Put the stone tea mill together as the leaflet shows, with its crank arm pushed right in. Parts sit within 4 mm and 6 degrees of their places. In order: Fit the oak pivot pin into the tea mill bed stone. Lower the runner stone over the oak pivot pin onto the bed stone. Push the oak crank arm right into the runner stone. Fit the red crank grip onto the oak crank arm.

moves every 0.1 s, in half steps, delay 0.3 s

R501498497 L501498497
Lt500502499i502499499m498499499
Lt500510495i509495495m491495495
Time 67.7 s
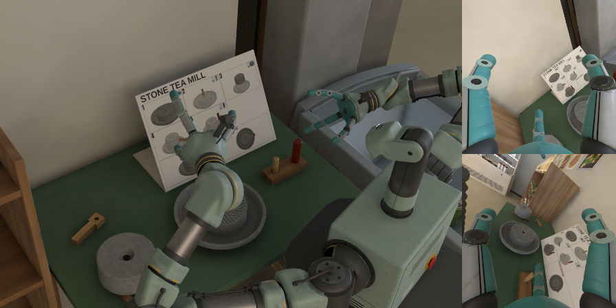C544 R571799598412507454453496588142t500418647i571541647m429541647e685767605 L490742528478510597597497522142t500582647i571459647m429459647e472779426

Lt500519488i517490489m483490489
Lt500523483i521488484m479488484
Lt500518485i517490486m483490486
hold
Lt500503497
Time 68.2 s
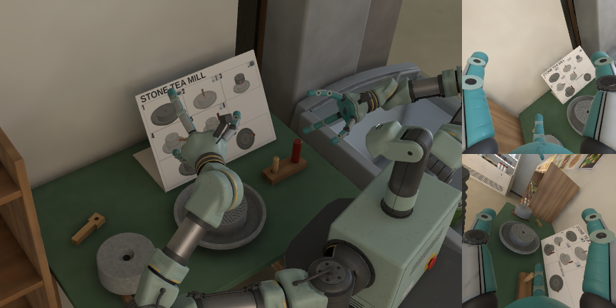C544 R571799598412507454453496588142t500418647i571541647m429541647e685767605 L490742528478511597597497522142t500596639i582452640m418452640e472779425

hold
hold
B503504494
B510515481
B519528462
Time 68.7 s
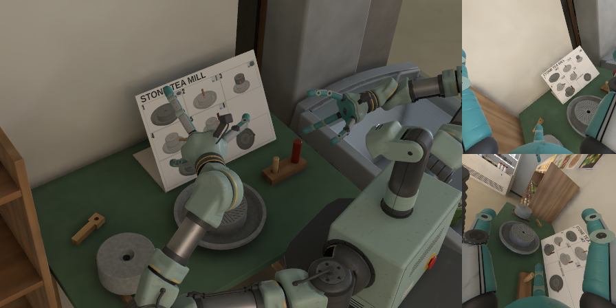C544 R571799598412507454453496588142t500418647i571541647m429541647e685767605 L490742528478511597597497522142t500609627i596445629m404445629e472779425

R491496494 B527540446
B532546438
B533547438
B528540446
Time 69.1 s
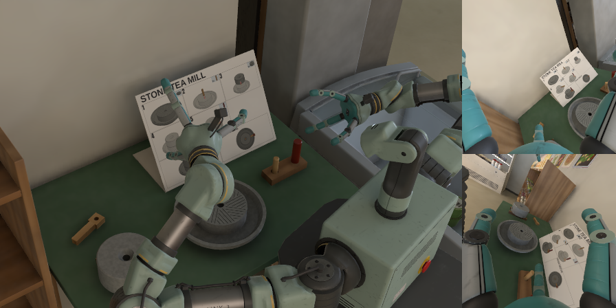C544 R572799597409506460459496591142t500418647i571541647m429541647e684768599 L487741534485511598599497516142t500609627i596445629m404445629e463779430

B520529459
B510515479
hold
hold
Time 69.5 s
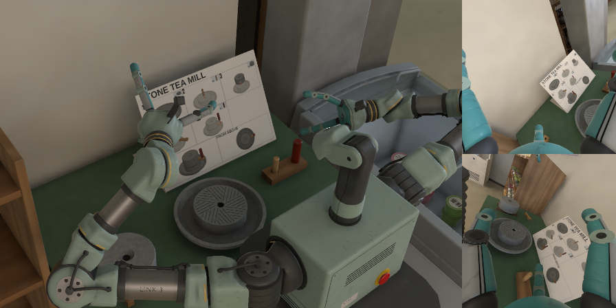C544 R566799595403508476476496597142t500418647i571541647m429541647e680767575 L470742547502510599600496498142t500609627i596445629m404445629e431779452

hold
hold
hold
hold
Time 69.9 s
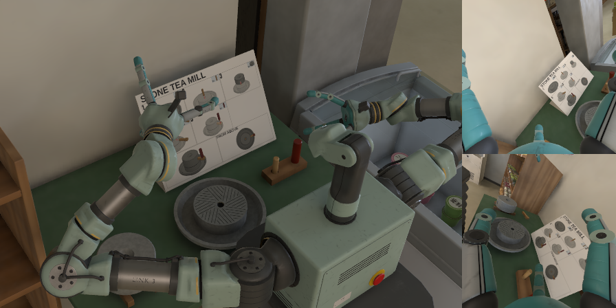C544 R569799595403507477477496597142t500418647i571541647m429541647e680766574 L474741548503510599600497497142t500609627i596445629m404445629e429778454

hold
hold
hold
Re497496503
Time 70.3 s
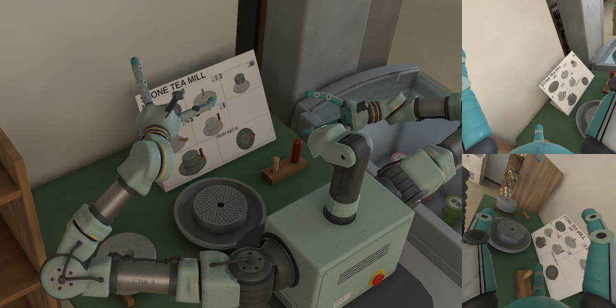C544 R568799595403507477477496597142t500418647i571541647m429541647e680767574 L472742549503511599600496497142t500609627i596445629m404445629e429779453

Re486480509 L499498499
Re482464511
Re474454514
Re471450514
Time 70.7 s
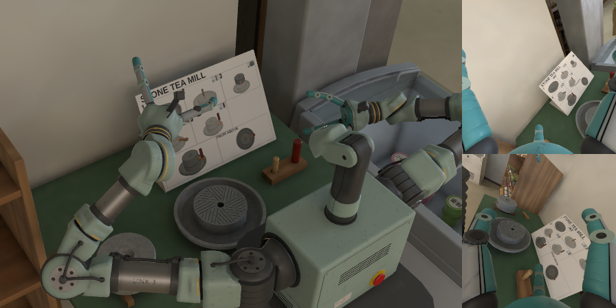C544 R568799595403507477477496597142t500418647i571541647m429541647e680767574 L472741548503510599600497497142t500609627i596445629m404445629e429779453

Re468446514
Re464444516
Re460442518
Re453442519
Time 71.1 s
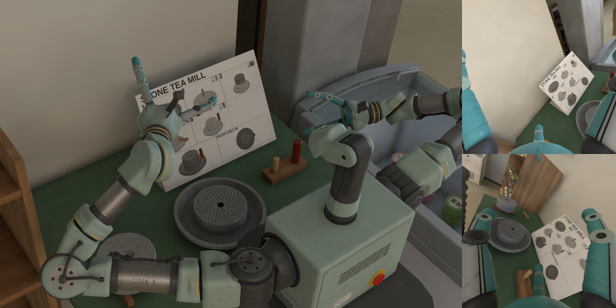C544 R568799595403507477477496597142t500418647i571541647m429541647e676758576 L472742549503511599600497497142t500609627i596445629m404445629e429779454

Rt500502500i499499500m501499500e450442520 Lt500498501i498501501m502501501
R497504494504504498500t500510500i492495500m508495500e458452513 L491504492496498502500t500490508i490506507m510506507
R491512492508510494500t500512500i490494500m510494500 L479510484490494502500t500488510i489507508m511507508
R484526488517518491500t500510500i491495500m509495500 L462520474479490502500t500488510i489506509m511506509
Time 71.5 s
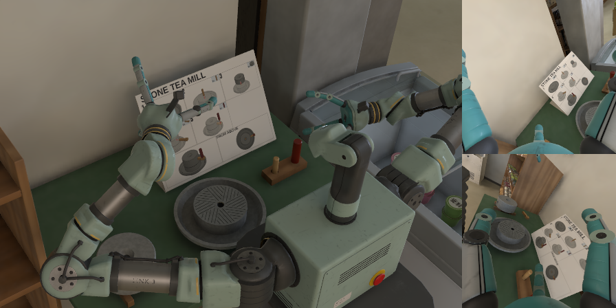C544 R568799595403507477477496597142t500419647i570541647m430541647e670749578 L472742549503511599600497497142t500609627i595445629m405445629e429779454

R477540484523526486500t500507499i491495499m509495499 L444528463471486506500t500496503i496502503m504502503
R469556483529532483500t500506500i491495500m509495500 L434540457464484508500t500492504i490506506m510506506
R460570485532534483500t500505500i491495500m509495500 L428550451459482506500t500496503i495503503m505503503
R455572487529526483500t500506500i490494500m510494500 L438554458462484506500t500493503i489507506m511507506
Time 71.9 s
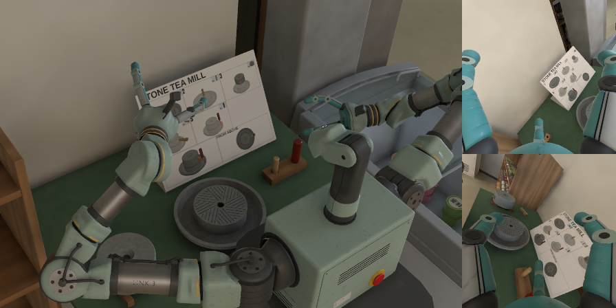C544 R566802595402511483482492598122t500431647i560534647m440534647e667746579 L469744547500516599600498501142t500596638i584451637m416451637e430778451

R454562491522516485500t500507500i490494500m510494500 L456552471468486506500t500486506i478513509m522513509
R459550498515508486500t500508500i490494500m510494500 L475546486475490507500t500499501i499501501m501501501
R464542508512506489500t500508500i490494500m510494500 L487544494479494505500i507496497m493496497
R463538502511502491500t500508500i490494500m510494500 L491540495482494505500t500508497i513492494m487492494
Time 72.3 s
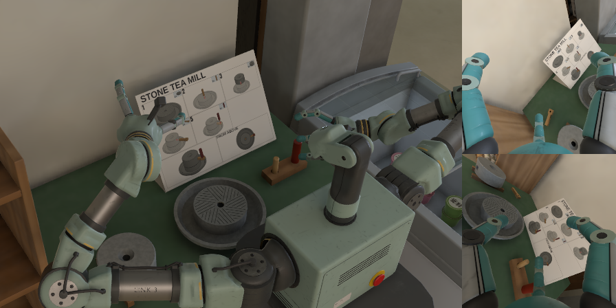C544 R559813594402520503498476597096t500440647i547527647m453527647e675764579 L457753540490537592599503510142t500587642i571459645m429459645e431775442

R458538502509500490500t500508500i489494500m511494500e492682500 L493546493481494507500
R448536501512496481500t500508500i489494500m511494500e462682512 L491560492475492507500
R438538506514494472500t500511500i494497500m506497500 L488578492468492509500
R438532512516492461500t500512500i495497500m505497500 L484598491461492510500
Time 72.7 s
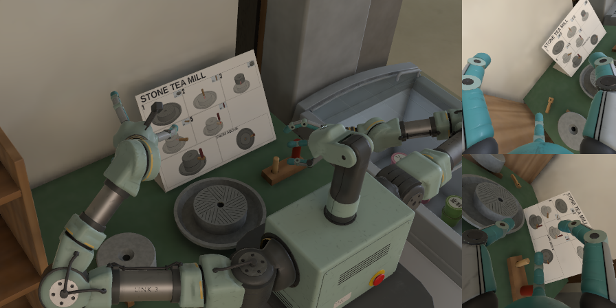C544 R553820595403525506498470596071t500450647i535520647m465520647e678789579 L455760539485546587599507513142t500591641i578455642m422455642e431774441

R446524516517492454500t500512500i497498500m503498500 L481614488457490512500
R460516518516490450500t500503499i497498499m503498499 L478624483455490514500
R473510518514488448500t500508498i487493496m513493496 L476630479454490515500
R485508519513488447500t500505500i499500500m501500500 L474632472454492515500
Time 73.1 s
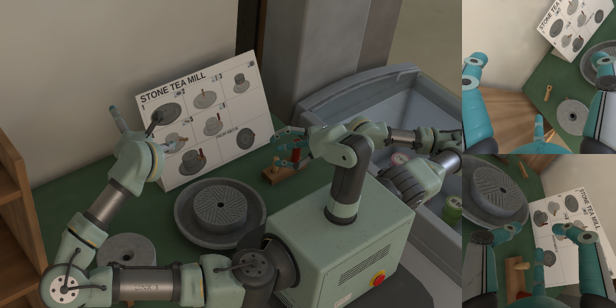C544 R545825596407537505491466593053t500461647i528516647m472516647e671808582 L453772538480558579598514515142t500592641i579455641m421454641e431774442

R493506520511486446500t500508498i492495497m508495497 L472632469454492515500
R498506523510486447500t500501501i505503502m495503502 L470632465455494514500
R500504524509484446500 L468632463458496513500
R504504525507484447500 L468626461461496513500
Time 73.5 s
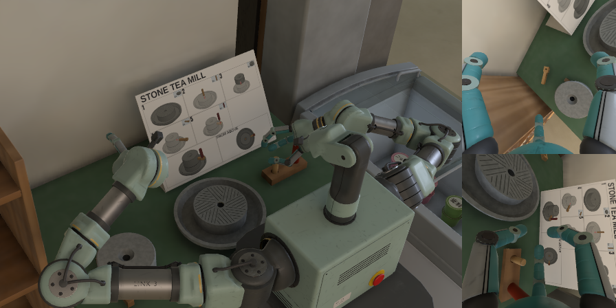C544 R541829600422563503474464589037t500470646i522513645m478513645e654811594 L448795534470575560595526515142t500592641i579454641m421454641e430776444

R507504525507484447500 L470616462465498512500
R510504525507484447500 L473596465471498509500
R513502525507484447500 L479576470478500507500
R514500526507484447500i501500500 L486548479485500505500
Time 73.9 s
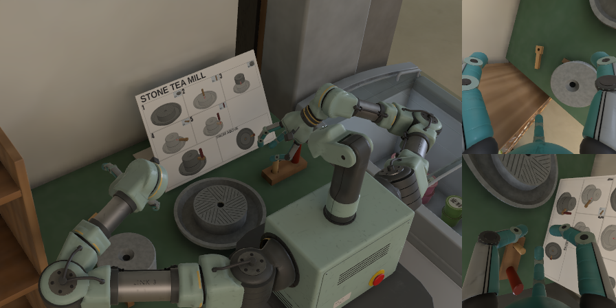C544 R541830603440580500459469586042t500470647i525515647m475515647e645807601 L444812529465582544593534511142t500592641i579454641m421454641e430779444

R516500528506484449500 L495526488
R518500527504484447500
R520500526504486447500
R520512523505488450500 L501498499
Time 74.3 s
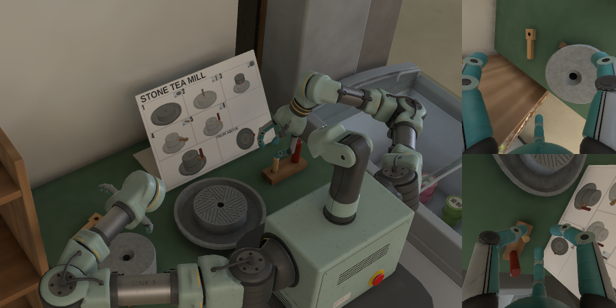C544 R544832607467594499444481580043t500470647i526515647m475515647e631798608 L440825524461586534592539507142t500592641i579454641m421454641e430783443

R517528520503490457500
R512546514503492470500
R509556508e473530500
R506546503
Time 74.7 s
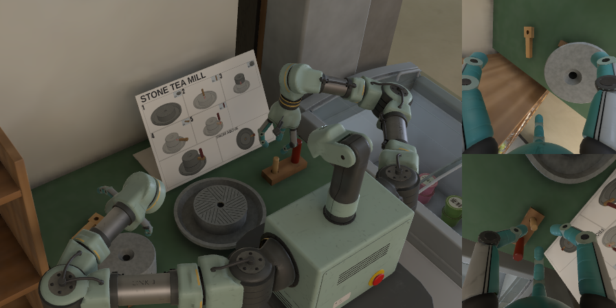C544 R547833611489599499435494576044t500470647i526515647m475515647e623791610 L440825524461586533592539506142t500592641i579454641m421454641e430783443

hold
R503512500501500499500
R501502499
hold
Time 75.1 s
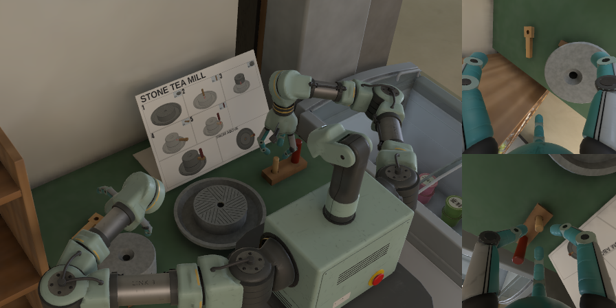C544 R549841612500600500433500574044t500470647i526515647m475515647e618793610 L440825524461586533592539506142t500592641i579454641m421454641e430783443

hold
hold
hold
R503496497 L504496498
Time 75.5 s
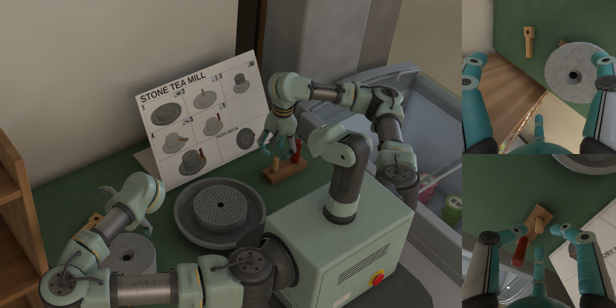C544 R549842613500600500433500574044t500470647i526515647m475515647e618794610 L440825524461586533592539506142t500592641i579454641m421454641e430783443

L504494498
R503494497
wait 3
R501512499t500502500i497499500m503498500
R501526499t500505500i495497500m505497500
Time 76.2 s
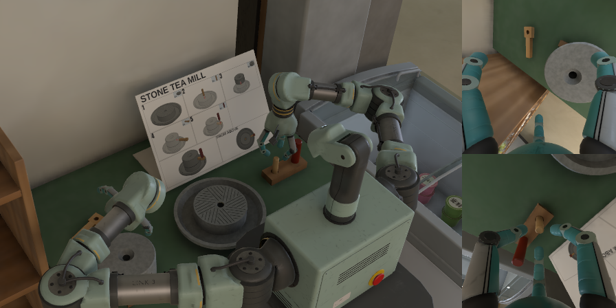C544 R549841612500600500433500574044t500470647i526515647m475515647e618794610 L440825524461586533592539506142t500592641i579454641m421454641e430782443

R501542499t500505500
R500548500t500505500i496498500
R500546500t500503499i495497498m505497498
R501540501t500501500i499499500m501499500
R501528501
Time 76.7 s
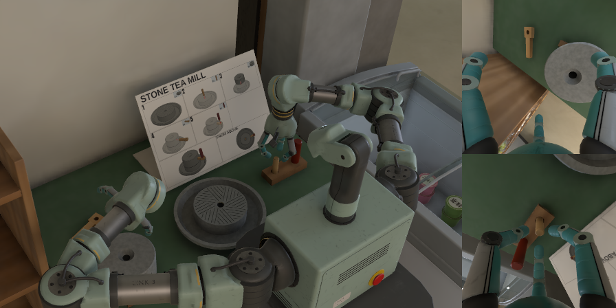C544 R549845612500600500433500574034t500475647i522512647m479512647e618797610 L440825524461586533592539506142t500592641i579454641m421454641e430782443

hold
hold
Rt500504500i496498500m504498500
Rt500505500i495498500m505497500
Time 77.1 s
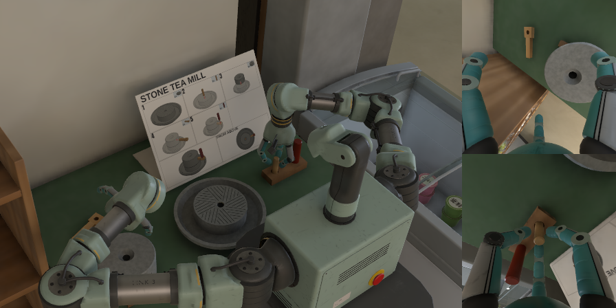C544 R548851613500600500433500574030t500476646i520511646m481511646e618800609 L440825524461586533592539506142t500592641i579454641m421454641e430782443

Rt500505500i495498500
Rt500505500i495497500m505497500
Rt500505500i495497500m505497500
Rt500505500i495497500m505497500
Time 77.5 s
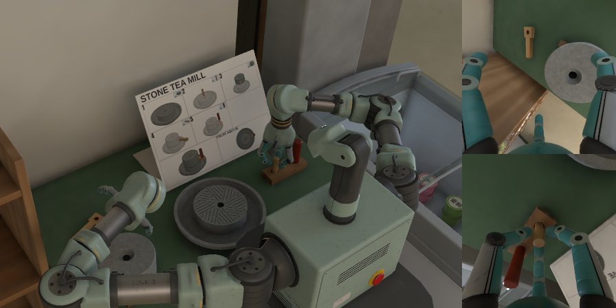C544 R548852613500600500433500574023t500480647i517510647m484509647e618801609 L440825524461586533592539506142t500592641i579454641m421454641e430782443

Rt500501500i498499499m501499499
Rt500504498i493496496m506497496
Rt500508496i488493493m511494493
Rt500511494i486492491m515492491
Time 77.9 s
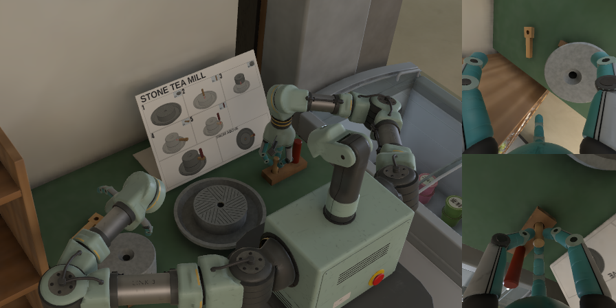C544 R548852613500600500433500574015t500484647i514508648m487507648e618801609 L440825524461586533592539506142t500592641i579454641m421454641e430782443

Ri486492492m514492493
hold
Rm513493493
hold
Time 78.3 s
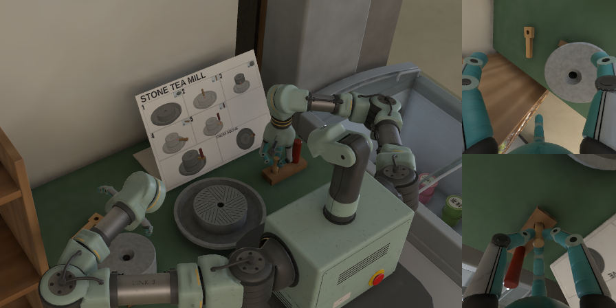C544 R548852613500600500433500574012t500485646i512507646m488507646e618801609 L440825524461586533592539506142t500592641i579454641m421454641e430782443

hold
R501476499
R501454496
R494428489e488460508
R485416478
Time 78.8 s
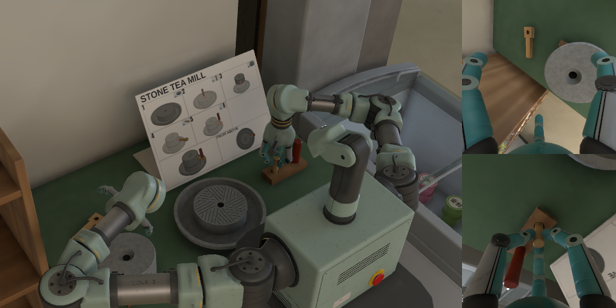C544 R548852613500600500433500574012t500485646i512507646m488507646e618801609 L440825524461586533592539506142t500592641i579454641m421454641e430782443

R459412453
R438418428
R417430407
R408442393e390448500
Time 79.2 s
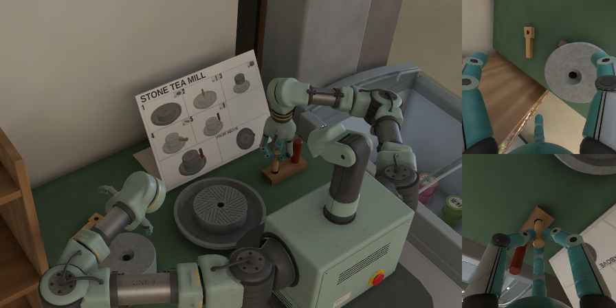C544 R547843611500600500433500574012t500485646i512507646m488507646e616794611 L440825524461586533592539506142t500592641i579454641m421454641e430782443

R402458387e381460492
R401474383e372472484
R399486382499500501500e368480476
R398496383e365488467
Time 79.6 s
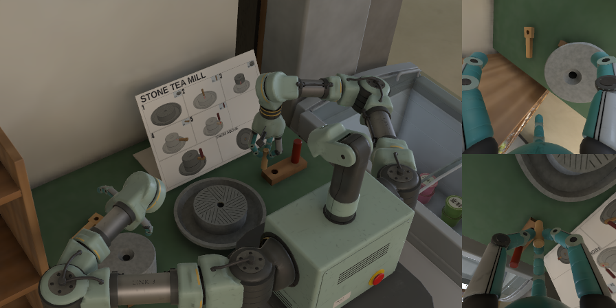C544 R537833600500600500433500574012t500485646i512507646m488507646e605786611 L440825524461586533592539506142t500592641i579454641m421454641e430782443

R402500387e369490460
R410504397e382494458
R432512417e410510465
R455520443
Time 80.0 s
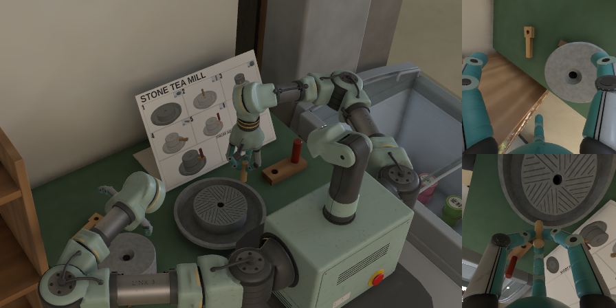C544 R521830583500600500433500574012t500485646i512507646m488507646e586781609 L440825524461586533592539506142t500592641i579454641m421454641e430782443

R477520469i488491492
hold
hold
hold
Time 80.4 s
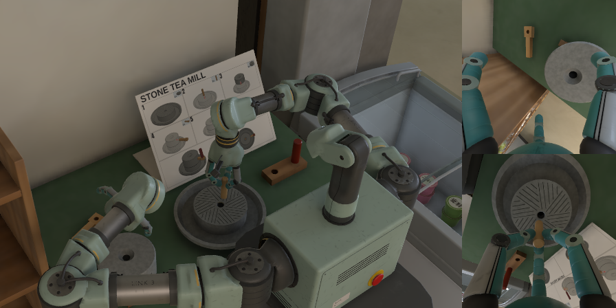C544 R508832568500600500433500574012t500485646i512507646m488507646e569782602 L440825524461586533592539506142t500592641i579454641m421454641e430782443

hold
hold
R501506499500500497500
R501514499
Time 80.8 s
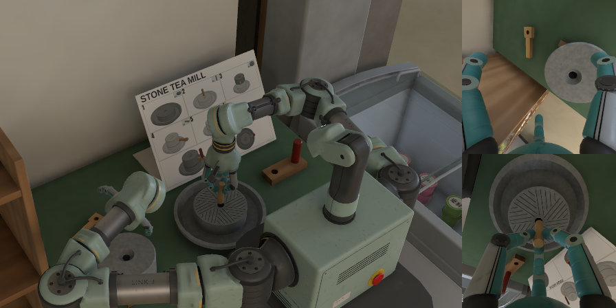C544 R507834567500600500433500574012t500485646i513507646m489507646e568783602 L440825524461586533592539506142t500592641i579454641m421454641e430782443

R500520500498500496500
R503522500500500497500
R503526500i487492493m512492493
R503532500
R503532500
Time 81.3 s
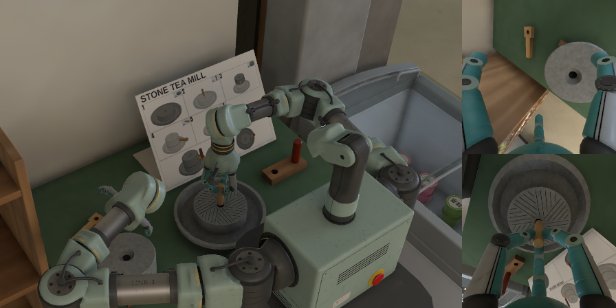C544 R507836567501600500433501574012t500485646i513507646m489507646e567784602 L440825524461586533592539506142t500592641i579454641m421454641e430782443

R503528500
hold
hold
hold
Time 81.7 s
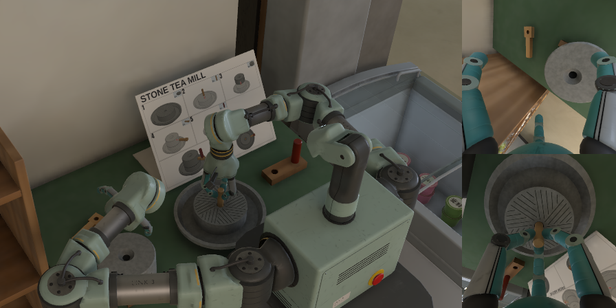C544 R507840567502600500433502574012t500485646i513507646m489506646e567787602 L440825524461586533592539506142t500592641i579454641m421454641e430782443

hold
R503500500t500508496i490494495m509494495
Rt500503499i497498499m503498499
Rt500499500i501500500m499500500 L506502497497500494500
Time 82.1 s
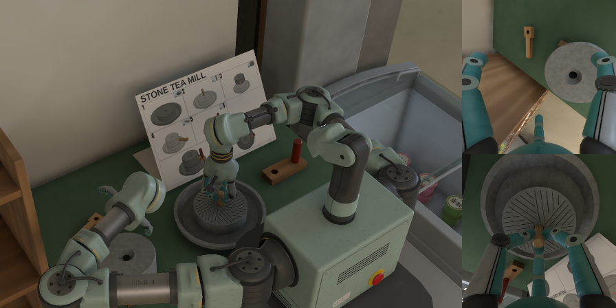C544 R507843567502600500433502574012t500484646i513507646m488506646e567789601 L440825524461586533592539506142t500592641i579454641m421454641e430782443

Rt500498500i502501500m498501500 L508506494491500489500
Rt500497500i503502500m497502500 L514514491485500481500
R501492499t500501500i500500499m501500500 L518518489477500474500
R501472499t500496500i504502500m496503500 L521522486474498469500
R504448501t500488500i511507500m488507500e499464501 L522526485471498466500
R521428516504500501500t500484500i514509500m485509500 L523528483470500465500
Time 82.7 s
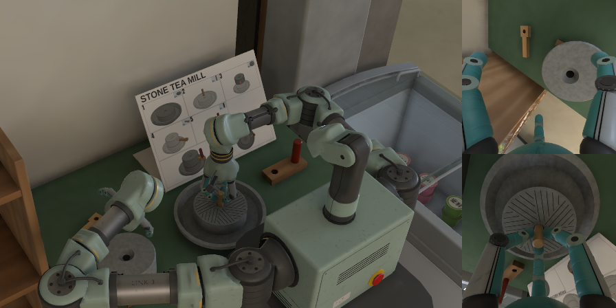C544 R507843567502600500433502574017t500482646i515508647m486507647e567789601 L441826523465589530593535505142t500592641i579454641m421454641e430782444

R540418536509500502500m488507500 L523530483470500465500
R567430563514500505500m493504500e572444530 L522532485471500466500
R589450586519500506500e597464536 L521536486474500469500
R604470599522500506500e620486541 L517542491480500477500
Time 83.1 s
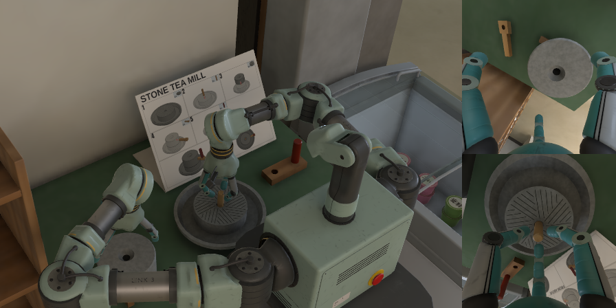C544 R507838568502600500433501574038t500472647i523513646m477513647e567785602 L444831521480597517598520502142t500592641i579454641m421454641e430783446

R612478606524500506500e625492535 L511544494
R613480608524500506500e630500529 L507534495494500492500
R612482606527500506500e633508523
R613482608527500506500
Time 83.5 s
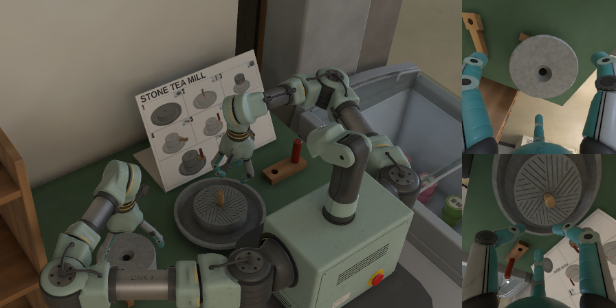C544 R518829579499600508433493574051t500466647i529517646m471517647e581778607 L447836518497600503600503500142t500592641i579454641m421454641e430785450

R613484608527500506500
R612482609526500507500
R612482609524500506500e637530492
R612482609524500506500e635538485
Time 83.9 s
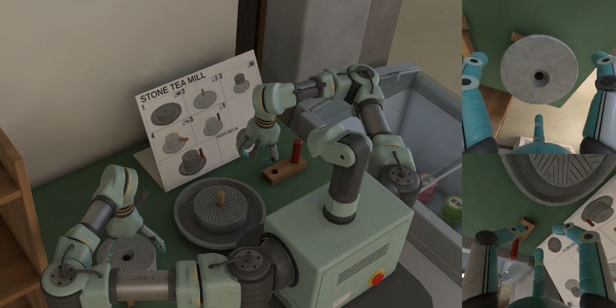C544 R535826596496598522433481572052t500466647i529517646m471517647e601778611 L448841518501600500600499500142t500592641i579454641m421454641e430787450

R612482609526500504500
R612482609527500506500
R612482606527500506500
R607484602526500507500
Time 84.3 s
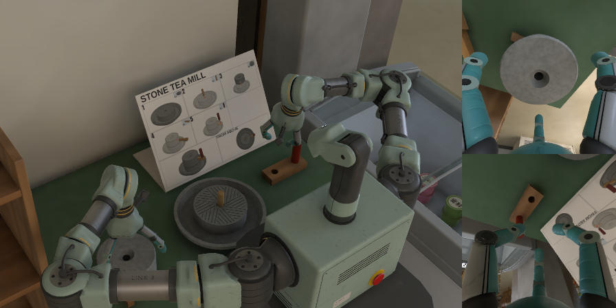C544 R553824615492593535434468568052t500466647i529517646m471517647e628783609 L448841518501600500600499500142t500592641i579454641m421454641e430787450

R600484595524500506500
R583486581520500505500
R565488562516500503500
R543492539
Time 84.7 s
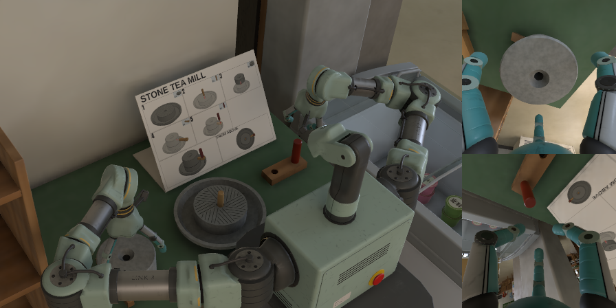C544 R570821631489587547435457563052t500466647i529517646m471517647e646787603 L448841518501600500600499500142t500592641i579454641m421454641e430787450

hold
R510496507503500500500
hold
R501496499
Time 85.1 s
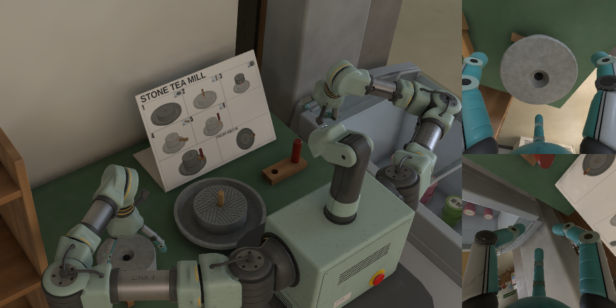C544 R579820641487583554436452560052t500466647i529517646m471517647e654789599 L448841518501600500600499500142t500592641i579454641m421454641e430787450

hold
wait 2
R500498497 L500498497
R498498496
hold
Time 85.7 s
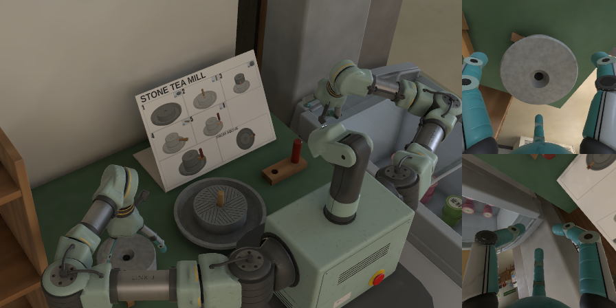C544 R580820642487583555436451559052t500466647i529517646m471517647e655789599 L448841518501600500600499500142t500592641i579454641m421454641e430787450

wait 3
L500512497t500495503i497502502m503502502
L499524499
L499538499
L499544499500500503500t500501500i500500501m500500501
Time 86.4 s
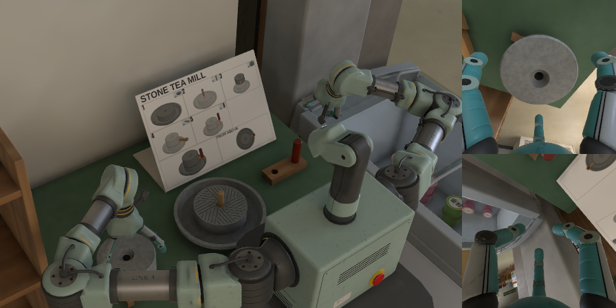C544 R580820642487583555436451559052t500466647i529517646m471517647e655789599 L448841518501600500600499500142t500592641i579454641m421454641e430787450

L501544499t500495502i494504503m506504503
L501538499t500499500i499501501m501501501
L501526499t500494503i492505504m508505504
Lt500488504i483510506m517510506
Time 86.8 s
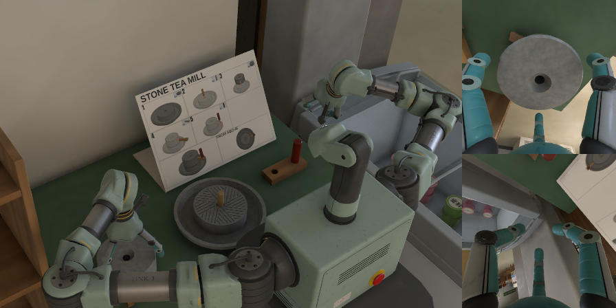C544 R580820642487583555436451559052t500466647i529517646m471517647e655789599 L447847518500600500600500500142t500588644i577456643m423456643e430790450

Lt500484505i479512507m522512507
Lt500499500i493503502m502501501
Lt500489504i480512506m515509506
Lt500478505i466520505m530518507
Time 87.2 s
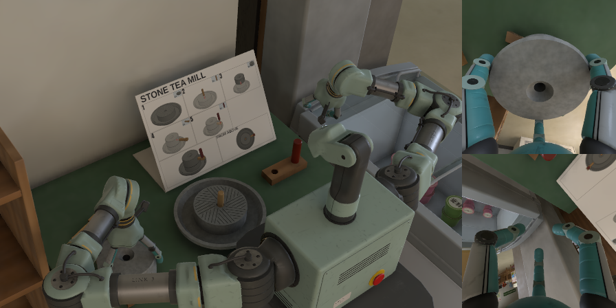C544 R580820642487583555436451559052t500466647i529517646m471517647e655789599 L447850518499600500600501500142t500582646i570460646m428459645e430791450

Lt500472506i461523505m537521507
Li463522504
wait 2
L500500497
L500496497
L500492497
L500488497
L500484497
L500482497
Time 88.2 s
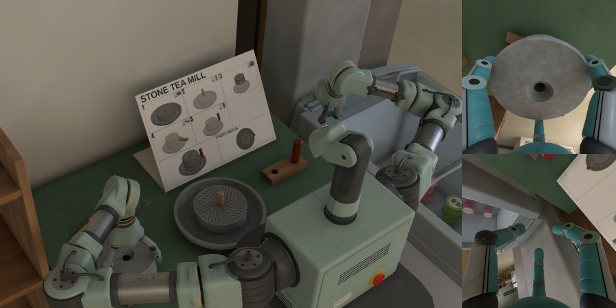C544 R580820642487583555436451559052t500466647i529517646m471517647e655789599 L447850518499600500600501500142t500581646i567461646m429459645e430791450

L500478497
L500476497
L500474497
R503496497 L501470499i461522504
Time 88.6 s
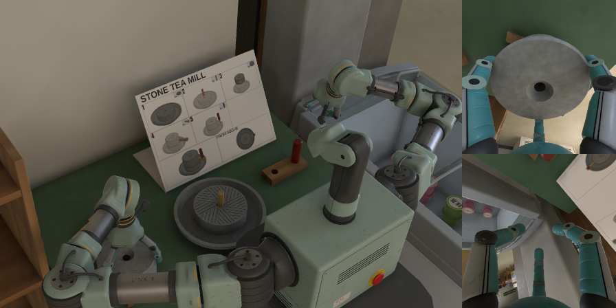C544 R580820642487583555436451559052t500466647i529517646m471517647e655789599 L447850518499600500600501500142t500581646i567461647m429460645e430791450

L501468499
L503466500
L501464501
L503462503
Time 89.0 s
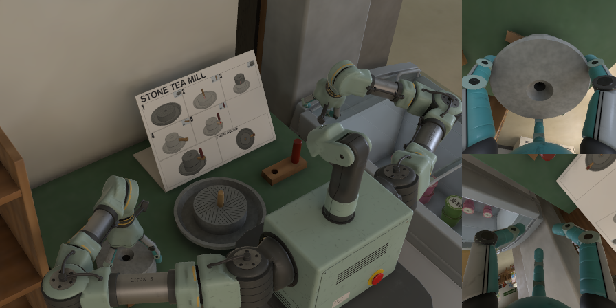C544 R579820642487583555436451559052t500466647i529517646m471517647e655789599 L447850517500600500600500500142t500581646i568462647m430460646e430791449

hold
hold
L504456501
hold
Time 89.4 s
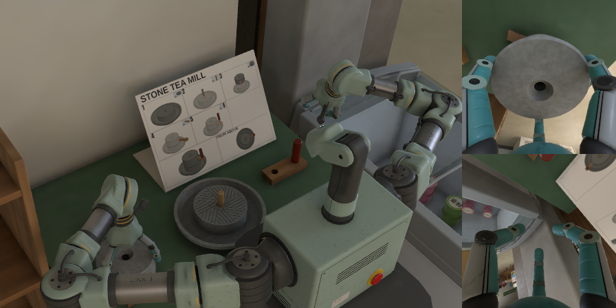C544 R579820642487583555436451559052t500466647i529517646m471517647e655789599 L447848517500600500600500500142t500581646i567461647m429460645e430790449

hold
hold
hold
L504476498
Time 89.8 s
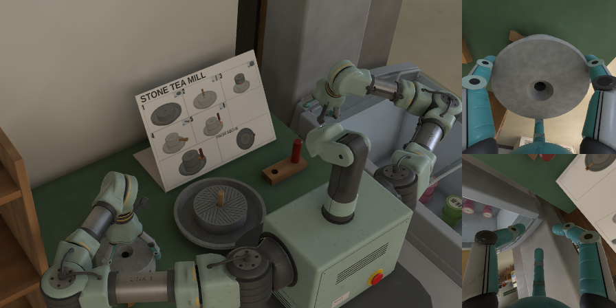C544 R579820642487583555436451559052t500466647i529517646m471517647e655789599 L447846518500600500600500500142t500581646i567461647m429460645e430789449

hold
L506474500
hold
L508474500
hold
L506476500
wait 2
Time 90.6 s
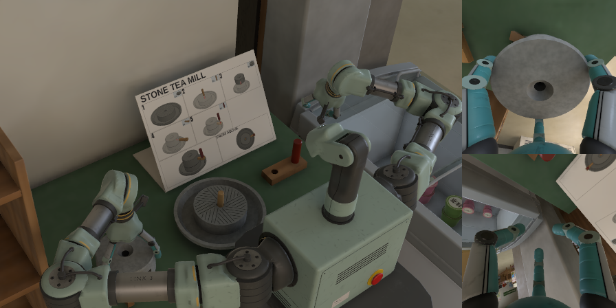C544 R579820642487583555436451559052t500466647i529517646m471517647e655789599 L447845518500600500600500500142t500581646i567461647m429460645e430788449

L503474500
L506472500
L506468500500498500500
L509462502
L512456505500496500500
L516450509500494500500
L520444513500490500500
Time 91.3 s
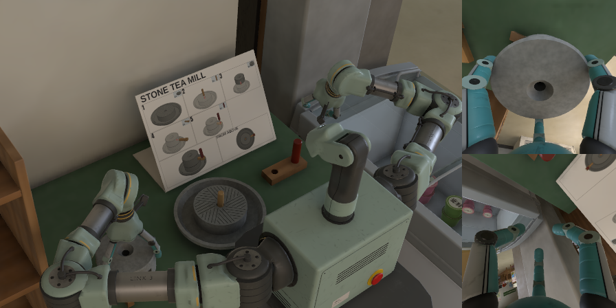C544 R579820642487583555436451559052t500466647i529517646m471517647e655789599 L447845518500600500600500500142t500581646i567461647m429460645e430788450

L525438517500488500500
L529432521501484501500
L534426525501482501500
L538424529501480501500
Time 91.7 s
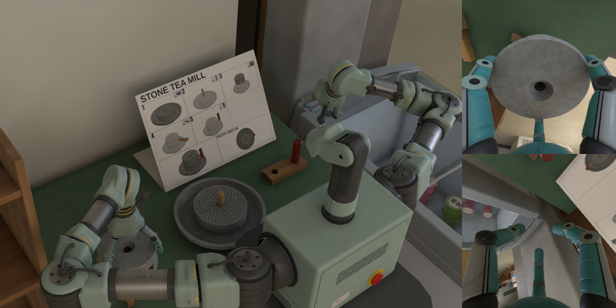C544 R579820642487583555436451559052t500466647i529517646m471517647e655789599 L449841519500600500600500503142t500581646i567461647m429460645e429787451

L544422532500478500500
L550424537500474500500
L554428541500470500500
L559434545500468500500
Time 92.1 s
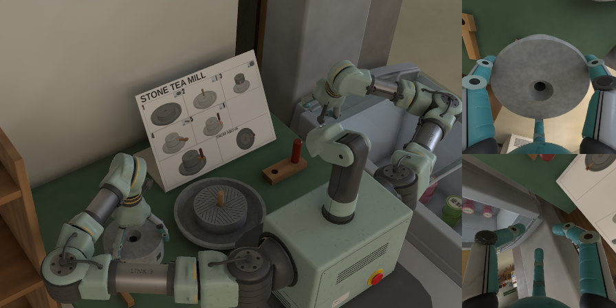C544 R579820642487583555436451559052t500466647i529517646m471517647e655789599 L453833523500600500599500513142t500581646i567461647m429460645e429783458

L563440549500464500500
L568446553500462500500
L572452557501460501500
L577460561501456501500e528494606
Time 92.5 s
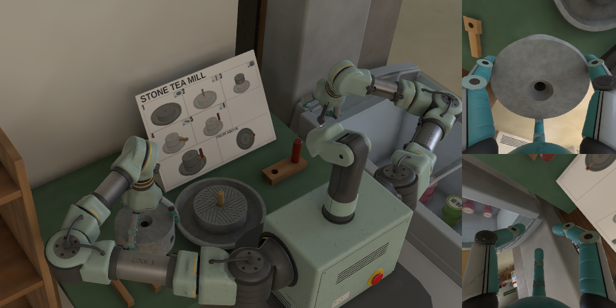C544 R579820642487583555436451559052t500466647i529517646m471517647e655789599 L461826529500600500596500528142t500581646i567461647m429460645e430780469

L581466562501454501500e534498609
L584472565500452500500e538506610
L586474566500452500500
L583476564500454500500
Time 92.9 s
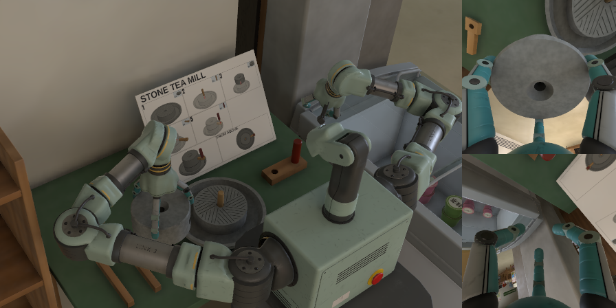C544 R579820642487583555436451559052t500466647i529517646m471517647e655789599 L470823537500600500589500545142t500581646i567461647m429460645e433780480

L580476561501456499500
L574476556501458499500
L569476552503462500500e548486575
L565478548501464501500e546484568
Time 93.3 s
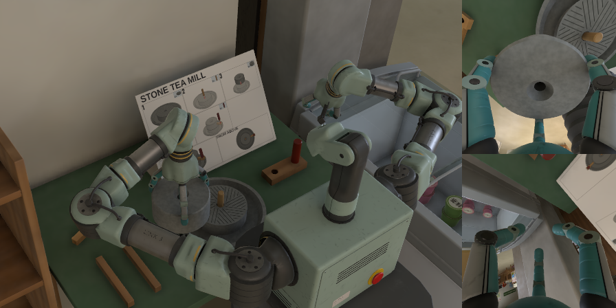C544 R580820642487583555436451559052t500466647i529517646m471517647e655788599 L482822547499600499575501566142t500581646i567462647m429460645e439782496

L560478544501466501500e546482563
L553478540500470500500e542478554
L549478536501472499500e538478545
L543478530501476499500
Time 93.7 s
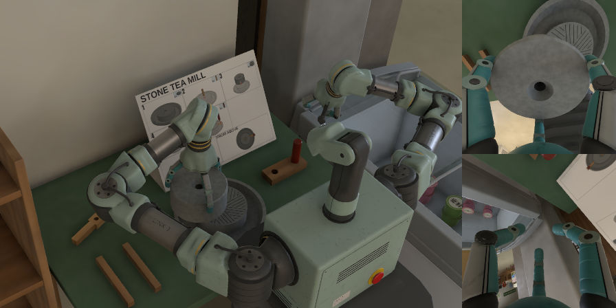C544 R580820642487583554436451559052t500466647i529517646m471517647e655789598 L493822556500600499559501580142t500581646i567462647m429460645e446782508

L538476526503478500500
L534476522500482500500
L528476520501484501500
L523476516500486500500
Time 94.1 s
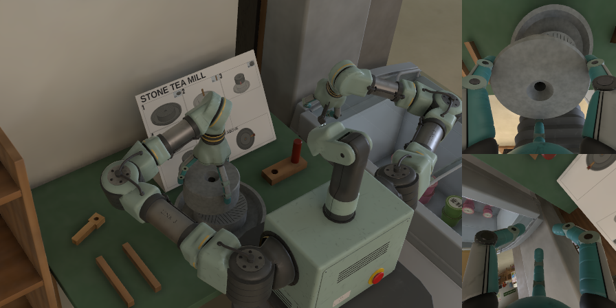C544 R580820642487583554436451559052t500466647i529517646m471517647e655789599 L501822562500600499546501589142t500581646i567462647m429460645e452781516

L519476512501488499500
L513476506501492499500
L509476502
L506478500
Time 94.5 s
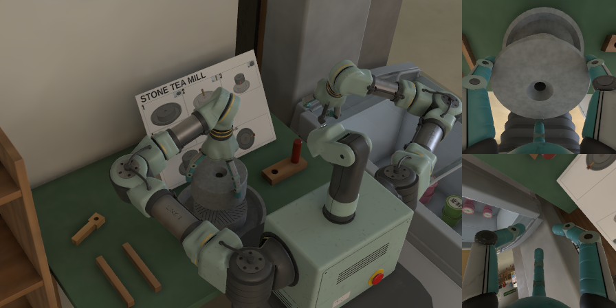C544 R580820642487583555436451559052t500466647i529517646m471517647e655789599 L505822566499600499537501593142t500581646i567462647m429460645e456781520

hold
hold
hold
hold
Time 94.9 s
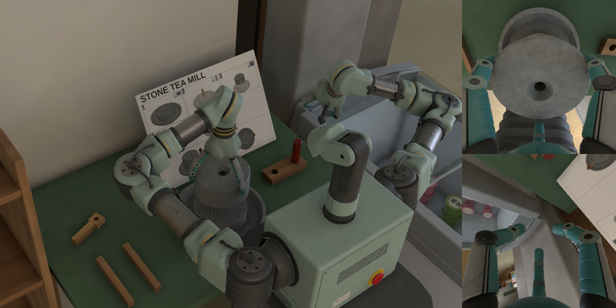C544 R580820642487583554436451559052t500466647i529517646m471517647e655789599 L507822568500600499534501594142t500581646i567461647m429460645e457781522

hold
hold
L500476492
hold
hold
L500478494
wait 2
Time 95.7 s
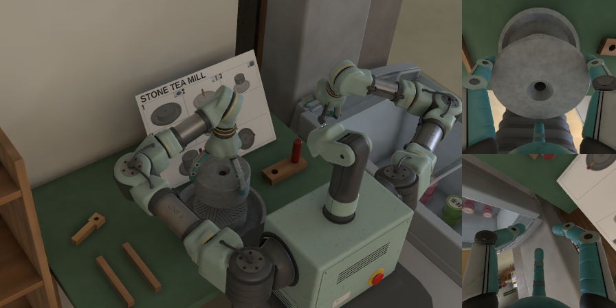C544 R580820642487583554436451559052t500466647i529517646m471517647e655789599 L507822568500600499534501594142t500581646i567461647m429460645e457781522

L500480494
L500482494501498501500
L500486494
L500492494
L500498494
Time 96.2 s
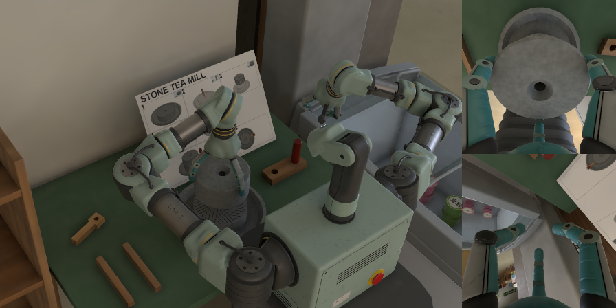C544 R580820642487583554436451559052t500466647i529517646m471517647e655789599 L507822567500600499534501594142t500581646i567461647m429460645e457781522

L500506494
L500512494
L501518496
L501520496
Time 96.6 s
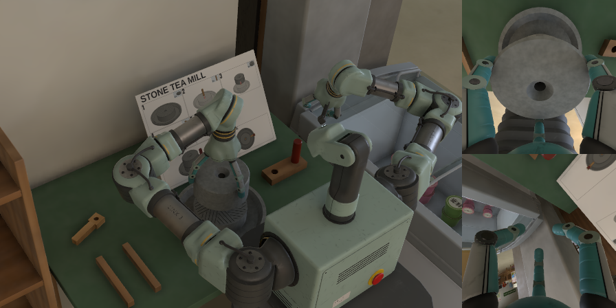C544 R580820642487583554436451559052t500466647i529517646m471517647e655789599 L506824567499600500533501594142t500581646i567461647m429460645e457782521

L501522496
L501520496
L501516496
L503510494e501528499
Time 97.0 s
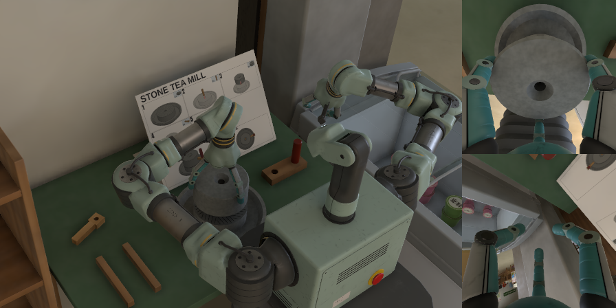C544 R580820642487583554436451559052t500466647i529517646m471517647e655789599 L506830567499600500533501594142t500581646i567461647m429460645e457786521

L501502496e503524500
L501496496e503520500
Le500506500
Le500496500
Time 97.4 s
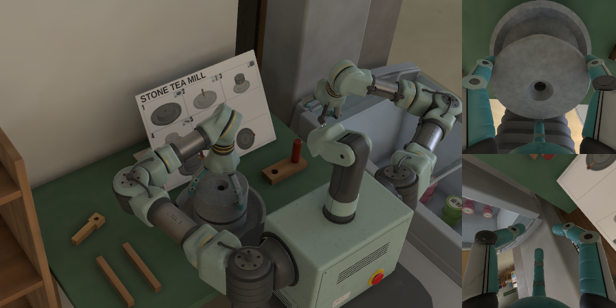C544 R580820642487583554436451559052t500466647i529517646m471517647e655789599 L506836567499600500533501594142t500581646i567462647m429460645e456791521

Le500492500
Le499490501
L501480496e499488501
Le499490501
Le499490501
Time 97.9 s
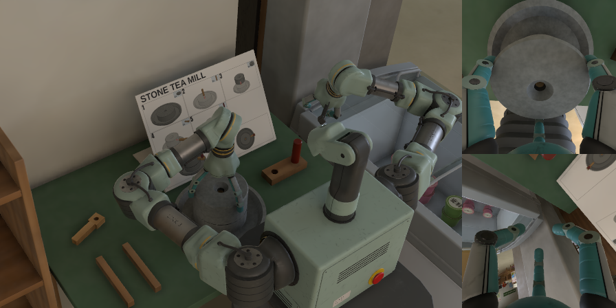C544 R580820642487583554436451559052t500466647i529517646m471517647e655789599 L506838567499600500533500594142t500581646i567461647m429460645e457795520

Le500490500
Le500490500
Le500490500
L501500496t500481505i471517505m526515506e500492500
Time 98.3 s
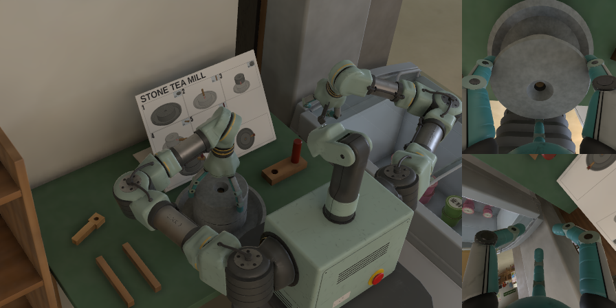C544 R580820642487583554436451559052t500466647i529517646m471517647e655789599 L506838567499600500533500594142t500581646i567461647m429460645e457795521

Lt500494502i490506503m509505503
Lt500501500i501500500m499500500
L501500496t500502500i501499500m498499500
Lt500503499i502499500m498499500
Lt500503499i502499500m498499500
Lt500510494i508495495m493496495
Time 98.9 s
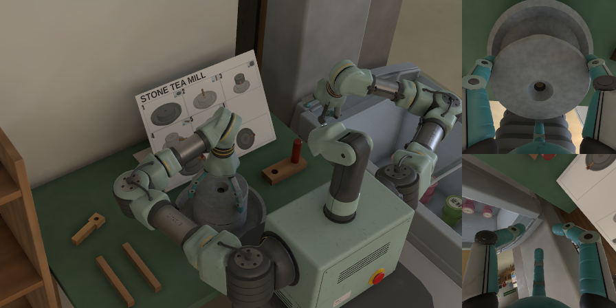C544 R580820642487583555436451559052t500466647i529517646m471517647e655788599 L507838567499600500533500594142t500583645i570460646m428459645e457794520

L500498497t500507495i509494494m493496495
L500494497t500504498m496497497
L500476497t500499500i502498498m499499499
L498456496t500499501
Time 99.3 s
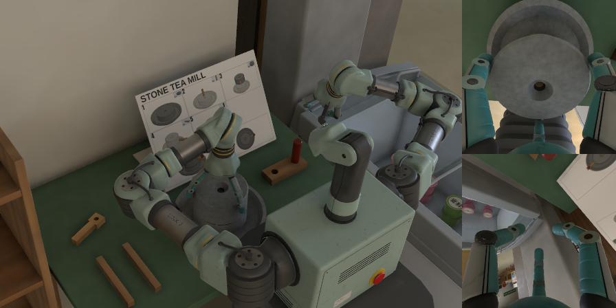C544 R580820642487583555436451559052t500466647i529517646m471517647e655788599 L507838567499600500533500594142t500591642i575457644m423456643e457794520

L487432496503502503500i499501501m501501501
L471420493507506504500t500494504i497502502m504502503
L437434492515512508500t500487506i491506506m510506506
L406460488522518514500i490506505m511506505
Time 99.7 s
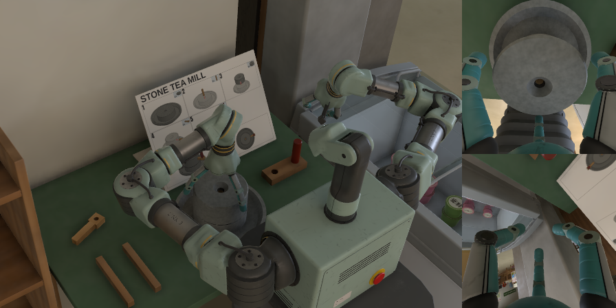C544 R580820642487583555436451559052t500466647i529517646m471517647e655788599 L507835567499600500533500594142t500592641i579454640m420454641e457792521

L380484486526522518500t500492502i491505504m510506503e431488416
L368496486529524521500t500496501i492504502m509505502
L363502484529524521500t500497500i488507501m512507501
L363508484527524521500t500497500i489506500m511506500
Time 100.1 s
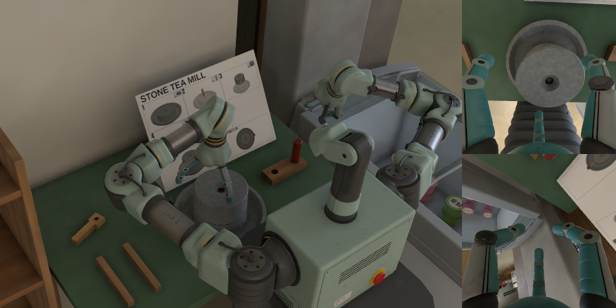C544 R580820642487583555436451559052t500466647i529517646m471517647e655788599 L497826567495600508539495592142t500580646i571459645m430459646e452784516

L365514486519524520500t500494500i490506500m510505500
L365518486515524519500t500490500i490506500m509505500
L366526487508522515500t500490500i490506500m510506500
L366532487502522513500t500491500i490506500m510506500
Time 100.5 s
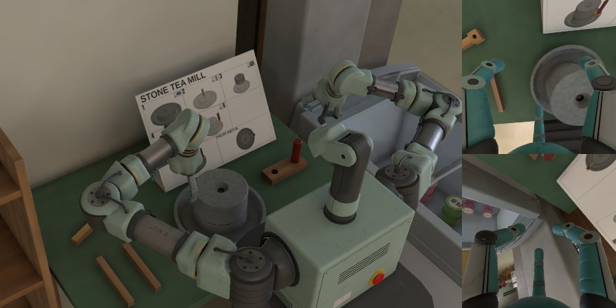C544 R580820642487583555436451559052t500466647i529517646m471517647e655789599 L477826565486596524552487585123t500575647i558466647m443467647e441784501

L368540488495522509500t500492500i490506500m510506500
L369546490489522503500t500492500i490506500m510506500e486524453
L374552491483520501500t500491500i490506500m510506500e493522472
L375556489479520497500t500490500i490506500m510506500
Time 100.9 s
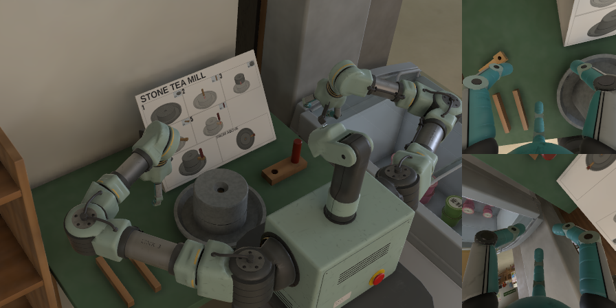C544 R580820642487583555436451559052t500466647i529517646m471517647e655789599 L454831564482594529564489576095t500562647i545474647m455474647e434787484

L376560491476520497500t500490500i496502500m504503500
L382562490474520496500t500491500i495502500m504502500
L399568492477516496500t500489500
L422572494483514495500t500498499i496502499m504502499
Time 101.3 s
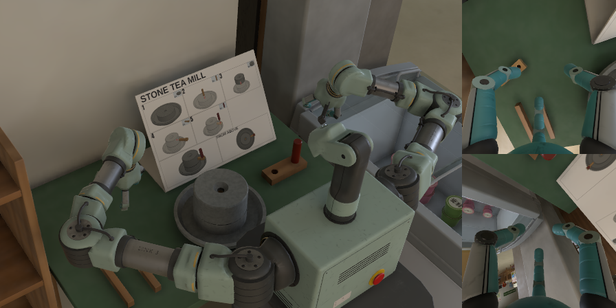C544 R580820642487583555436451559052t500466647i529517646m471517647e655788599 L437839563485596522571495570072t500552647i535480647m466480647e433789481

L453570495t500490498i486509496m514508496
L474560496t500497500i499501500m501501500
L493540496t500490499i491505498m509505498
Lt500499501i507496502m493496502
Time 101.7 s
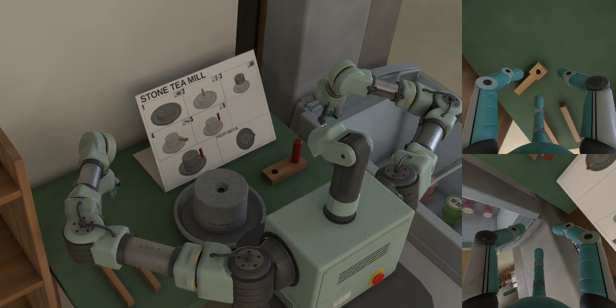C544 R580820642487583555436451559052t500466647i529517646m471517647e655789599 L421851562490599511577501564056t500542646i529483646m471483646e434792485

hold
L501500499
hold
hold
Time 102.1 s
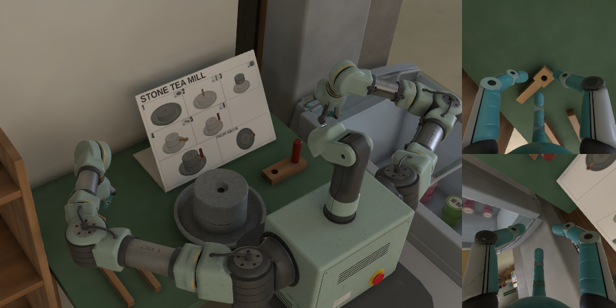C544 R580820642487583555436451559052t500466647i529517646m471517647e655788599 L420856562490599511577501563049t500535646i527484646m473484646e435794485

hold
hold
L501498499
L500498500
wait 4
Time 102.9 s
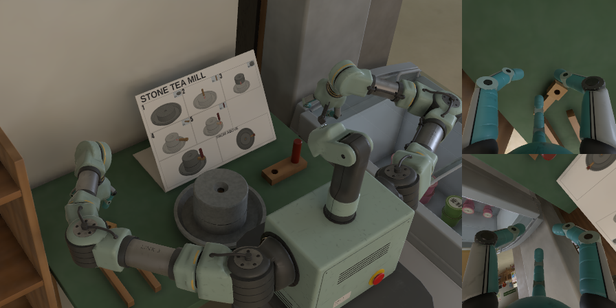C544 R580820642487583555436451559052t500466647i529517646m471517647e655788599 L420856562490599511577501563057t500537647i532481647m468482647e435795485

L512490489497494497500
L523484480493486493500
L538488470489478488500
L545498462485474484500
L545508462485474484500
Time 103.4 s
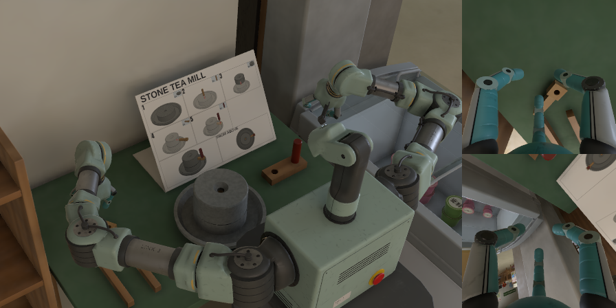C544 R580820642487583555436451559052t500466647i529517646m471517647e655788599 L420856562490599510577501564057t500537647i532481647m468482647e435794485

L537512468488478486500
L526510477492484490500
hold
L507500493497496497500
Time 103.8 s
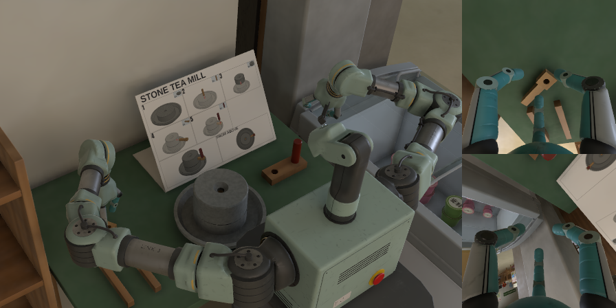C544 R580820642487583555436451559052t500466647i529517646m471517647e655788599 L427856556497600502567500574057t500537647i532481647m468482647e435794485

hold
hold
hold
L501508499t500495500i496502500m504502500
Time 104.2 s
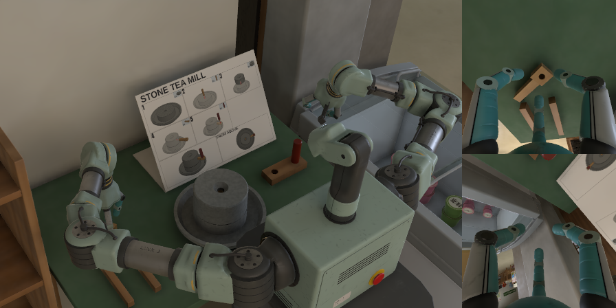C544 R580820642487583555436451559052t500466647i529517646m471517647e655788599 L429857555500600500564500577057t500537647i532481647m468482647e434794484

L501520499t500497499i496502499m504502499
L501532499t500493498i491505497m509505497
L500536497t500498499i498501499m502502499
L499536499503502500500t500495499i495503499m506503499
L500530497t500500501i500500501m500500501
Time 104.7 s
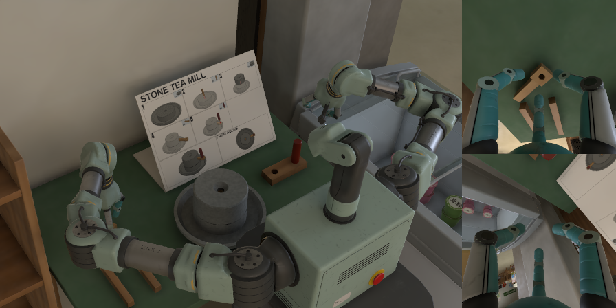C544 R580820642487583555436451559052t500466647i529517646m471517647e655788599 L429858555500600499564501577052t500534647i530483647m471483647e435795485

L501520499t500497500i495503499m505503499
Lt500503501i503498501m496498501
L501504499500500500500
Lt500503501m495497502
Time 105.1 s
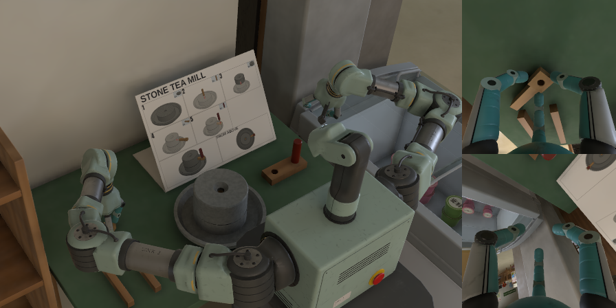C544 R580820642487583555436451559052t500466647i529517646m471517647e655789599 L429864555500600500564500576041t500529645i525486645m476486645e435798485

Li502499501m498499501
Lt500496500i497502500m503502500
Lt500495500m505503500
Lt500495500i496502500m505503500
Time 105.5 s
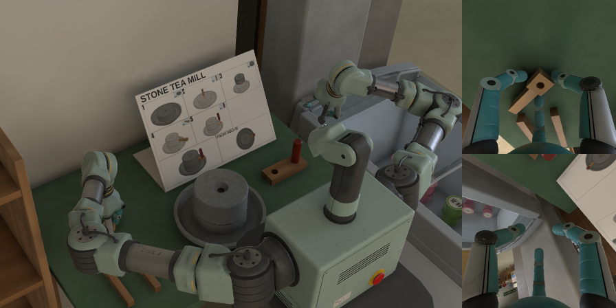C544 R580820642487583555436451559052t500466647i529517646m471517647e655788599 L429866555500600500565500576047t500532646i527484646m473484646e435799485

L500496497t500495500i497502500m505503500
Lt500499500i497502501m501500500
Li496502500
Lt500501499i496502500
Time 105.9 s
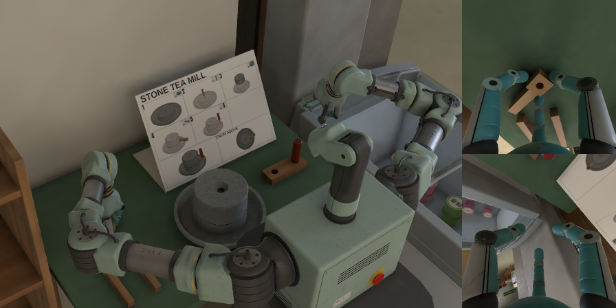C544 R580820642487583555436451559052t500466647i529517646m471517647e655788599 L429866555500600500565500576040t500528647i524486646m476486647e435799485

Li495503500
Lt500499500i499500500m502502499
Lt500495499i496503498m507505497
Lt500491498i492505496m511507496
Lt500491497i491505495
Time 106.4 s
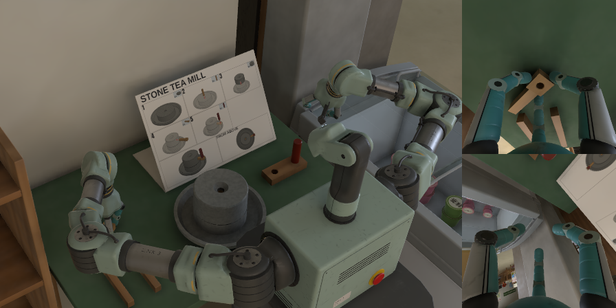C544 R580820642487583555436451559052t500466647i529517646m471517647e655788599 L429865555500600500565500576037t500528646i519489647m476486647e435799485

Lm510506496
hold
Lm511507495
hold
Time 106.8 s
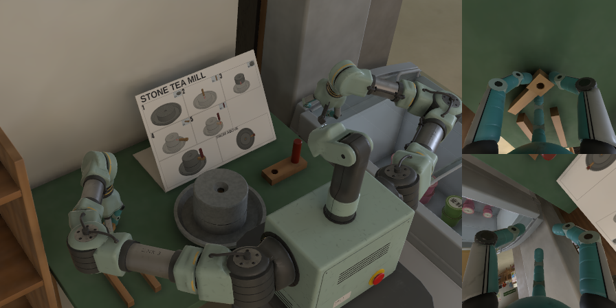C544 R580820642487583555436451559052t500466647i529517646m471517647e655788599 L429865555500600500565500576034t500526646i519490646m477486647e435799485

Lt500492497i491505496
Lt500491497
hold
L501494499i490505496m512508495
L503474497
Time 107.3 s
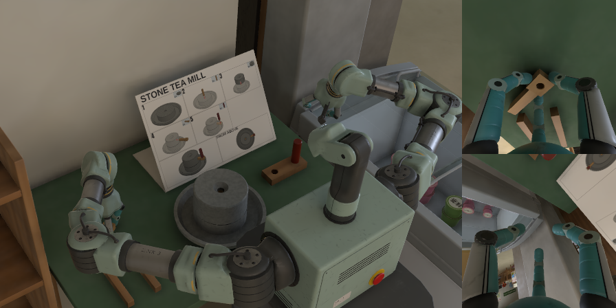C544 R580820642487583555436451559052t500466647i529517646m471517647e655788599 L429865555500600500565500576033t500526646i519489646m478486647e435799485

L506450497t500490497
L521422495500502500500t500490496e494466497
L541402491500506500500i489505495m513508494
L567390485500510500500t500490496m513509494
L587386481499512499500t500490496i489506495
L602390482499514499500i488506495m514510494
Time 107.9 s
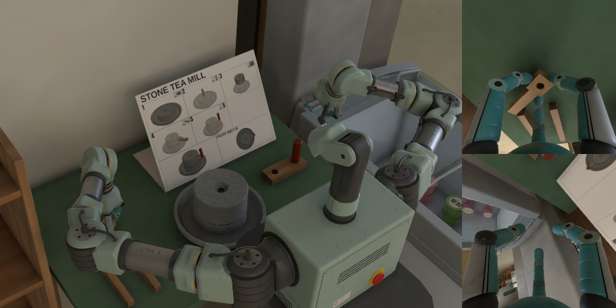C544 R580820642487583555436451559052t500466647i529517646m471517647e655789599 L430860555500600500565500576033t500526646i519489646m478486647e435796484

L613396486499516499500t500489496
L620406498499518499500
L628416508499518499500
L634432524499518499500
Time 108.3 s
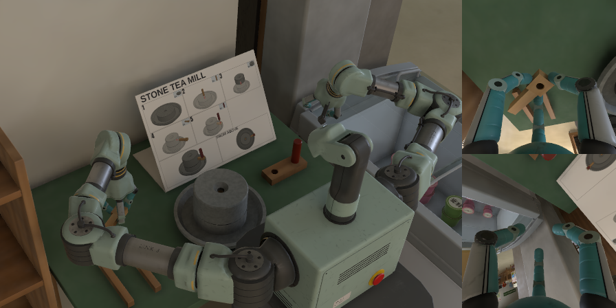C544 R580820642487583555436451559052t500466647i529517646m471517647e655789599 L441844553500600500569500573033t500526646i518489646m478486647e433788482

L638446535499518499500e537476587
L638464550499518499500e548488602
L639478558500518497500e558500612
L639486564500518497500
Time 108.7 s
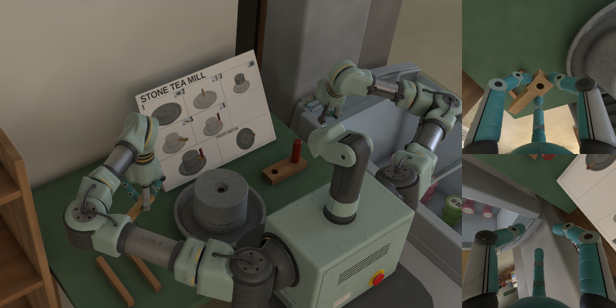C544 R580820642487583555436451559052t500466647i529517646m471517647e655789599 L462830554500600500576500565033t500526646i518489646m478486647e437779491

L638490568501518499500
L637492567501518499500
L637492567501518499500
L637494567501518499500
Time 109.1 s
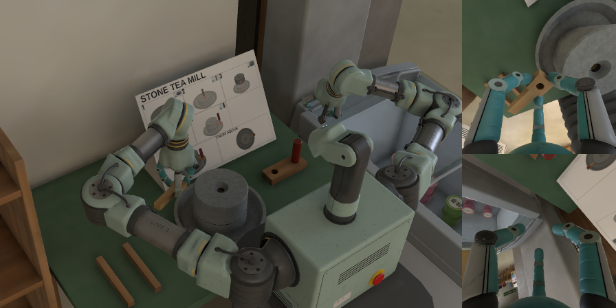C544 R580820642487583555436451559052t500466647i529517646m471517647e655789599 L481826562501600499581500558033t500526646i518489646m478486647e443779504

L638494568500518500500e607496599
L638494568500518500500e614498595
L638494568500518500500
L638492568501518499500
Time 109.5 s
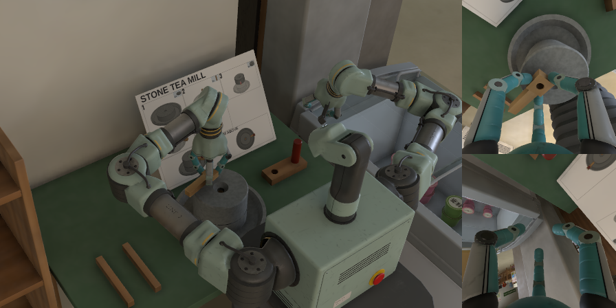C544 R580820642487583555436451559052t500466647i529517646m471517647e655789599 L501826573501600499586499551033t500526646i518489646m478486647e456778520

L634496567501518499500
L625510562501518499500
L609530552501518499500
L575558536501514499500
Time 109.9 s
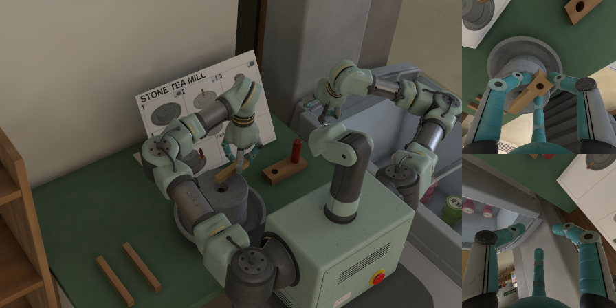C544 R580820642487583555436451559052t500466647i529517646m471517647e655789599 L522825584501600499591500542033t500526646i518489646m478486647e474776534

L542578516501512499500e542562519
L514582502501508499500
L501572496501506499500
L497548494
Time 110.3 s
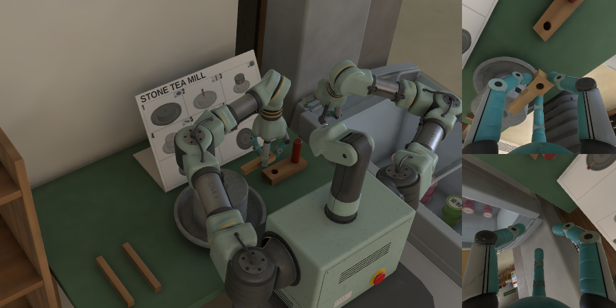C544 R580820642487583555436451559052t500466647i529517646m471517647e654789599 L540829593501600498594499534033t500526646i518489646m478486647e491777542

Li489505496m515509494
hold
hold
hold
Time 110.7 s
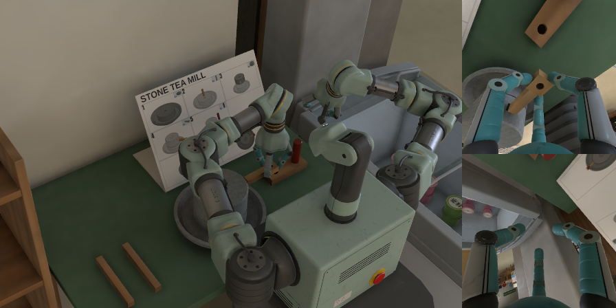C544 R580820642487583555436451559052t500466647i529517646m471517647e654788599 L542841593502600498595499530033t500526646i518489646m478486647e492787543

hold
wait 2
L498498496
hold
hold
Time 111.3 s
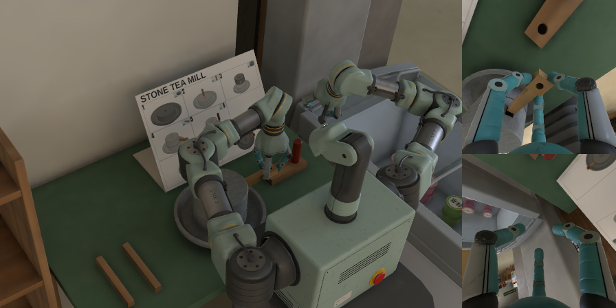C544 R580820642487583555436451559052t500466647i529517646m471517647e654788599 L542842593502600499595498530033t500525646i519489646m478485647e492787543

hold
L495496490503500503500
L488496484503502506500
L479496478
L473496476
L463496469
L456496465
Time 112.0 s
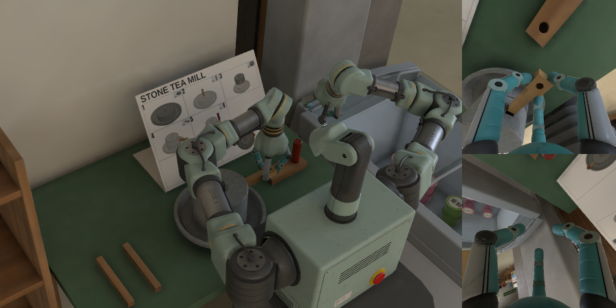C544 R580820642487583555436451559052t500466647i529517646m471517647e654788599 L541842592501600500596500530033t500525646i519489646m478485647e491787542

L456498465
L463498469
L476498479
hold
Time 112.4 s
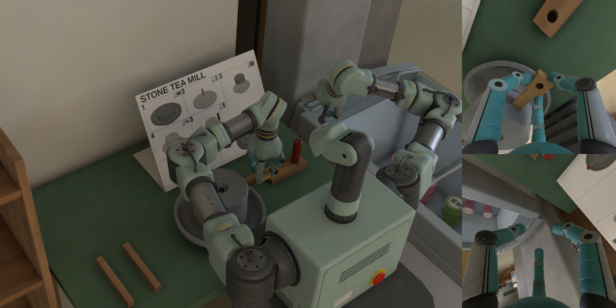C544 R580820642487583555436451559052t500466647i529517646m471517647e654788599 L535842588500600500596500529033t500525646i519489646m478485647e485786540

hold
hold
hold
hold
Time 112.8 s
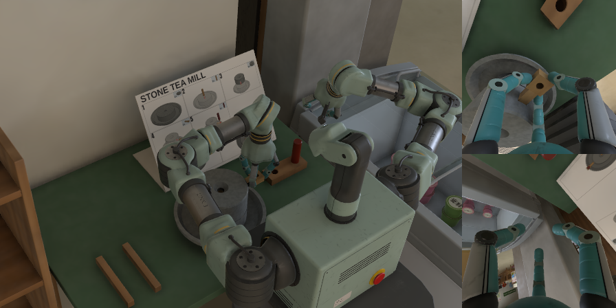C544 R580820642487583555436451559052t500466647i529517646m471517647e655789599 L532842586500600500596500529033t500526646i519489646m478486647e480787538

L498498496t500491496i491503496m511507495
L498500496t500497499i497501499m504502499
Lt500501500i501500500m499500500
Lt500502500i502499500m498499500
L498496496t500503500i503498500m497498500
L500490497t500499500i500499500m500499500
L500470497t500504500i505496500m496498500
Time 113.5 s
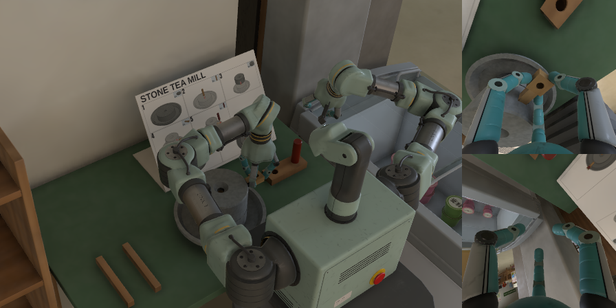C544 R580820642487583555436451559052t500466647i529517646m471517647e654788599 L532842585500600500596500529036t500528647i520489647m477485647e480787538

L500446497t500509500i510494500m493497500
L494414495501500501500t500510500e499448499
Re496508502 L482392490503500503500t500503500i505498500m498500500
L449398473507500507500t500507500i508496500m493497500
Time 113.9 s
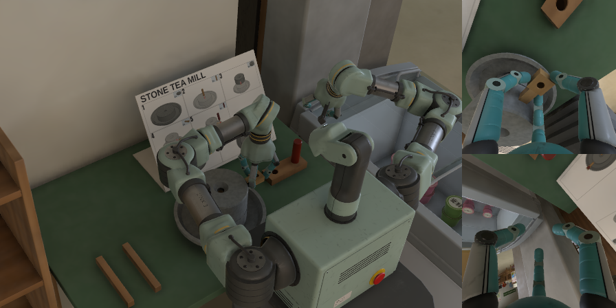C544 R580820642487583555436451559052t500466647i529517646m471517647e654789599 L531841585500600500596500529040t500530647i522487646m475484647e480786538

L414422455513500509500t500514500i514492500m486493500
L385450439516500512500t500522500i520488500m480488500
R497496494 L368468432518500513500t500520500i519489500m481489499
R491500489493500499500 L362478429519500515500
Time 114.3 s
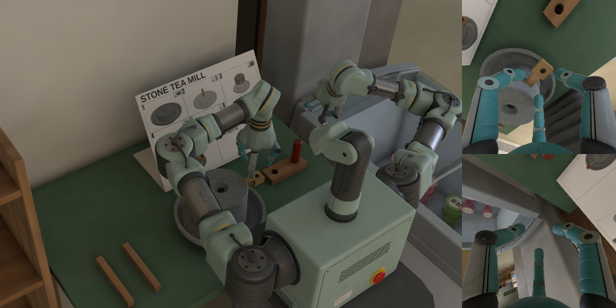C544 R580820642487583555436451559052t500466647i529517646m471517647e654789599 L529828585498600501596501529057t500538647i531482647m469482647e478777537

R485504481484500497500 L360482428519500515500e393490398
R474510472473500494500 L360484428521500516500
R466516464464500492500 L360484428519500515500
R458520457458500489500 L360484428519500515500
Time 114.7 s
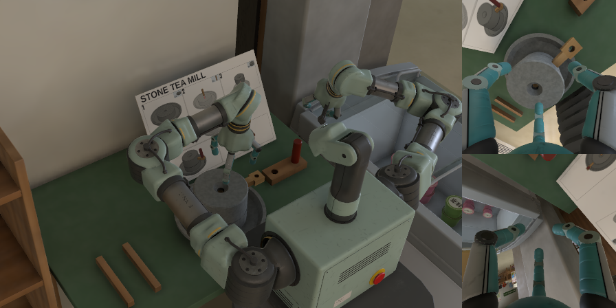C544 R580820642487583554436451560052t500466647i529517646m471517647e654789599 L511821576492599510596505529105t500562647i552470647m448470647e462772525

R454522453454500488500 L360484428518500516500
R451522450450500487500 L360486428519498517500
R452524449450500487500 L362484429521498516500
R454526450451500488500 L368486432519500515500e445516358
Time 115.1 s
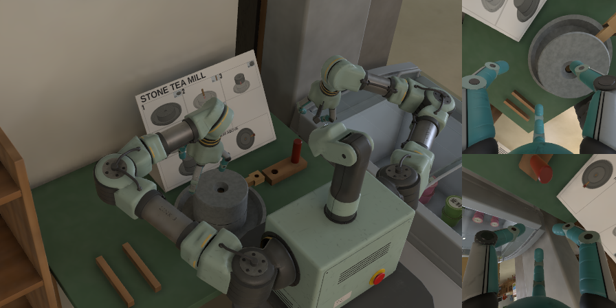C544 R575823637490591540435464567052t500466647i529517646m470517647e648788602 L489819566485597521595509530109t500563647i554469647m446469646e446770507

R458532454457500488500 L378486435518500513500e455524365
R469540466468500493500 L397488444513500512500e467520384
R480544477480500495500 L418490456512500511500
R492536488 L449492473
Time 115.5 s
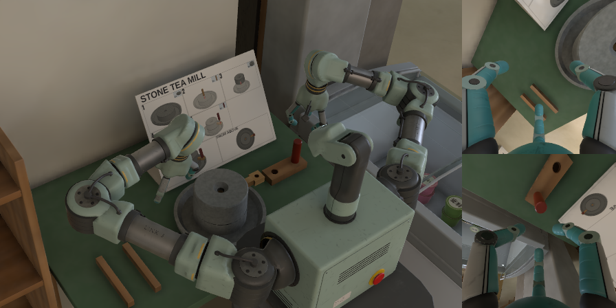C544 R568827629496599515433486573052t500466647i529517646m470517647e638786607 L468817556477592531594513532109t500563647i554469647m446469646e435770486

hold
hold
L498498496
hold
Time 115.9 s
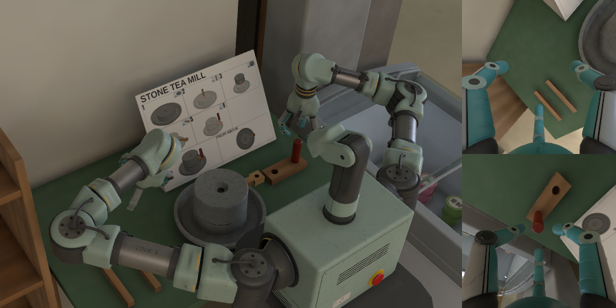C544 R564834624500600501433499574052t500466647i529517646m470517647e632788608 L453816549472588537593516532109t500563647i554469647m446469646e431773470

hold
hold
hold
L501498499
L503498500
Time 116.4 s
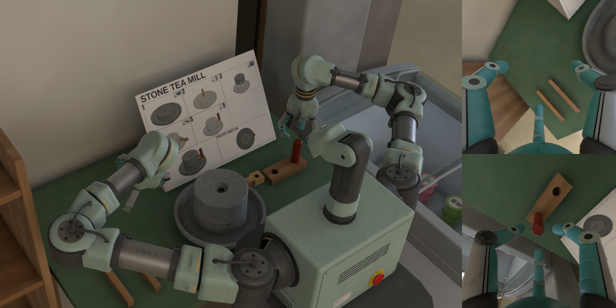C544 R564835624500600501433499574052t500466647i529517646m470517647e632789608 L452816549471588538593516532109t500563647i554469647m446469646e431773468

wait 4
R501510499t500505500i496498500m504498500
R501526499499500499500
R501540499t500505500i496498500m504498500
R503548500t500504500i496498500m504498500
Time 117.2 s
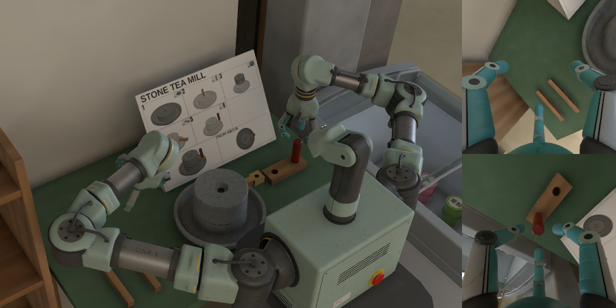C544 R564835624500600501433499574052t500466647i529517646m470517647e632789608 L452816549471588538593517532109t500563647i554469647m446469646e431773468

R503546500t500503499i496498499m504497499
R504540498t500501500i498499500m502499500
R503526497t500503499i497498499m504498499
Rt500499500i501500500m499500500
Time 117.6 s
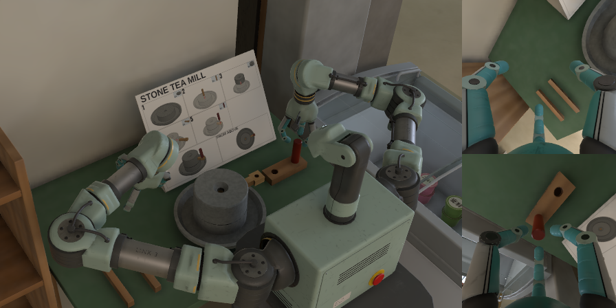C544 R564840624500600500433500574041t500472646i525515646m475515647e632792608 L452816549471588538593516532109t500563647i554469647m446469646e431773468

R500504497t500500501i501500501m499500501
Rt500502501i498499501m502499501
Rt500504501i497498501m504498501
Rt500505500i496497500m505497500
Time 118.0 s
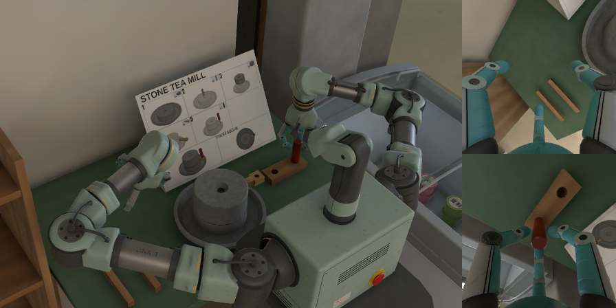C544 R565845624500600500433500574035t500474646i522513646m478513646e632795608 L452816549471588538593517532109t500563647i554469647m446469646e431773468

Rt500506500i496497500m505497500
Rt500506500i495497500m506497500
Rt500506500i495498500m505497500
Rt500501499i499500499m502499499
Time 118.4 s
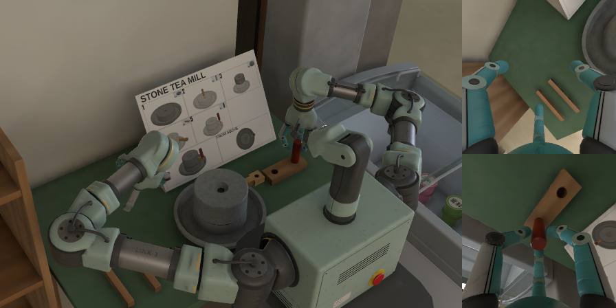C544 R564846624500600500433500574030t500477647i520512647m480511647e632795607 L452816549471588538593517532109t500563647i554469647m446469646e431773468

Rt500505497i494497497m507496496
R501498499t500509495i489493494m512493493
Rt500512495i486491493m515491492
Rt500511495
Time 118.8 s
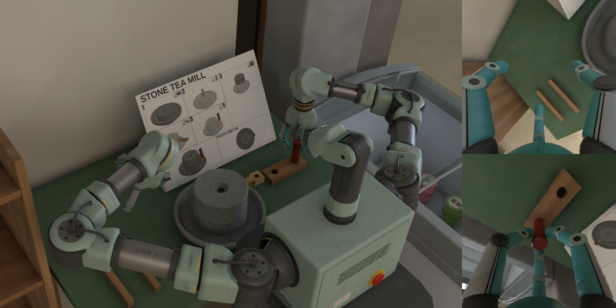C544 R564845624500600500433500574023t500482647i518510647m483510648e632795607 L452816549471588538593517532109t500563647i554469647m446469646e431773468

Ri486492493
hold
hold
R501476499
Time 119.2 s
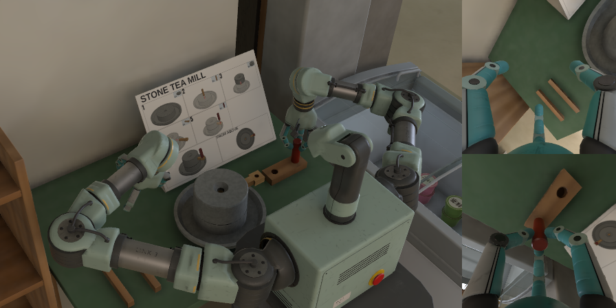C544 R565846624500600500433500574020t500483646i517509646m485509647e632795607 L452816549471588538593517532109t500563647i554469647m446469646e431773468

R500456497
R497430494
R491414486
R477398471
R461388451e458428511
R447388433e444426511
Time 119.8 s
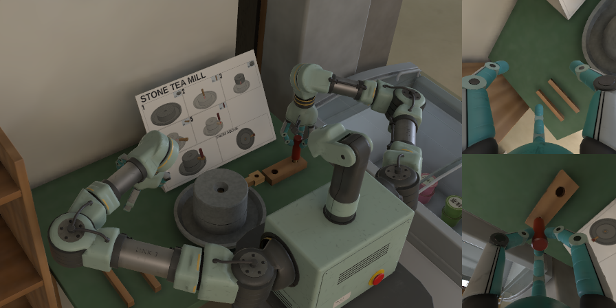C544 R564840624500600500433500574020t500483646i517510646m485509647e632790608 L452816549471588538593517532109t500563647i554469647m446469646e431773468

R437392421
R426410409
R420430398
R414456390
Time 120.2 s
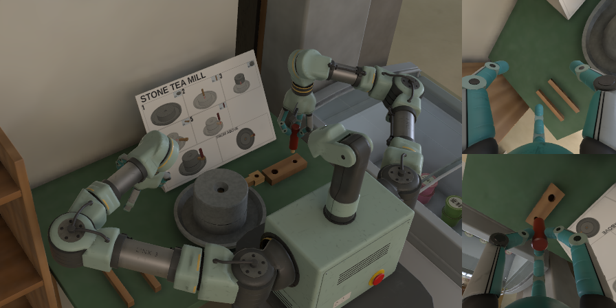C544 R560826619500600500433500574020t500483646i517510646m485509647e628782609 L452816549471588538593517532109t500563647i554469647m446469646e431773468

R411476387e395464500
R412492388e392478497
R420502398e395488494
R438512420e416500494
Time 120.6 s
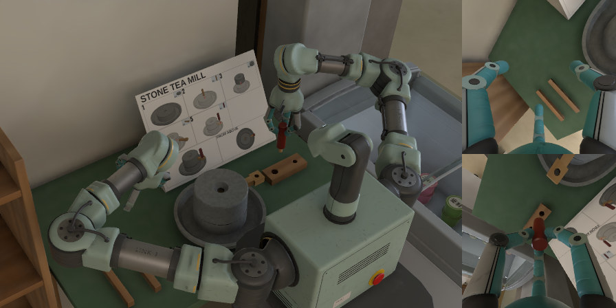C544 R548814605500600500433500574020t500483646i517510646m485509647e616771610 L452816549471588538593517532109t500563647i554469647m446469646e431773469

R458520446
R479520470
hold
hold
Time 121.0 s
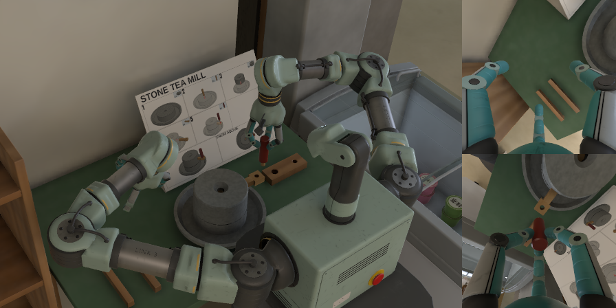C544 R535814590501600500433500574020t500483646i517510646m485509647e601767610 L452816549471588538593516532109t500563647i554469647m446469646e431773469

R501500499
hold
hold
hold
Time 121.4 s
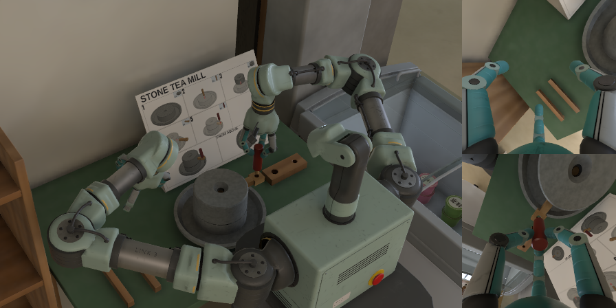C544 R532817586501600500433500574020t500483646i517510646m485509647e597769609 L452816549471588538593516532109t500563647i554469647m446469646e431773468

hold
R504498501
hold
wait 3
R504506496500500503500
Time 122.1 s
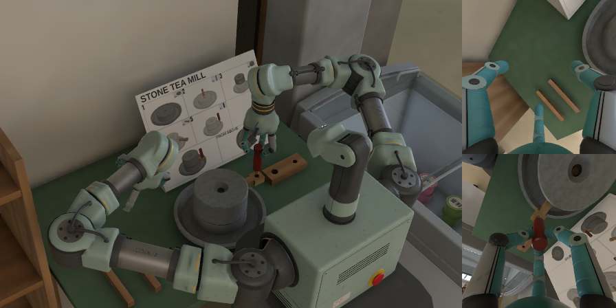C544 R532817586500600500433500574020t500483646i517510646m485509647e597769610 L452816549471588538593516532109t500563647i554469647m446469646e431773468

R505514494502500504500
R505522494
R504526496
R503528497
R503528497
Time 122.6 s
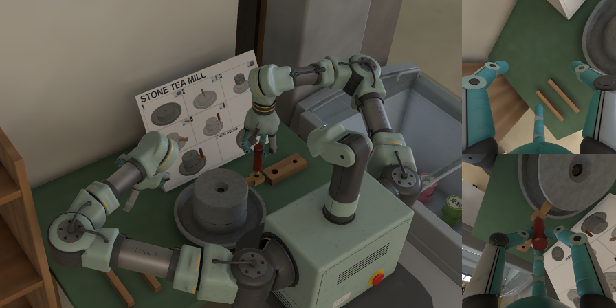C544 R532818586500600500433500574020t500483646i517510646m485509647e598770610 L452816549471588538593516532109t500563647i554469647m446469646e431773468

hold
hold
R503502500
hold
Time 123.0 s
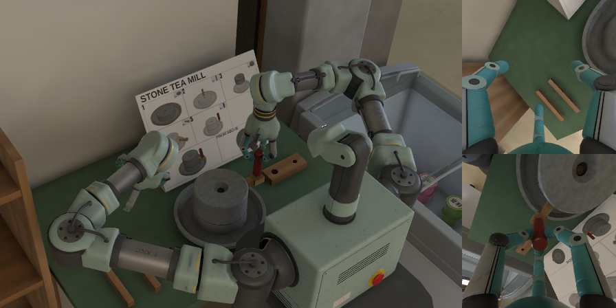C544 R532823586499600500433499574020t500483646i517510646m485509647e598774610 L452816549471588538593516532109t500563647i554469647m446469646e431773468

hold
R501498499
Rt500508497i489493495m511494495
Rt500503499i496498498m504498498
R501500499t500499500i501500500m499500500
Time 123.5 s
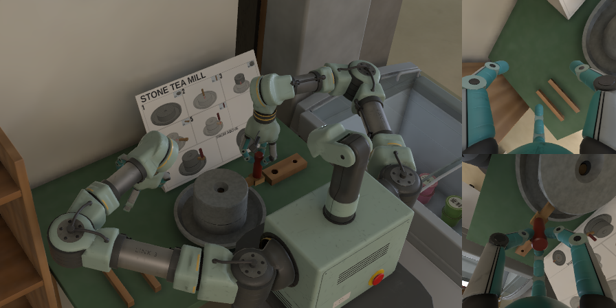C544 R533824586499600501433499574022t500482647i518510647m484509647e598774610 L452816549471588538593516532109t500563647i554469647m446469646e431773468

Rt500498500i502501500m498501500
Rt500497500i503502500m497501500
R501498499t500496500i503502500m497502500
R503492497i503502500m496502500
R503472497t500489500i509505500m490506500
R506450500t500487500i510506500m489507500e503470497
R513426512504500504500e515454495
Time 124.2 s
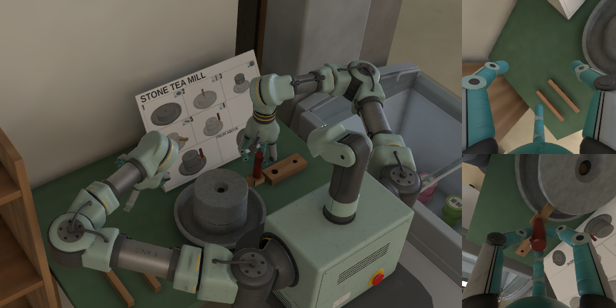C544 R532824586499600500433499574030t500477647i521512647m480511647e598774610 L452816549471588538593516532109t500563647i554469647m446469646e431773468

R528414525512500508500t500498500i501501500m498501500e537450495
R552426550523502513500t500493500i506504500m494504500e569462498
R574448570535502518500t500486500i513507500m487507500e599488501
R589472586542502522500t500478500i520511500m480511500
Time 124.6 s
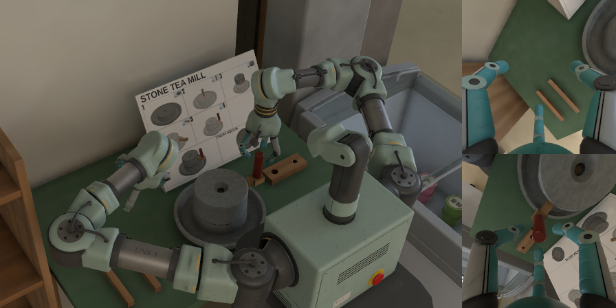C544 R534815587497600502433497574053t500465647i530517647m470517647e600768610 L452816549471588538593516532109t500563647i554469647m446469646e431773468

R597482593545500522500t500477500i521512500m479512500
R592488592545500522500
R586490583542500519500
R572492570536502517500
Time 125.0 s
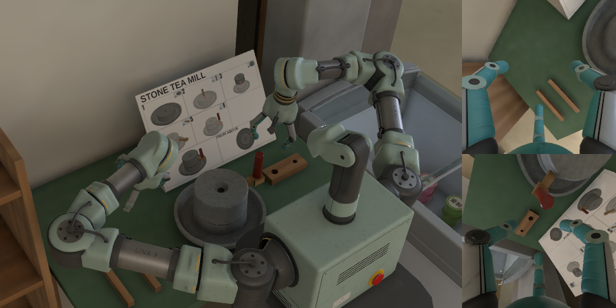C544 R545809599487597521435476572093t500445647i547527647m453527647e617768610 L452816549471588538593516532109t500563647i554469647m446469646e431773468

R555492552527502511500e573544488
R536494532517500508500e546532491
hold
R509496505504500501500
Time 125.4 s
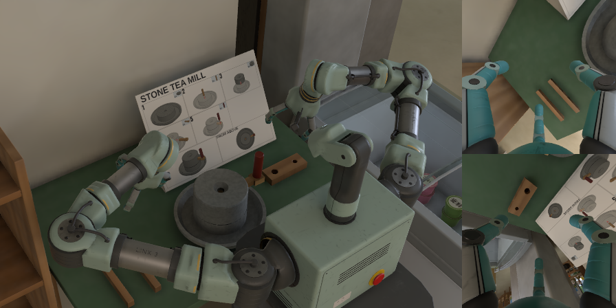C544 R556808610479590538438457566110t500437647i554531647m446531647e631772608 L452816549471588538593516532109t500563647i554469647m446469646e431773468

R503496500
hold
hold
hold
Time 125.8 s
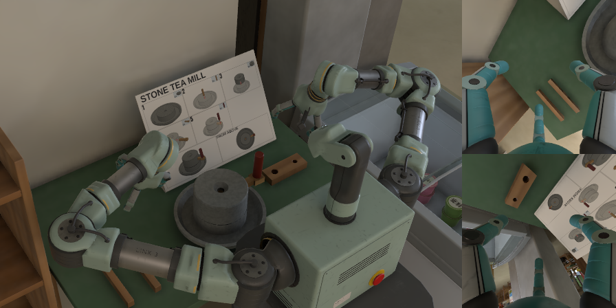C544 R559807614477587543439452563110t500437647i555531647m445531647e637776606 L452816549471588538593516532109t500563647i554469647m446469646e431773468

hold
R500498497
hold
hold
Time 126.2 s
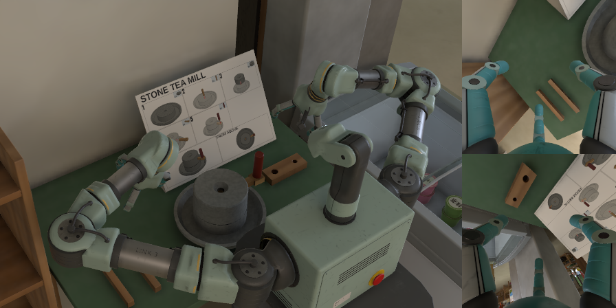C544 R559807614477587543439452563110t500437647i555531647m445531647e637776606 L452816549471588538593516532109t500563647i554469647m446469646e431773469

hold
hold
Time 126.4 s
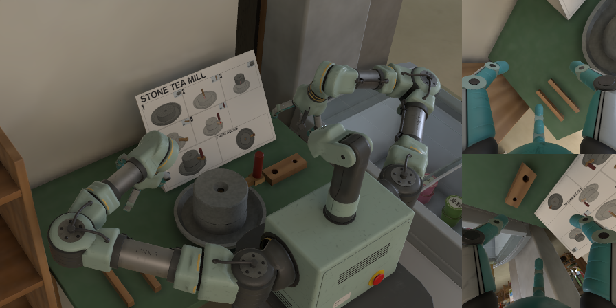C544 R559807614477587543439452563110t500437647i555531647m445531647e637776606 L452816549471588538593517532109t500563647i554469647m446469646e431773469

R500496497
done
